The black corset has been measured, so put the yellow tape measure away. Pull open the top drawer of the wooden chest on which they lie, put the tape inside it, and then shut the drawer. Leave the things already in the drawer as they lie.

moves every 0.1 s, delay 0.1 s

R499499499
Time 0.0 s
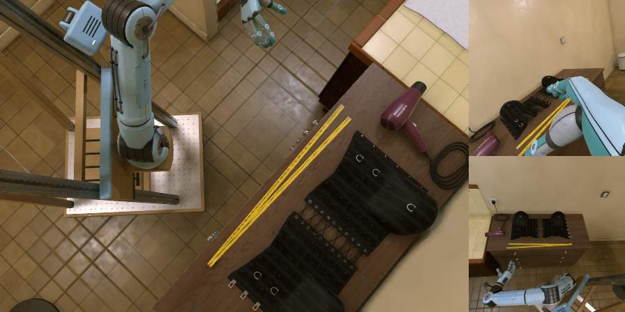C580 R529744391580544459467475409096t515488623i521606624m504606625r487607622l472604602e436702371

Rm500498500
Ri498500500m500481499r500489501l500498501
Ri496500500m500456485r500458494l502476507
Ri495500500m502444462r502436467l506446496
Ri496500500m502457456r503447447l507438468
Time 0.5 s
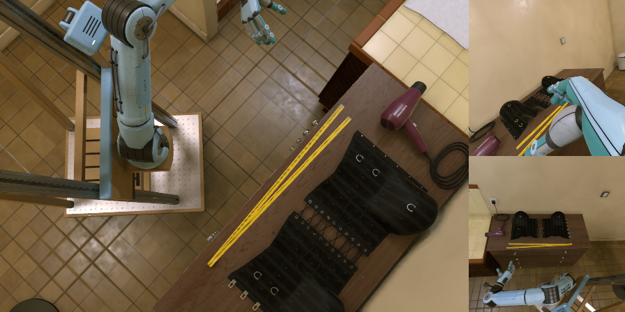C580 R529744391580544459467475409077t515488623i517605624m505554601r488552605l476565606e436702371

Rm502480467r502475452l504460454
hold
Rm500498493l501500485
Ri500497501m500500495r500500498l501500494
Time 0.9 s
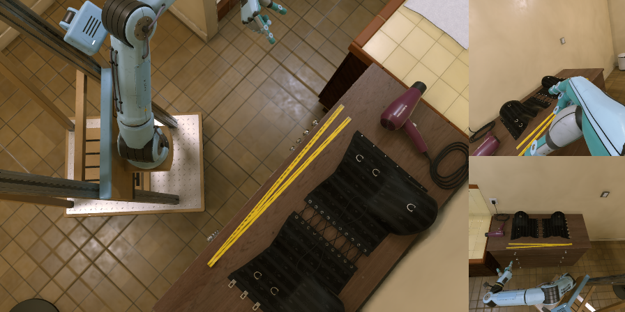C580 R529744391580544459467475409071t515488623i515605624m506543577r490540567l478539563e436702371

R502503497499498502500t500503501i500492502l501500496
R508510493497495505500t500507501i500488501
R517520485493491509500t500510501i500488500
R526531478489486514500t500511501i500489500
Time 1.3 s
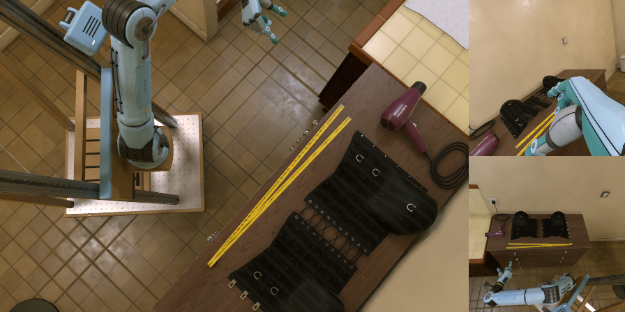C580 R532747390580546461472471408059t515494624i516593625m506543574r490540567l479539560e436702370

R534541472485482518500t500511500i500490500
R538547469484479521500t500511500i500489500
R541550467483478522500t500511500i500489500
R541551466483478523500t500511500i500495500
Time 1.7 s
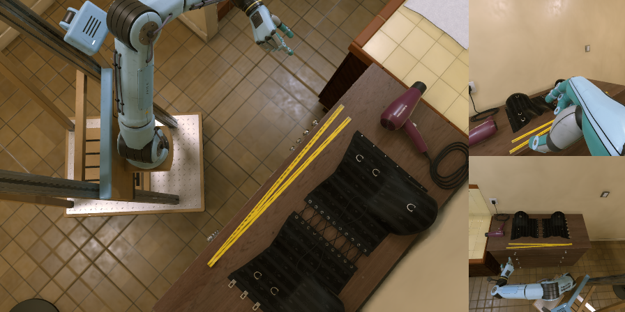C580 R545763380576558469502451413037t515509625i516579625m506543574r490540567l479539560e440701367

R542551466482477524500t500501500i500499500e519501495
R542552466482477524500t500509500i500490499m500500499r500500498l500500499
R540552468482477523500t500499500i500498500m500500501r500500499l501500500
R536551471482476521500t500503500m500500501l501500500
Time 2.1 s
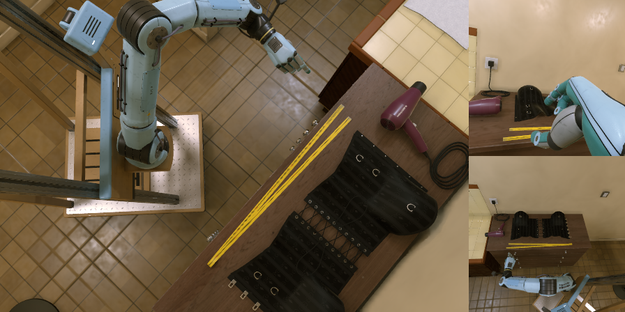C580 R558780370566570474536439429029t515514625i516573625m506543574r490540565l479539559e447701366

R529550478481475519500t500503499i500499500m500500501
R521549484481473517500t500503500i500502500
R512548491481472515500
R505547497481471513500t500501500
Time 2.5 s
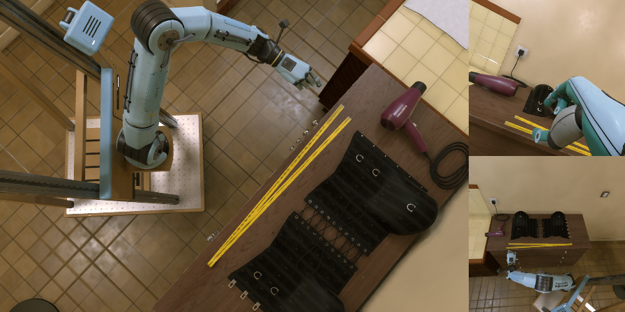C580 R565794365561576475560436452028t515517624i516575625m506543575r490540566l479539559e454704367

R498545503482470511500
R493544507482469509500
R490543508481469509500
R490543506480470508500
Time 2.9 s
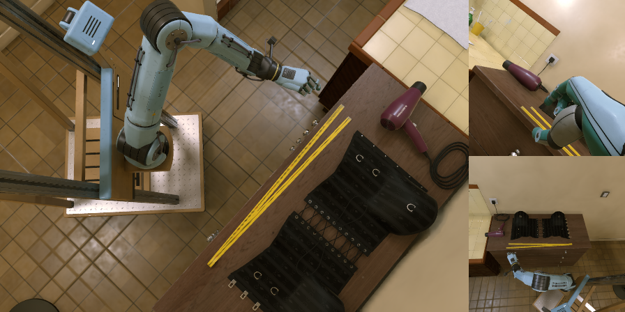C580 R564808367559578479577438488027t515518624i516576625m506543575r490540566l479539559e458707369

R493543502479471508500
R496543497477472507500
R501543491475474507500
R505542485473476506500e530526511
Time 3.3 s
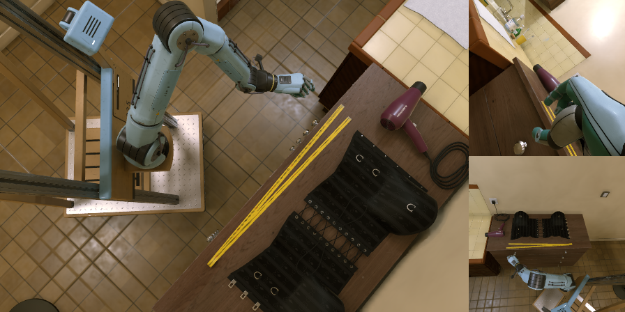C580 R563824366560577477579448531027t515518624i516576625m506543575r490540566l479539559e466712371

R510541478471479505500
R514540472470481504500
R516538469470484503500
R516535470472486503500
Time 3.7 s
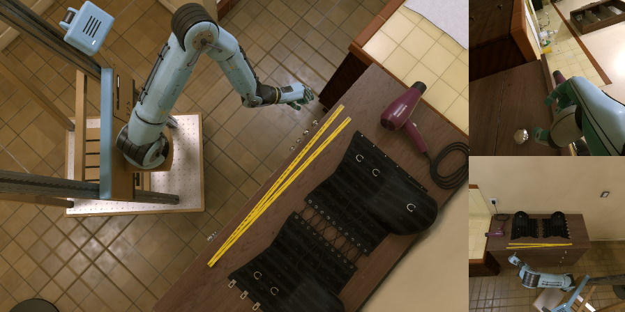C580 R567836357562570465572467561027t515518624i516576625m506543575r490540566l479539559e475722375

R513528475477489502500
R510519481483492501500
R506511488490495501500
hold
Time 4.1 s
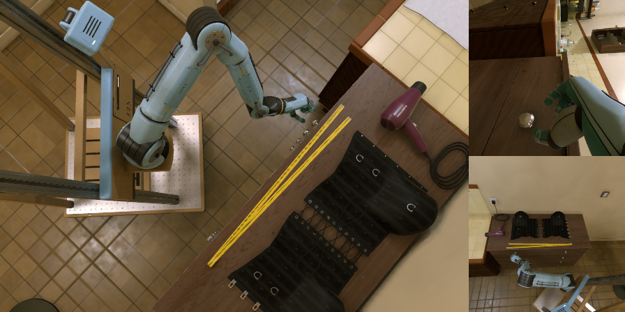C580 R571842352565564458567479572027t515518624i516576625m506543575r490540566l479539559e482730378

R501501497498499500500
hold
hold
hold
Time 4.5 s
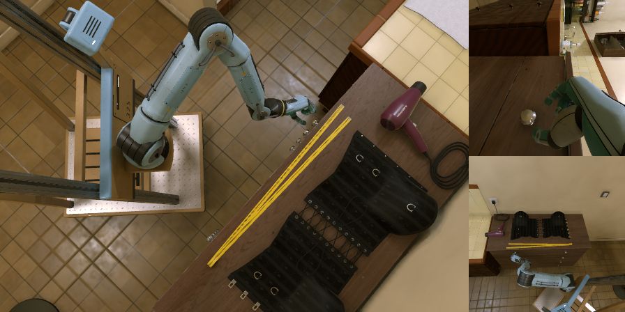C580 R571843351565563458566481573027t515518624i516576625m506543575r490540566l479539559e482731378

hold
hold
R498498500
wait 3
R500499499
R505507496
R512515493
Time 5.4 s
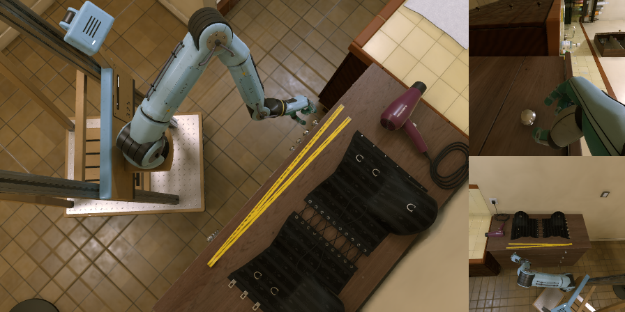C580 R572844350565563458566481573027t515518624i516576625m506543575r490540566l479539559e482731378

R517522489
R519523488
R518520487
R516516490
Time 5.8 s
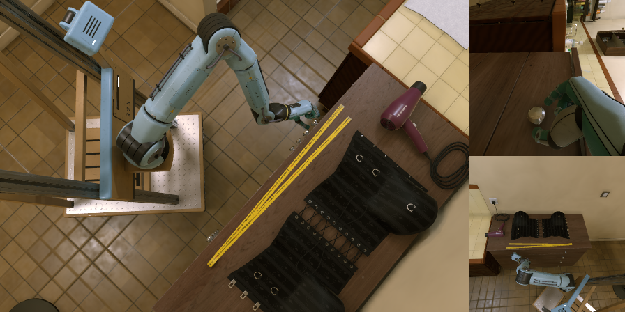C580 R578851347565563458566481573027t515518624i516576625m506543575r490540566l479539559e489738378

R511510493
hold
R501501498
Rt500501500i500499500
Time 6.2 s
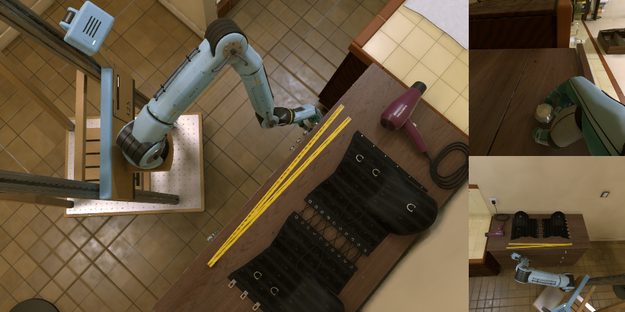C580 R580853346565563458566481573027t515518624i516576625m506543575r490540566l479539559e493742377

Rt500505500i500496500
hold
Ri499496500
Rt499504500i499496500
Ri499496500
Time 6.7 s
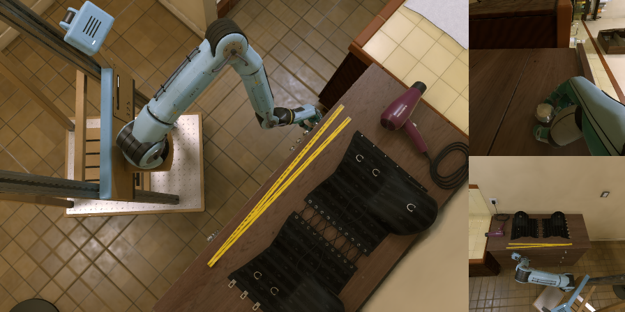C580 R580853346565563458566481573020t515523624i515572625m506543574r490540566l479539559e493742377

Rt500504500i500495500
Rt500504500i500495500
Rt500504500i500495500
Rt500504500i500499500
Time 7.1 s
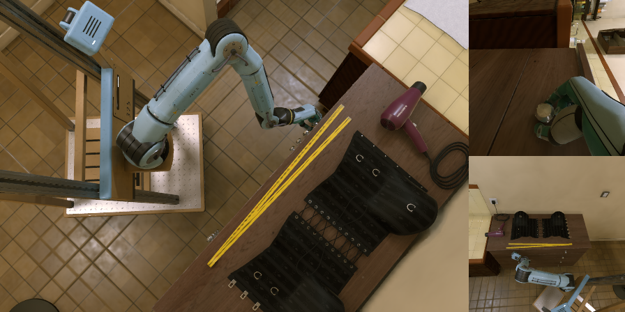C580 R580853346565563458566481573014t515526624i515568626m506543574r490540566l479539559e493742377

Rt500504500
Rt501505498i501492498m500500499
Rt501514496i502482495m500500497r500501498l500500498
Rt502515495i503481494r500500497
Rt502516495i503482494m500500497l501500497
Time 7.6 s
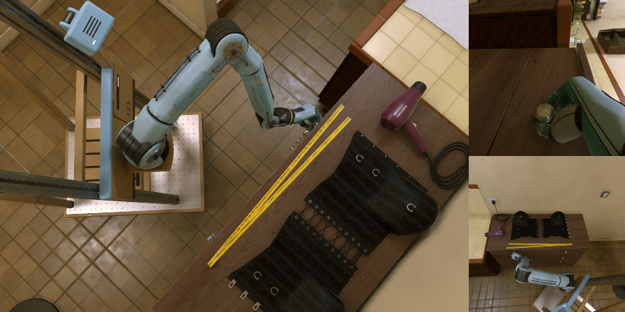C580 R580853345565563458566481573009t515530623i515564625m506543572r490540564l479539558e493742377

R495499504t502519493i503480493m500500497r500500497
R490499508t503522492i504477492m500500497r500500497l501501497
R482499516t503525491i504475490m500500497
R473498524t504527489i505471488m500500497r500500497l500500498
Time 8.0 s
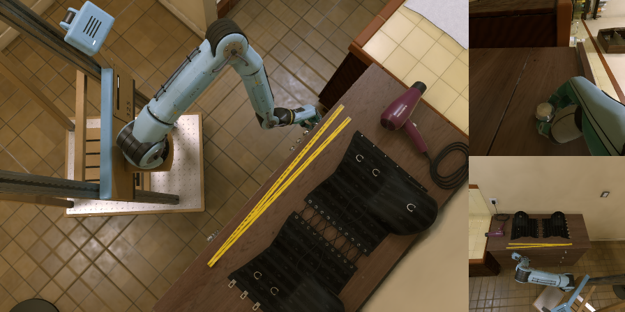C580 R579853346565563457567480572007t513532623i515565625m506543568r490540561l479540555e492742378

R463498535t505531486i507467485m500500497r500501497l500500498
R454498542m500500497l500500498
R450498547m500500497r500501498l500501498
R448499549i506468485m500501498r500501498
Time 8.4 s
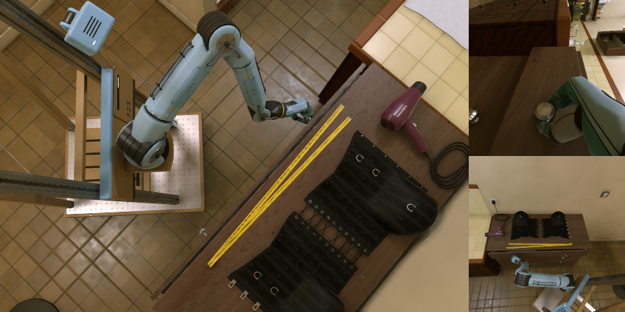C580 R567853356565563457567480572006t514533623i515564624m506543564r490541558l479540552e484740384

R447499549e450494533
R447499550e448495532
R447499550m500501499r499501499l500501499e447495529
R448499549
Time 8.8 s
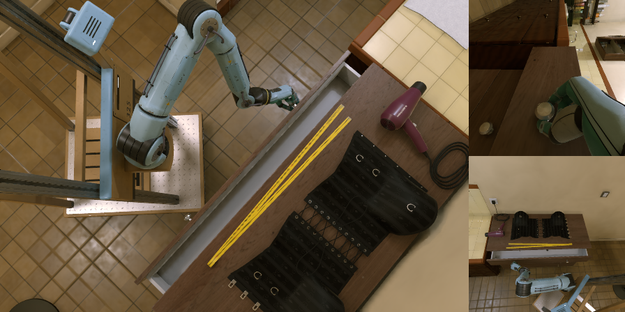C580 R555853368565563457567480572006t514533623i515564624m506544564r490542557l478541552e470738393

R452499546
R456499541
R464499534
R473499526
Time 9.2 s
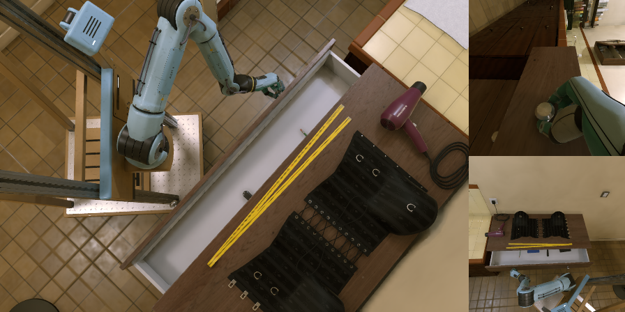C580 R542853379565563457567480572007t514533623i515564624m506545563r490542556l478542551e457737398

R484499516
R493499508t503523491i504476490r500501500
R497499504t501508498i501491498
Rt500499500i500500501r500499500
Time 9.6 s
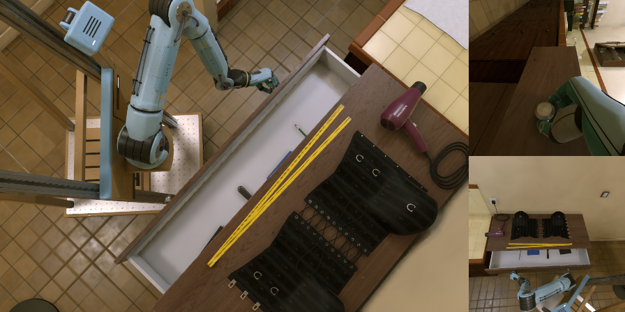C580 R539853382565563457567480572010t514531623i515565625m506545563r490543556l478542551e454737399

Ri500501500r500499500
Rt500501499
Rt501501499i501500499
Rt501499499i500501499
Rt502493500i501506500m500499503r500499502l500499502
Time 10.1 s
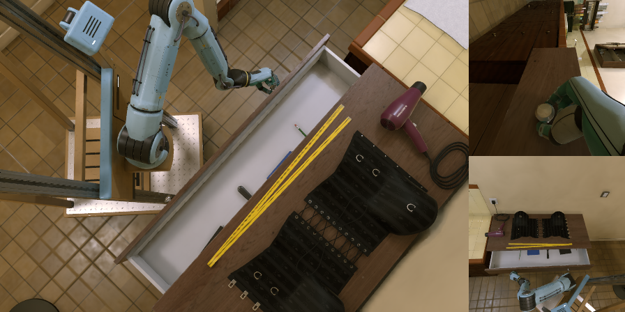C580 R539853382565563458566481572013t513528623i515567625m506545563r490542556l478542551e454737399

Rt502489501i500510500m500499506r500499503l500499503
Rt503488501i501511500r500499507l501497504
Rt501494501i500505501m500500506l501499505
Rt500499501i500499501m500500506
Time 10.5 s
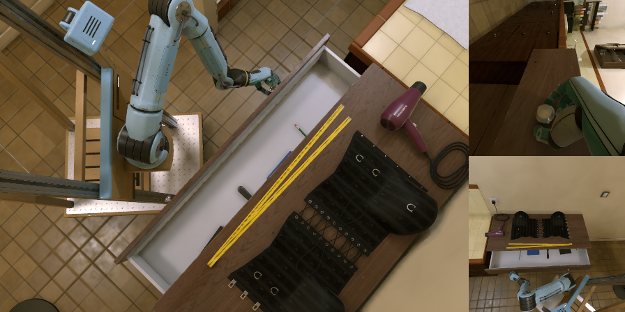C580 R539853383565563458566481573029t515517624i516578625m506544568r490540561l478539555e454737400

R498498500r500501503l500500503
R492492504r500500502
R485485509t500501500m500500501r500500502l500500502
R480479513
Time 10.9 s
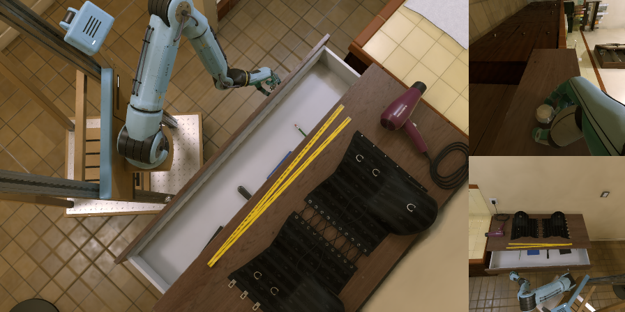C580 R538852383565563458566481573027t515518625i515576626m506544574r490541565l478539558e452735399

R478478513
R483484509
hold
R496496502
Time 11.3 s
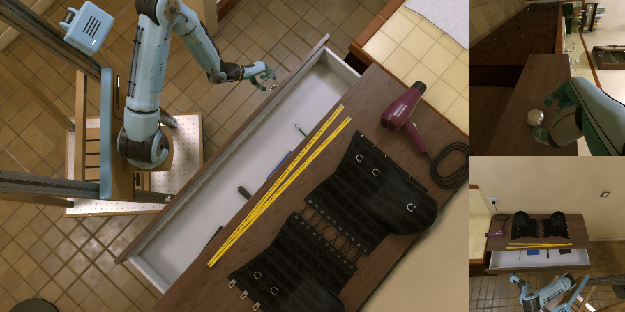C580 R532846387565563458566481573027t515518625i515576626m506544574r490541566l478539559e445729397

hold
hold
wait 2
R499495499e500496500
R499488499e502488498
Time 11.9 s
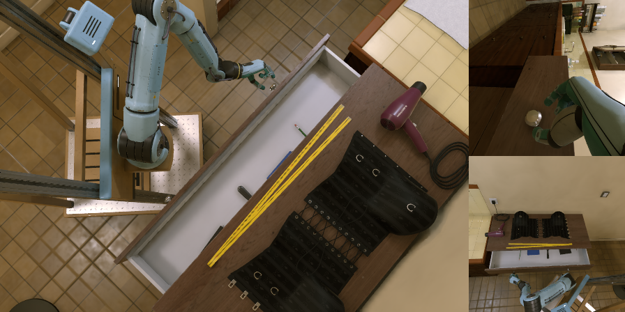C580 R532846388565563458566481573027t515518625i515576626m506544574r490541566l478539559e444729397

R499478499e503478496
R499470500e503469493
R499466500e502465492
R499467500e502466493
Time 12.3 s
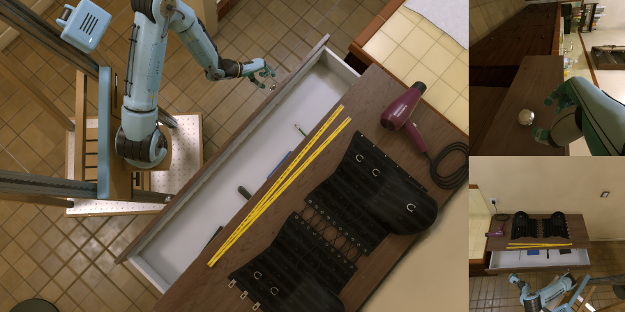C580 R531840387565563458566481573027t515518625i515576626m506544574r490541566l478539559e445721396

R499469499e502469495
R499470499e502470496
R499470500e502470496
R499471500e502471497
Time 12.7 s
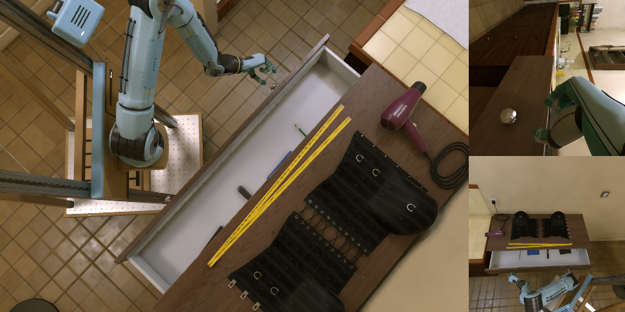C580 R531829387565563458566481573027t515518625i515576626m506544574r490541566l478539559e446711394

R500471500e503471496
R500472499e504472497
R500476499e506476499
R500484499e507483500
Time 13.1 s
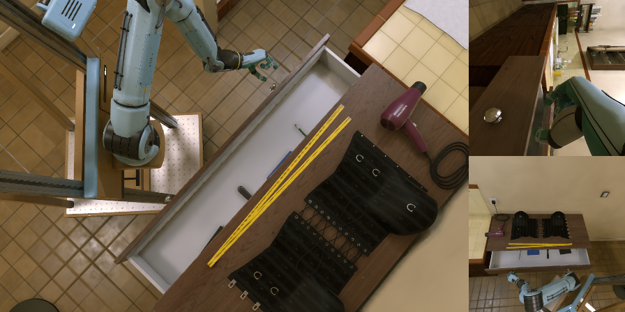C580 R531821388565563458566481573027t515518625i515576626m506544574r490541566l478539559e447702393

Re506492500
R500497500
R500498500
hold
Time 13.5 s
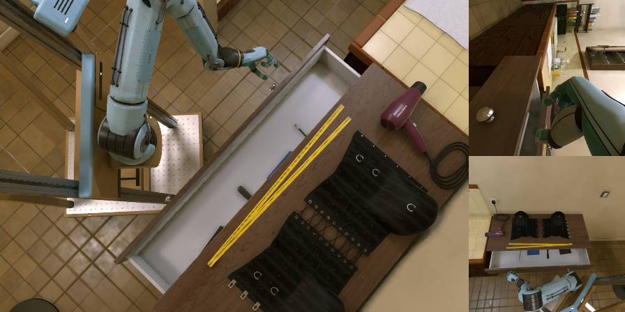C580 R532819388565563458566481573027t515518625i515576626m506544574r490541566l478539559e448700393

hold
R501497488500502500500t500501500i500498500
R502496475500505501500t500503499i500496499
R504493455501509501500t501514497i501487497m500500499r500500499l501500499
R506491439502512502500t500501500i500499500m500500501r500500501l501500500
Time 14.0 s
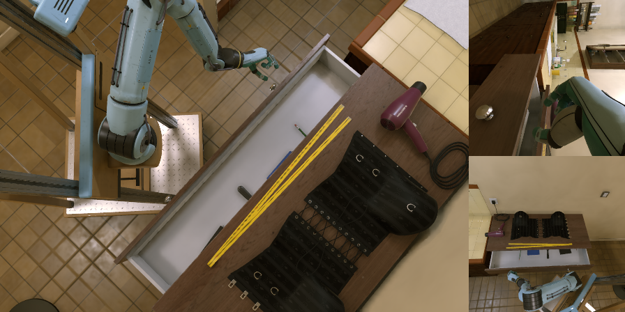C580 R532818384564563456568481571023t515520624i515573625m506544574r490541566l478539559e450699391

R507490427503514503500t500509499i500491499m500500499r500500499l501500499
R508489420503516503500t499495501i499505501m500500501r500500501l500500501
R509489416503517503500
R509488415503517503500
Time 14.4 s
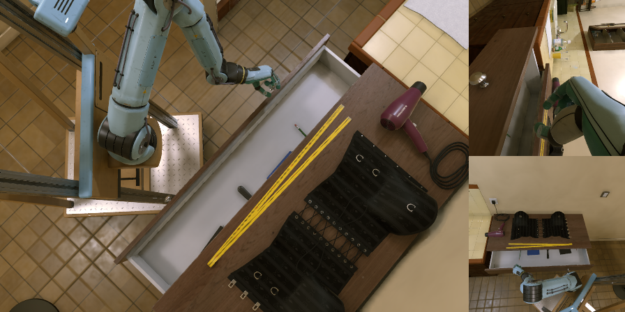C580 R535815361555566449578481559015t515526624i515568625m506544574r490540566l479539559e458694383

R509488415503517503500
R508488415502517503500
R508488415502517503500
R508488414502517503500
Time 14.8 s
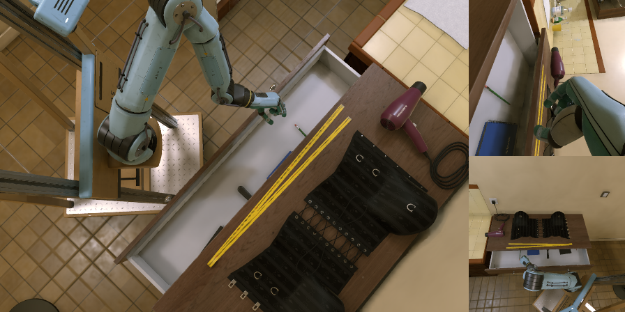C580 R537812335542570442588482543021t515522624i515572625m506544574r490541566l479539560e468690372

R507489414503517503500
R506489414503517503500
R501490414503518503500
R496490415503519503500
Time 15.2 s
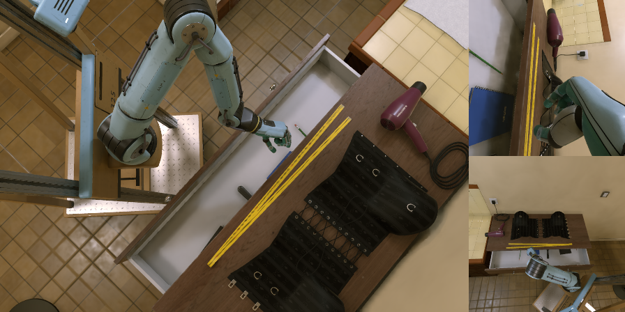C580 R540809308529573438595485526021t515522624i515572625m506544574r490541566l479539560e476686357

R488491415502521503500
R481493417502522504500
R473494419502523504500
R466496423502523504500
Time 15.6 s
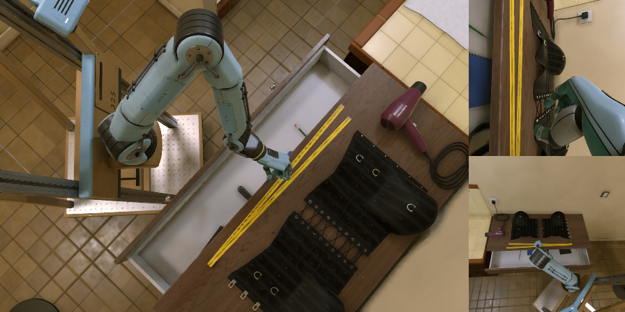C580 R536807281512575435599488504021t515522624i515572625m506544574r490541566l479539560e481684345

R458498426502524503500
R451499430501524503500
R445501434501524504500
R442502438501524504500
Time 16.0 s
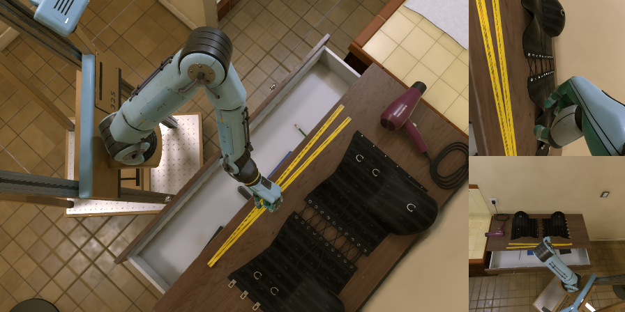C580 R520807255490577437597492475021t515522624i515572625m506544574r490541566l479539560e485684335

R439503440501524504500
R438503442501524504500
R437503443501524504500
R440503445501523503500
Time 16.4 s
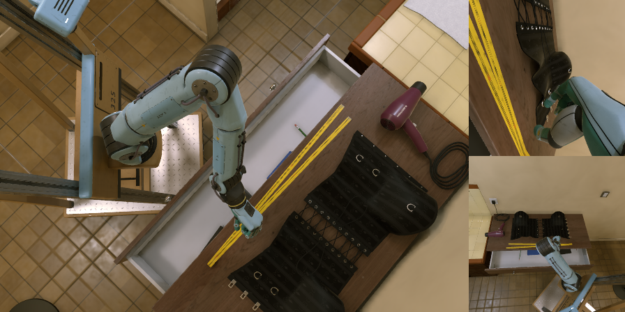C580 R504808239473577442589496454021t515522624i515572625m506544574r490541566l479539560e489685325

R447506452500519503500
R457509460500515502500
R469513471
R478514479500505501500
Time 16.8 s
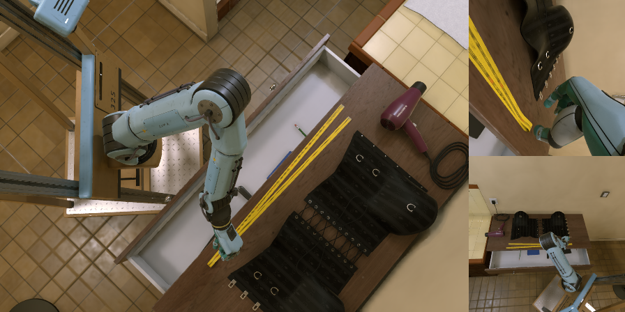C580 R487810224460576449578499437021t515522624i515572625m506544574r490541566l479539560e494689313

R487511488
hold
hold
hold
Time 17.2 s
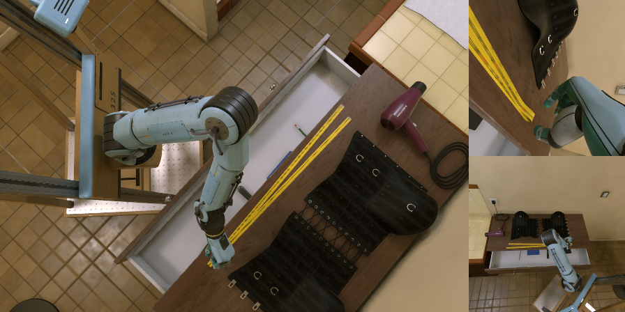C580 R483814220458576451576500435021t515522624i515572625m506544574r490541566l479539560e496691308

hold
R499508499
R499516498
R497522496
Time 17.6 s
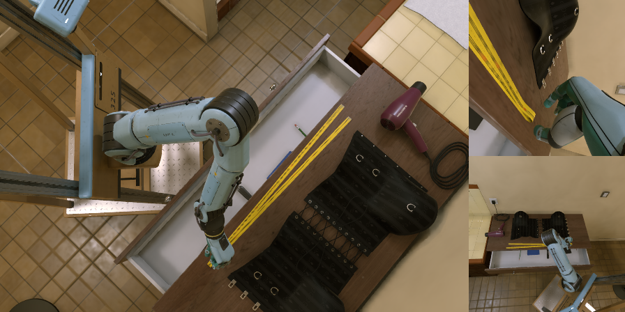C580 R483817219458576451576500435021t515522624i515572625m506544574r490541566l479539560e498693307

R496522494500499500500
R494519493
R494515493
R494509495
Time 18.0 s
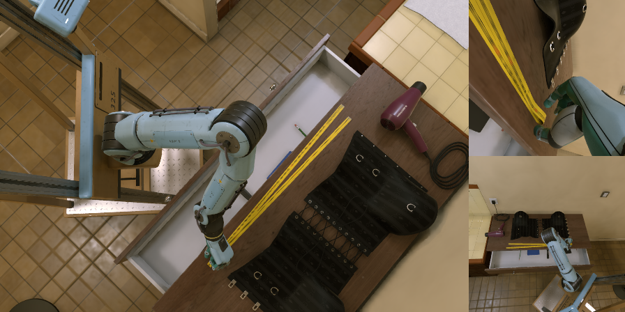C580 R482822217458576450576500435021t515522624i515572625m506544574r490541566l479539560e502699302

hold
hold
Rt501501501
R498501500t501504501i500497501
Rt501505500
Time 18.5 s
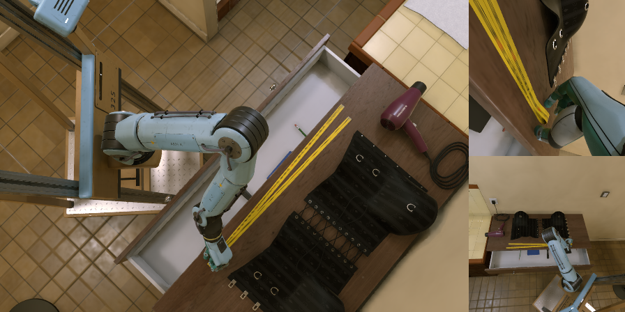C580 R481823216458576450576499435021t514522624i515572625m506544574r490541566l479539560e502700300

Rt501506500i500496500
Rt502507500i501493500
Ri501493500
Rt502506500
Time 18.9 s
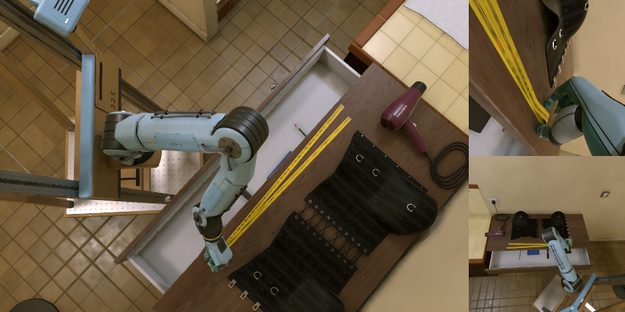C580 R481823216459576450576499435015t513527625i514570626m506544574r490541566l479539560e502700300

Rt502506499i501491499
Rt501506499i501490499
Rt501505500
Ri501490499
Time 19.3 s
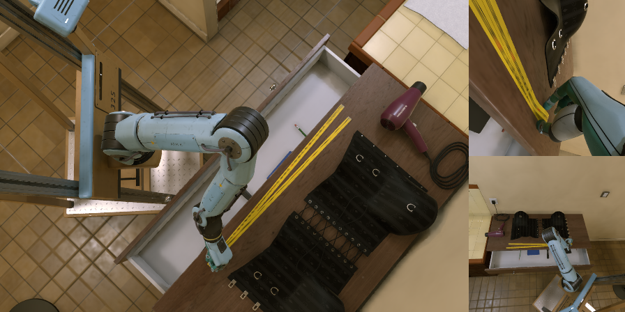C580 R482823216459576450576499435006t514534624i515566627m506544574r490541566l479539560e502700300

Rt501503500i502489499
Rt501505500i502489499
Rt501505500i502488499
Rt500504500i502487498
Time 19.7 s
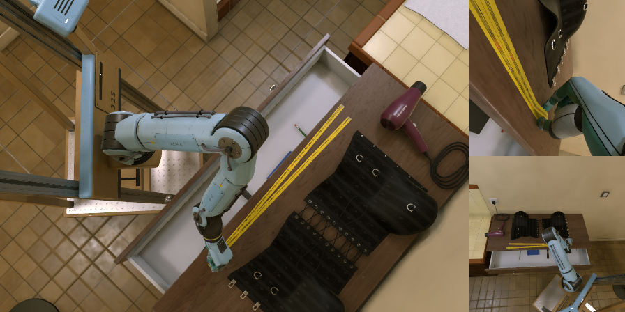C580 R482823216459576450576498436001t515538625i515563628m506544574r490541566l479539560e502700300

Rt500505500i502486497
Rt500506500i502486497
Rt500506500
hold
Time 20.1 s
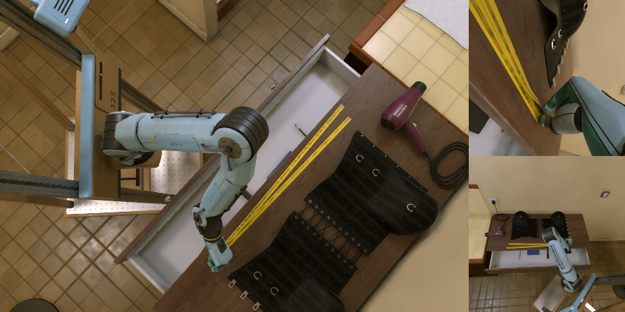C580 R481823216459576450576499435000t514542625i516555627m506544574r490541566l479539560e502700300

Rt501504498
Rt502512496i503485495m500500498r500500498l500500498
Rt502517494i503480493m500500497r500500497
R498501502t502518494i503480492l501500497
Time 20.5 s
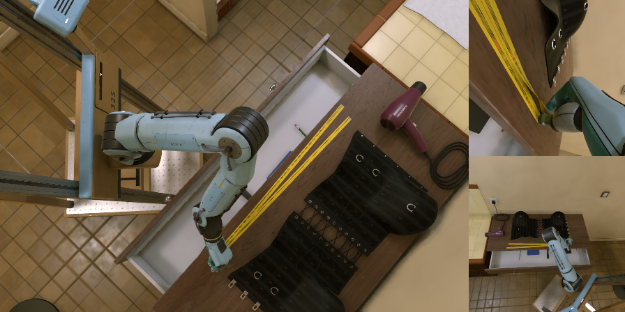C580 R481823216459576450576499435000t515542625i518553626m506544573r490541565l478539558e502700300

R499498504m500500497r500500497
R501494507m500500497r500500497l501501497
R502484507m500500497
R504475507i499484493m500500497r500500497l500500498
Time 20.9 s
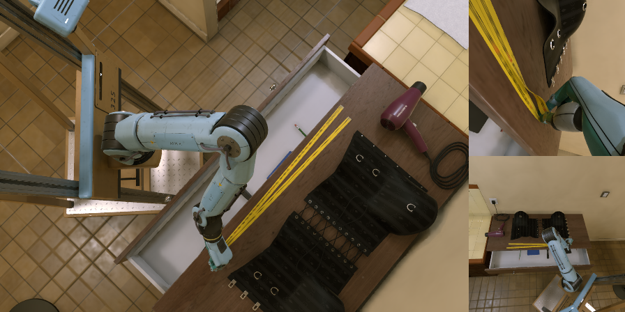C580 R482821217458576450576499435000t511546624i521549625m506544569r490540561l479540555e501698302

R505470507t504510497i498489496m500500497l500500498
R505470507t505506498i498493497m500500497r500501497l500500498
R503478505i500492497m500500497l500501498
hold
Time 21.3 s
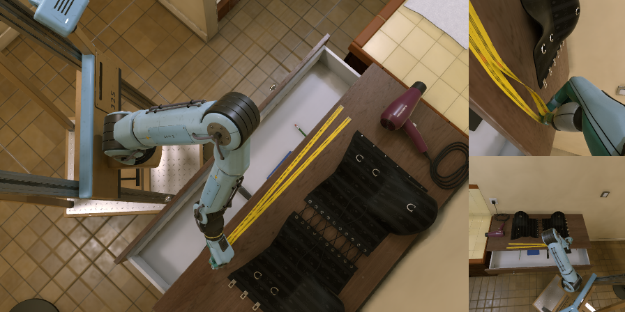C580 R483813219458576450576500435000t509543624i517549625m506544566r490541559l479540553e495690309

Rr500501499
hold
hold
R507486506501499501500
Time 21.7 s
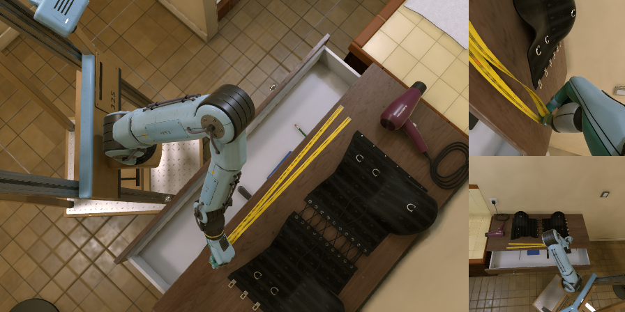C580 R483811219458576450576500435000t509543624i518548625m506544565r490542558l478541552e494689309

R516472512502498502500
R527453519503496503500
R535441525504495505500
R539433528505494505500
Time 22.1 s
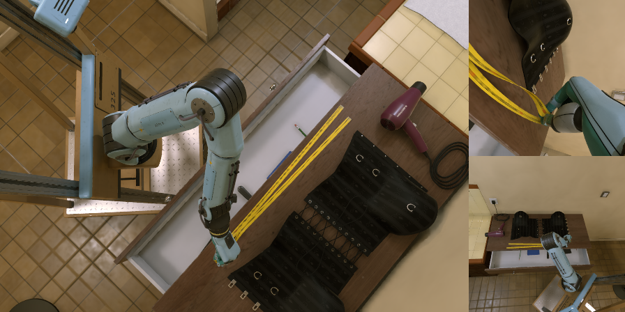C580 R490800223457576451578504438000t509543624i518548625m506544565r490542558l478541552e486682322

R542429531506494505500t507510497i501493497
R542427532506494505500t507511497i501491497m500501500
R542426532505493505500t507513497i501490496m500501499r499501499l500501499
R541425533504493505500t507514496i501489495
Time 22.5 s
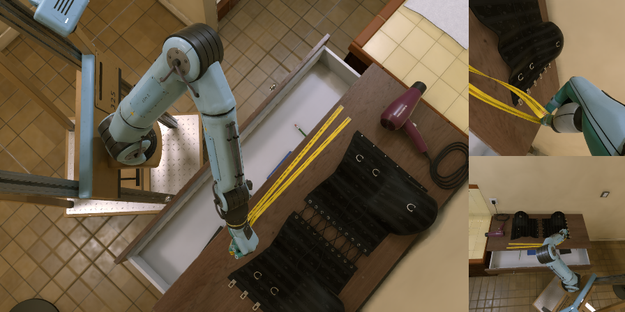C580 R503778233457577453582512444000t509543624i518548624m506545564r490542557l478541552e475679344

R539424534504493504500t507516495i502487494m500500498
R536424535503494503500t508519494i503485493r500501499
R533423536502494502500
R529423538501494501500
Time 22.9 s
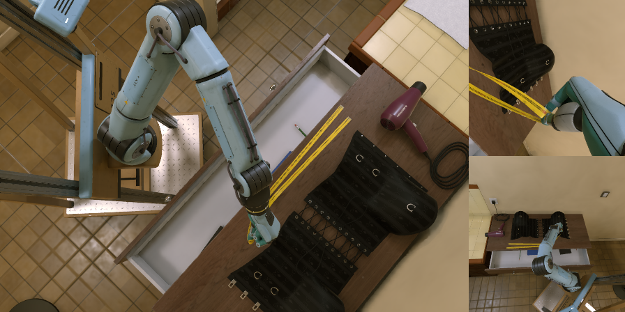C580 R517752245458577452586517452000t508544624i517548624m506545563r490543556l478542551e466679357

R526423539501494500500
R523423541500495498500e474499522
R521423542499495497500e475500520
R518423543498495496500e476501520
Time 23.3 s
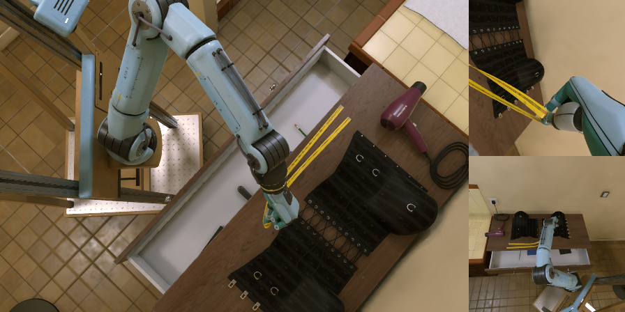C580 R524731256462577450589515456000t508544624i517548624m506545563r490543556l478542551e456679365

R515423544498494495500e475501517
R512423545497494494500e475501516
R509423547496494493500
R506423548495495492500
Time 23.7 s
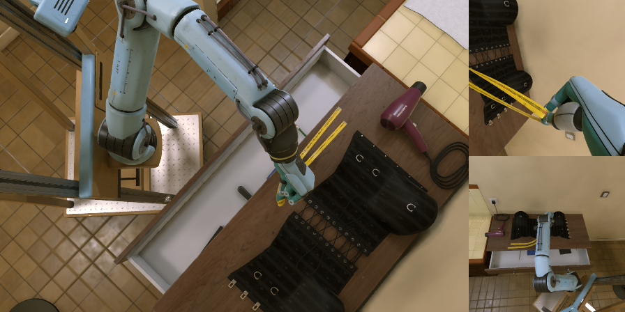C580 R529704272471578444592507463000t508544624i517547624m506545563r490543556l478542551e448679370

R504423548495495491500
R503424548494495490500
R503424548494495490500
R502424549494495490500
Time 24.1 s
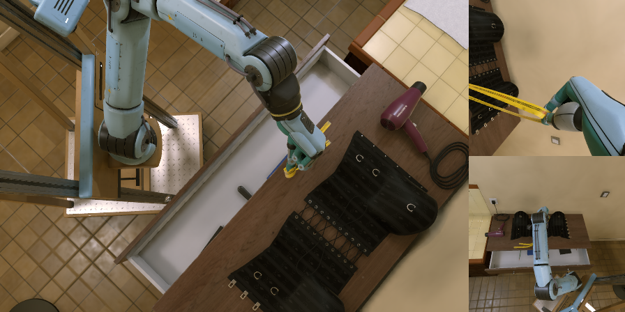C580 R531683285482577439594496467000t508544624i517547624m506545563r490543556l478542551e441679374

R502424549494495490500
R502424549494495490500
R502424549494495490500e501497496
R502425548494495490500e505495492
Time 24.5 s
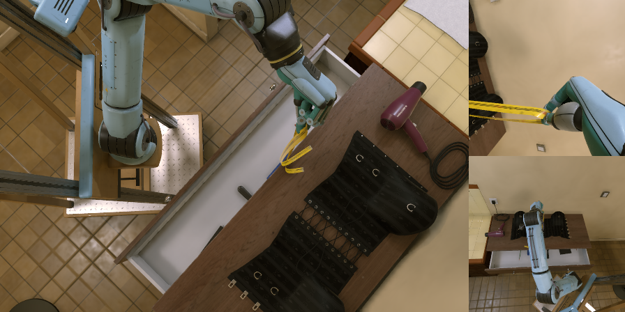C580 R532656303495574432595483474000t508544624i517547624m506545563r490543556l478542551e439679374

R502428548495495491500e509494489
R503444549494495493500e509497493
R504467549494495497500e507502501
R505503540495496502500e500511515
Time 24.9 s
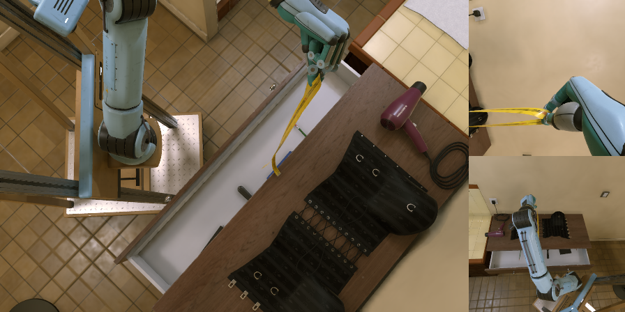C580 R534640316503570428595475479000t508544624i517547624m506545563r490543556l478542551e441678372

R505534528496498507500t508513496i502489496
R505555517497499510500t507509498i501493498
R505564513498500511500m500500501r500499501
R505567512499499510500m500499501l501499501
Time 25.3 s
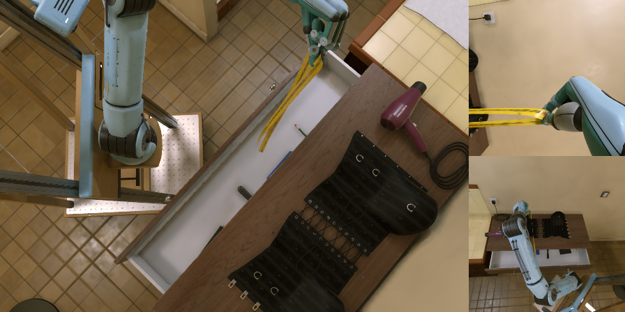C580 R535653324499567426597482482000t508543625i517547624m506545563r490543556l478542551e439684380

R506568513499498510500t507512497i501492497
R508570516500496509500e488523528
R510573518501495508500t508513496i502491496
R513576522503493506500t508514496i502489496m500500499r500501499l500501499
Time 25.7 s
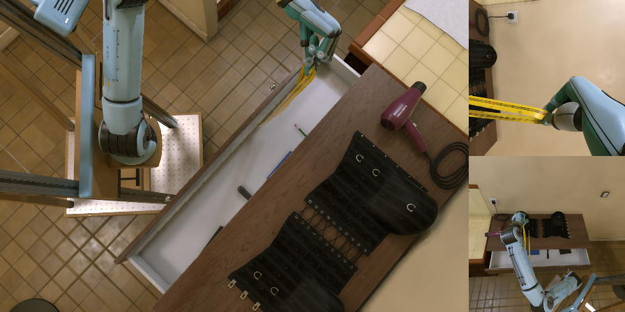C580 R538678329494566425599493486000t508544624i518547624m506545564r490542557l479541552e435691389

R516579524504491505500t508513496i502491496
R518580527505489504500t507513496i501490496
R520581529505488503500t507515496i501489495e487514513
R520580529506487503500t507516495i501487494e489512511
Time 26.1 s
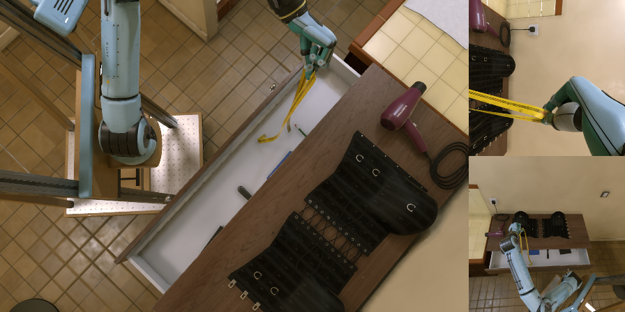C580 R544700337498569428600498496000t508544624i518547624m506545563r490543556l478542551e430696394

R521580530506487503500t508518494i502485493r500500499
R520579529506487502500m500500499
R521579529506487502500
R520579529507487502500
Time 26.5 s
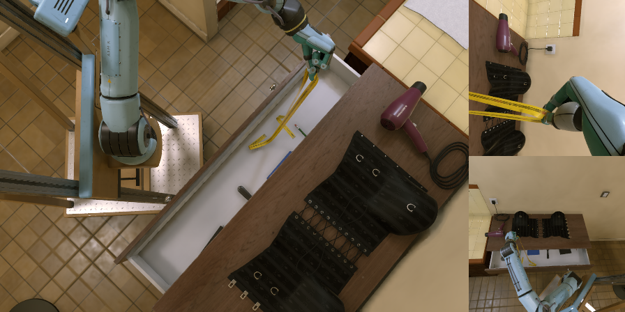C580 R551725346506573432600501509000t509545624i518546624m506546563r490543556l478542551e429699397

R521579530507487502500e508499498
R521580530507487502500e513498497
R521580530506487502500e519498495
R521580529506487502500e525495491
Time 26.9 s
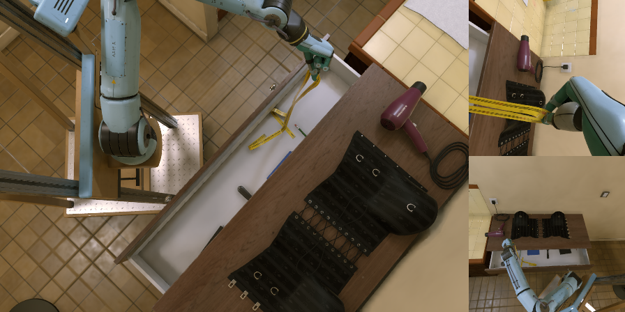C580 R558751356512578438597503523000t508545624i518546624m506546563r490543556l478542551e432699396

R521579529507487502500e531493487
R521579529507487502500
R521579529507487502500i502487494
R521579528507487502500
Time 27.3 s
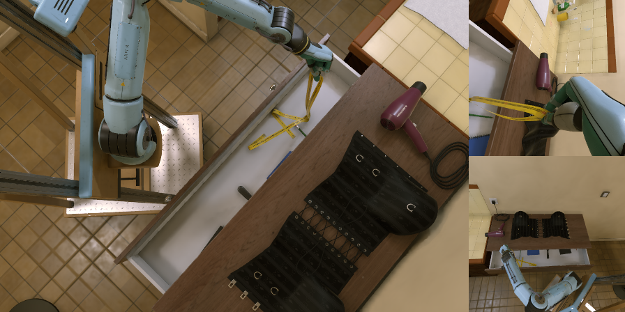C580 R565777365518582445593504536000t508545624i518546624m506546563r490543556l478542551e443698393

R521579528507487502500
R520578525507487502500
R519575523506487502500
R517569519506488501500
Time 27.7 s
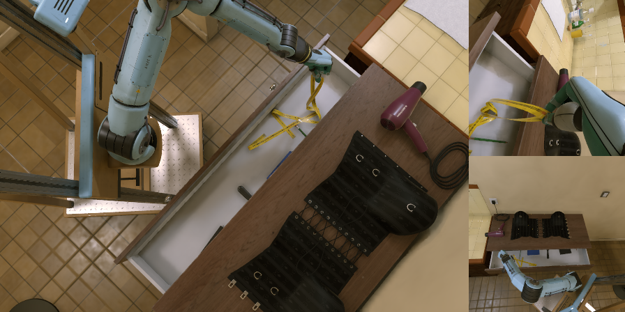C580 R572803374522585453587504549000t508545624i517546624m506546563r490543556l478542551e462697383

R515563516506489501500
R513559512506490501500
R512558509506491501500
R511558507506491501500
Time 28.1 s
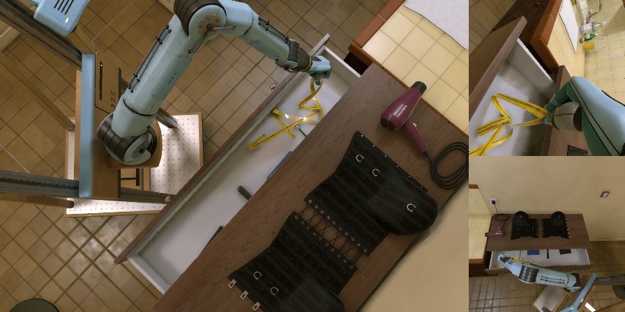C580 R576825379526588460581503559000t508545624i518546624m506546563r490543556l478542551e482701371

R511559506505491501500
R511559505505491502500e553538461
R510559504505492502500
R509552503505493501500
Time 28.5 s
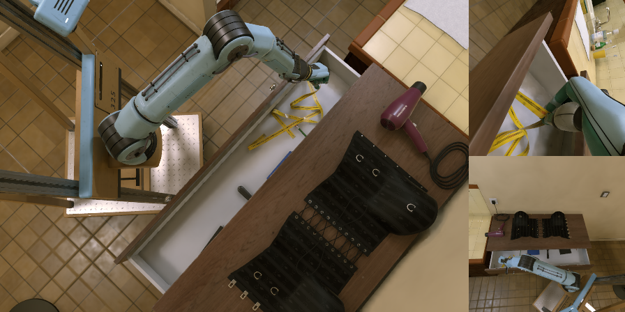C580 R579842381527590466576502565000t507545624i518546624m506546563r490543556l478542551e499713361

R507542502504494501500
R505526501
R503513500t509515495i502489495
R500504500501499500500t508510497i501493497
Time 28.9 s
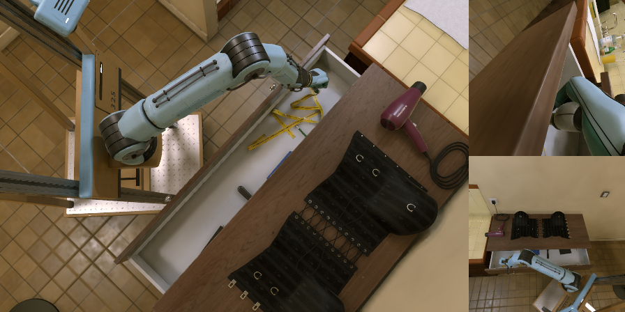C580 R581853382528591470572501569000t508545624i518545624m506546563r490543556l478542551e506721355

Rt508509498i501495498m500499500r500500501
Rm500499501l500499501
R499499499m500499502
Rr500499501
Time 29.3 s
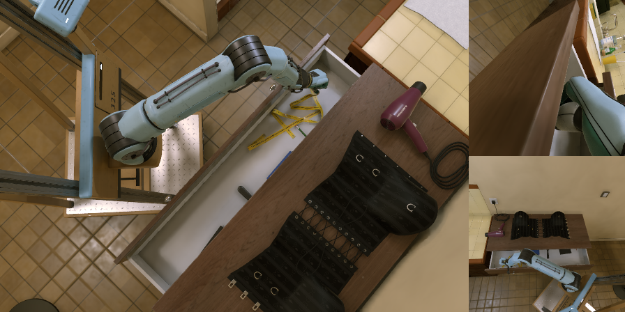C580 R581853382528591471572500570000t508545624i518546624m506545564r490543557l478541552e507722354

Rl501500501
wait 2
Rt508506499i500498499m500500502r500500501
Rt507492501i498511502m500501503r500499504l500500502
Rt507480501i498524503m500499505l501498506
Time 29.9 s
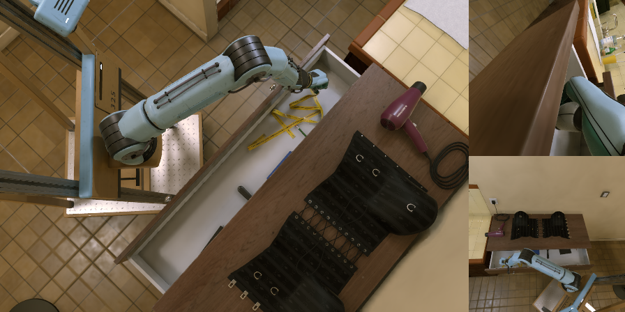C580 R581853382528591471572500570000t509543624i517549624m506545566r490541560l479541554e507722354

Rt507478500i498527502m500498508r500499507
Rt504477499i498524500m500497505l500499502
Rt501486499i499513499m500499504r500499503l500500502
Rm500500502r500500502
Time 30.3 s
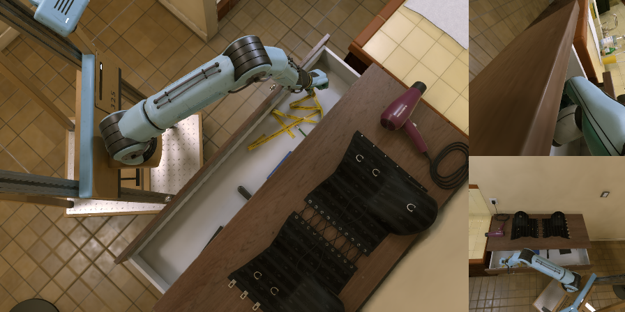C580 R581853382528591471572500570025t515519624i515576625m506543572r490540565l479539558e507722354

Rm500501502l500500502
hold
hold
R501492501
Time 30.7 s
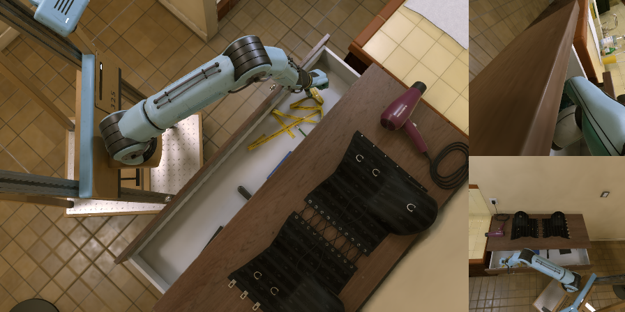C580 R581853382528591471572500570030t515516624i515578625m506544574r490540567l479539560e507722354

R503480504
R506462506
R507443507
R506430506
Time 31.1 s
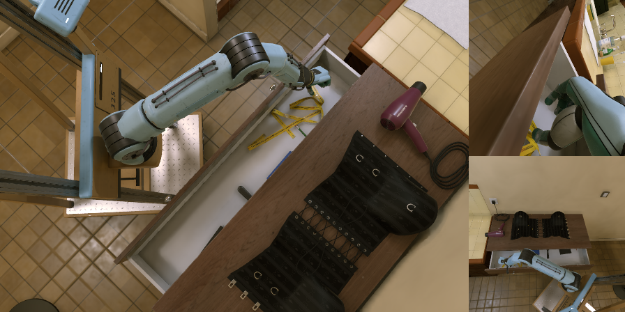C580 R583845383528591471572500570030t515516624i515578625m506544574r490540567l479539560e504716355

R503421504
R500425502
R499436500
R499454500
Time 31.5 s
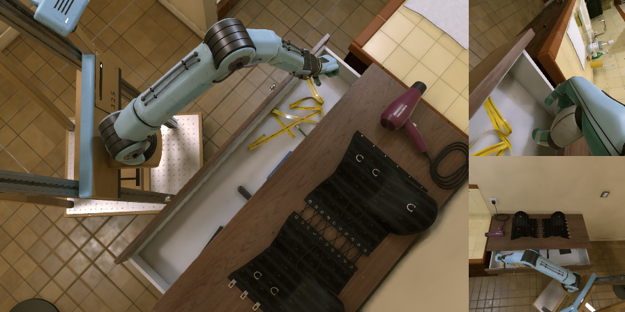C580 R584820384528591471572500570030t515516624i515578625m506544574r490540567l479539560e493701355

R499473500
hold
hold
hold
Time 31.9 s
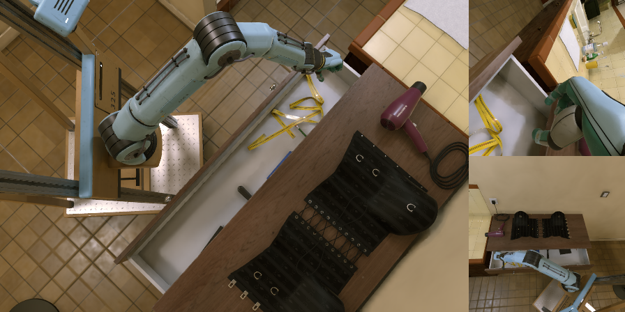C580 R584815384528591471572500570030t515516624i515578625m506544574r490540567l479539560e490697355

hold
R489499507499500497500t500502500i500498500
R478499515497499494500t500506500i500495500
R460500527494499489500t500509500i500491500
R447500536492499485500t500503500i500496500e449497559
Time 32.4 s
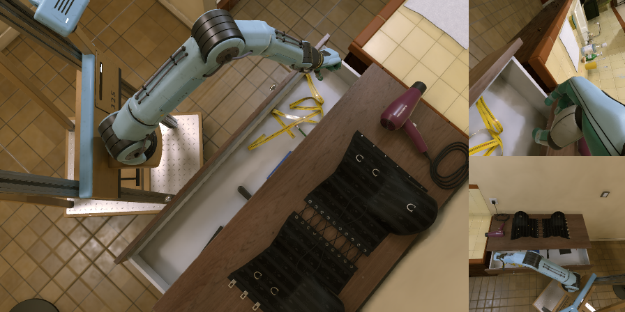C580 R580815387531590470571499570025t515519624i515575625m506544574r490540567l479539560e485696361

R435501544491500482500t500504499i500495499m500500499r500500499e436501570
R430503547490500480500t500499500i500499500m500500501
R431514545489500478500t500503500i500496500m500500501
R437530541488500478500m500500501
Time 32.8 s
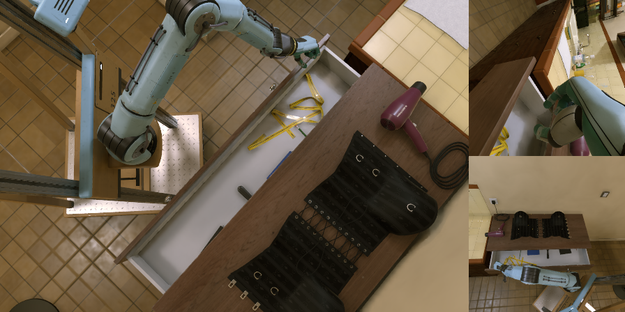C580 R559817402549578462570491571019t515523624i515570625m506543575r490540566l479539560e466698382

R454551529489500480500t500504500
R472568517490500483500i500497500m500500499
R488578505492500486500t501508498i501492498m500500497r500500498l500500498
R496579500494500489500t500501500i500499500m500500499r500500501l500499500
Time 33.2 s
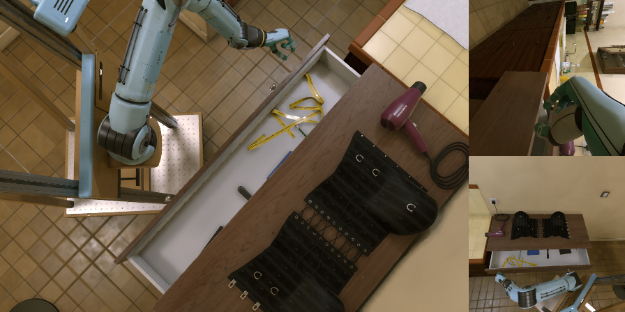C580 R549831408562564455568486572013t515527624i515566625m506543574r490540566l479539560e456719402

R504565493495499491500t500503499i500497499r499500500
R512548487t499496501i499504501m500500502r500500501l500500501
R519528480498499496500t499498501
R523513477
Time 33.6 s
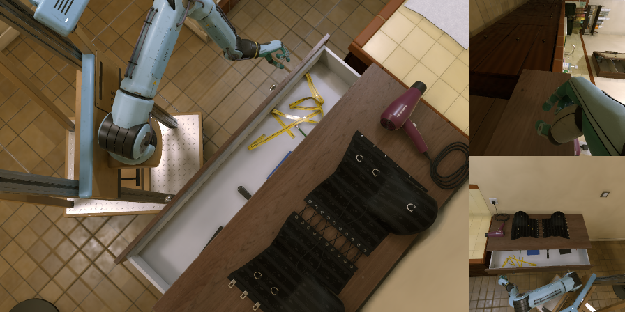C580 R551851407568556452566483573010t515529624i515565625m506543574r490540566l478539559e459739408

R523505477500500499500
R522500479
R521499480
R524498476t499500500
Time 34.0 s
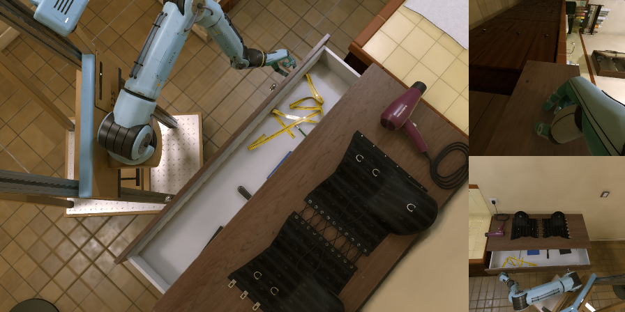C580 R557853401568555452566483573012t517527624i515566625m506543574r490540566l478539559e464741406

R536499465
R546499456t497500500
R552499450t496501500
R555499447t497504499i499499500
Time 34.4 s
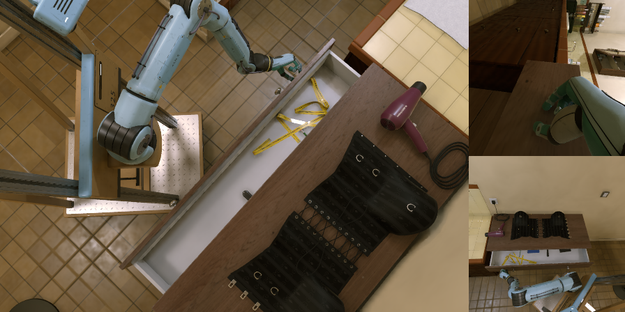C580 R566853394568555452566483573013t518526624i516565625m506543574r490540566l478539559e473742402

R555499446t498509498i500494498m500500497r500500498l501500498
R555499446t499514497i501489497r500500497
R554499446m500500497l501501497
R552499447i501491498m500500497r500500497
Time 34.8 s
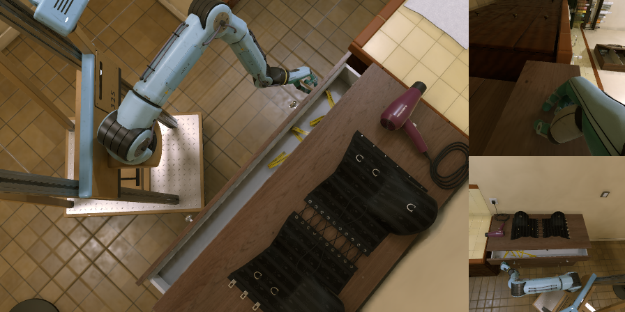C580 R581853380568555452565483574002t519535623i517560623m507543572r490540564l479539558e486744393

R545499453t497503499i500497500m500500497r500500497l501500498
R537499461t496498501i499502501m500500497l500500498
R526498471t496495502i498505502m500500497r500500497l500500498
R518498478t497493502i499506502m500500497l500500498
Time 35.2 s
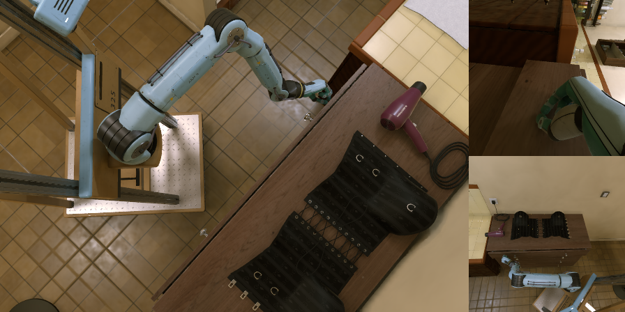C580 R594853368569555452565483574000t519540621i517556622m507544568r491540561l479540555e494746385

R514498482t497491502i499507502m500501498r499501499l500501499
R513498483t497490502m500500501r499501501
R513498484i498508502m500500503r499501502l500500502
R512498485i498508503r500500503
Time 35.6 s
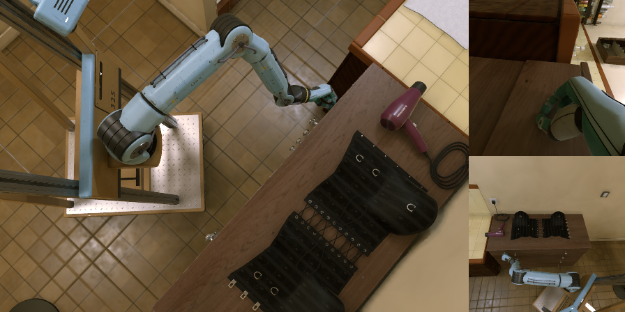C580 R598853365569555452565482574000t519538622i517556622m507544567r490541560l479541554e497747383

Rt496491503i498508503m500500503l500499503
R507498489i498509503m500500503r500500502
Rr500500502
Rt496491502l501500501
Rm500500501
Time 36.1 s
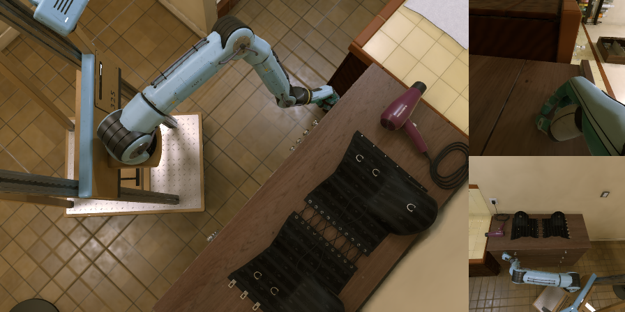C580 R599853364568555453565483574000t519537622i517556622m507544572r490541564l479540558e497747382

Rr500500501
R505498491l500499501
R497498498
R487496507m500500501
R475488520t496488503i498513503r500500501
R465480532t498485502i499516502m499500502l500500501
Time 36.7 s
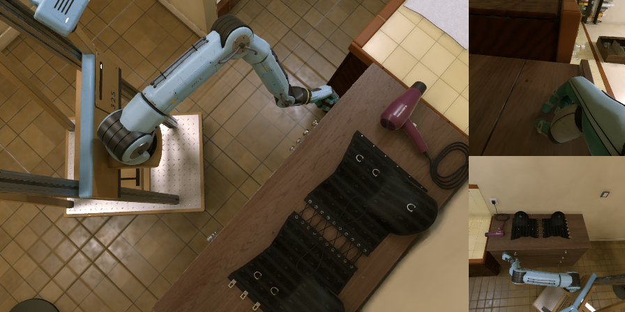C580 R596852365568555452566483573011t516529624i515565625m507544573r490541565l479539558e495746384

R460472538t499483500i499517500r500500501
R461470536i500513500r500500501
R467472530
R474478522
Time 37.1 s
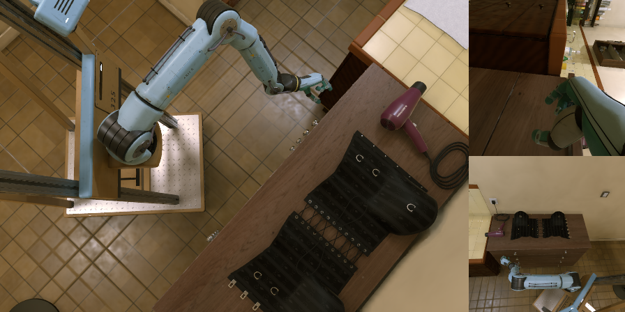C580 R584844377569555452566482573035t515513624i515581626m506544574r490540566l478539559e484736392

R484486513
R491492506
hold
hold
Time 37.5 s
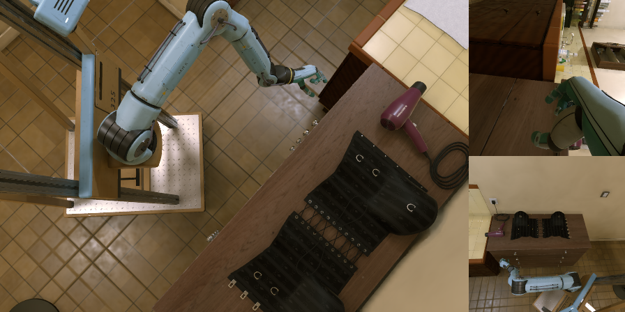C580 R580841380568555452566483573036t515512624i515582626m506544574r490540566l478539559e480733394

R499498500
hold
hold
hold
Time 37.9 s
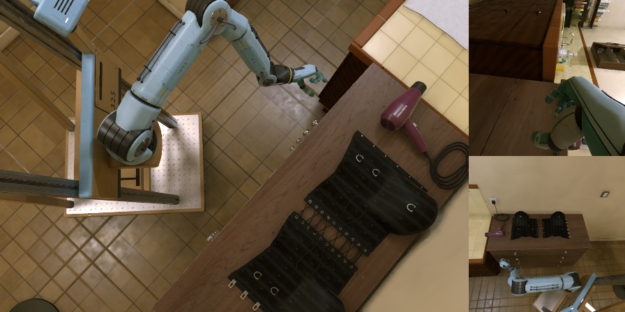C580 R580841380568555452566483573036t515512624i515582626m506544574r490540566l478539559e480733394

hold
hold
hold
hold
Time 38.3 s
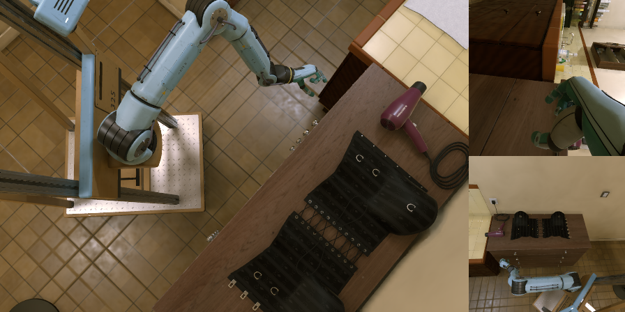C580 R580841380568555452566483573036t515512624i515582626m506544574r490540566l478539559e480733394

done
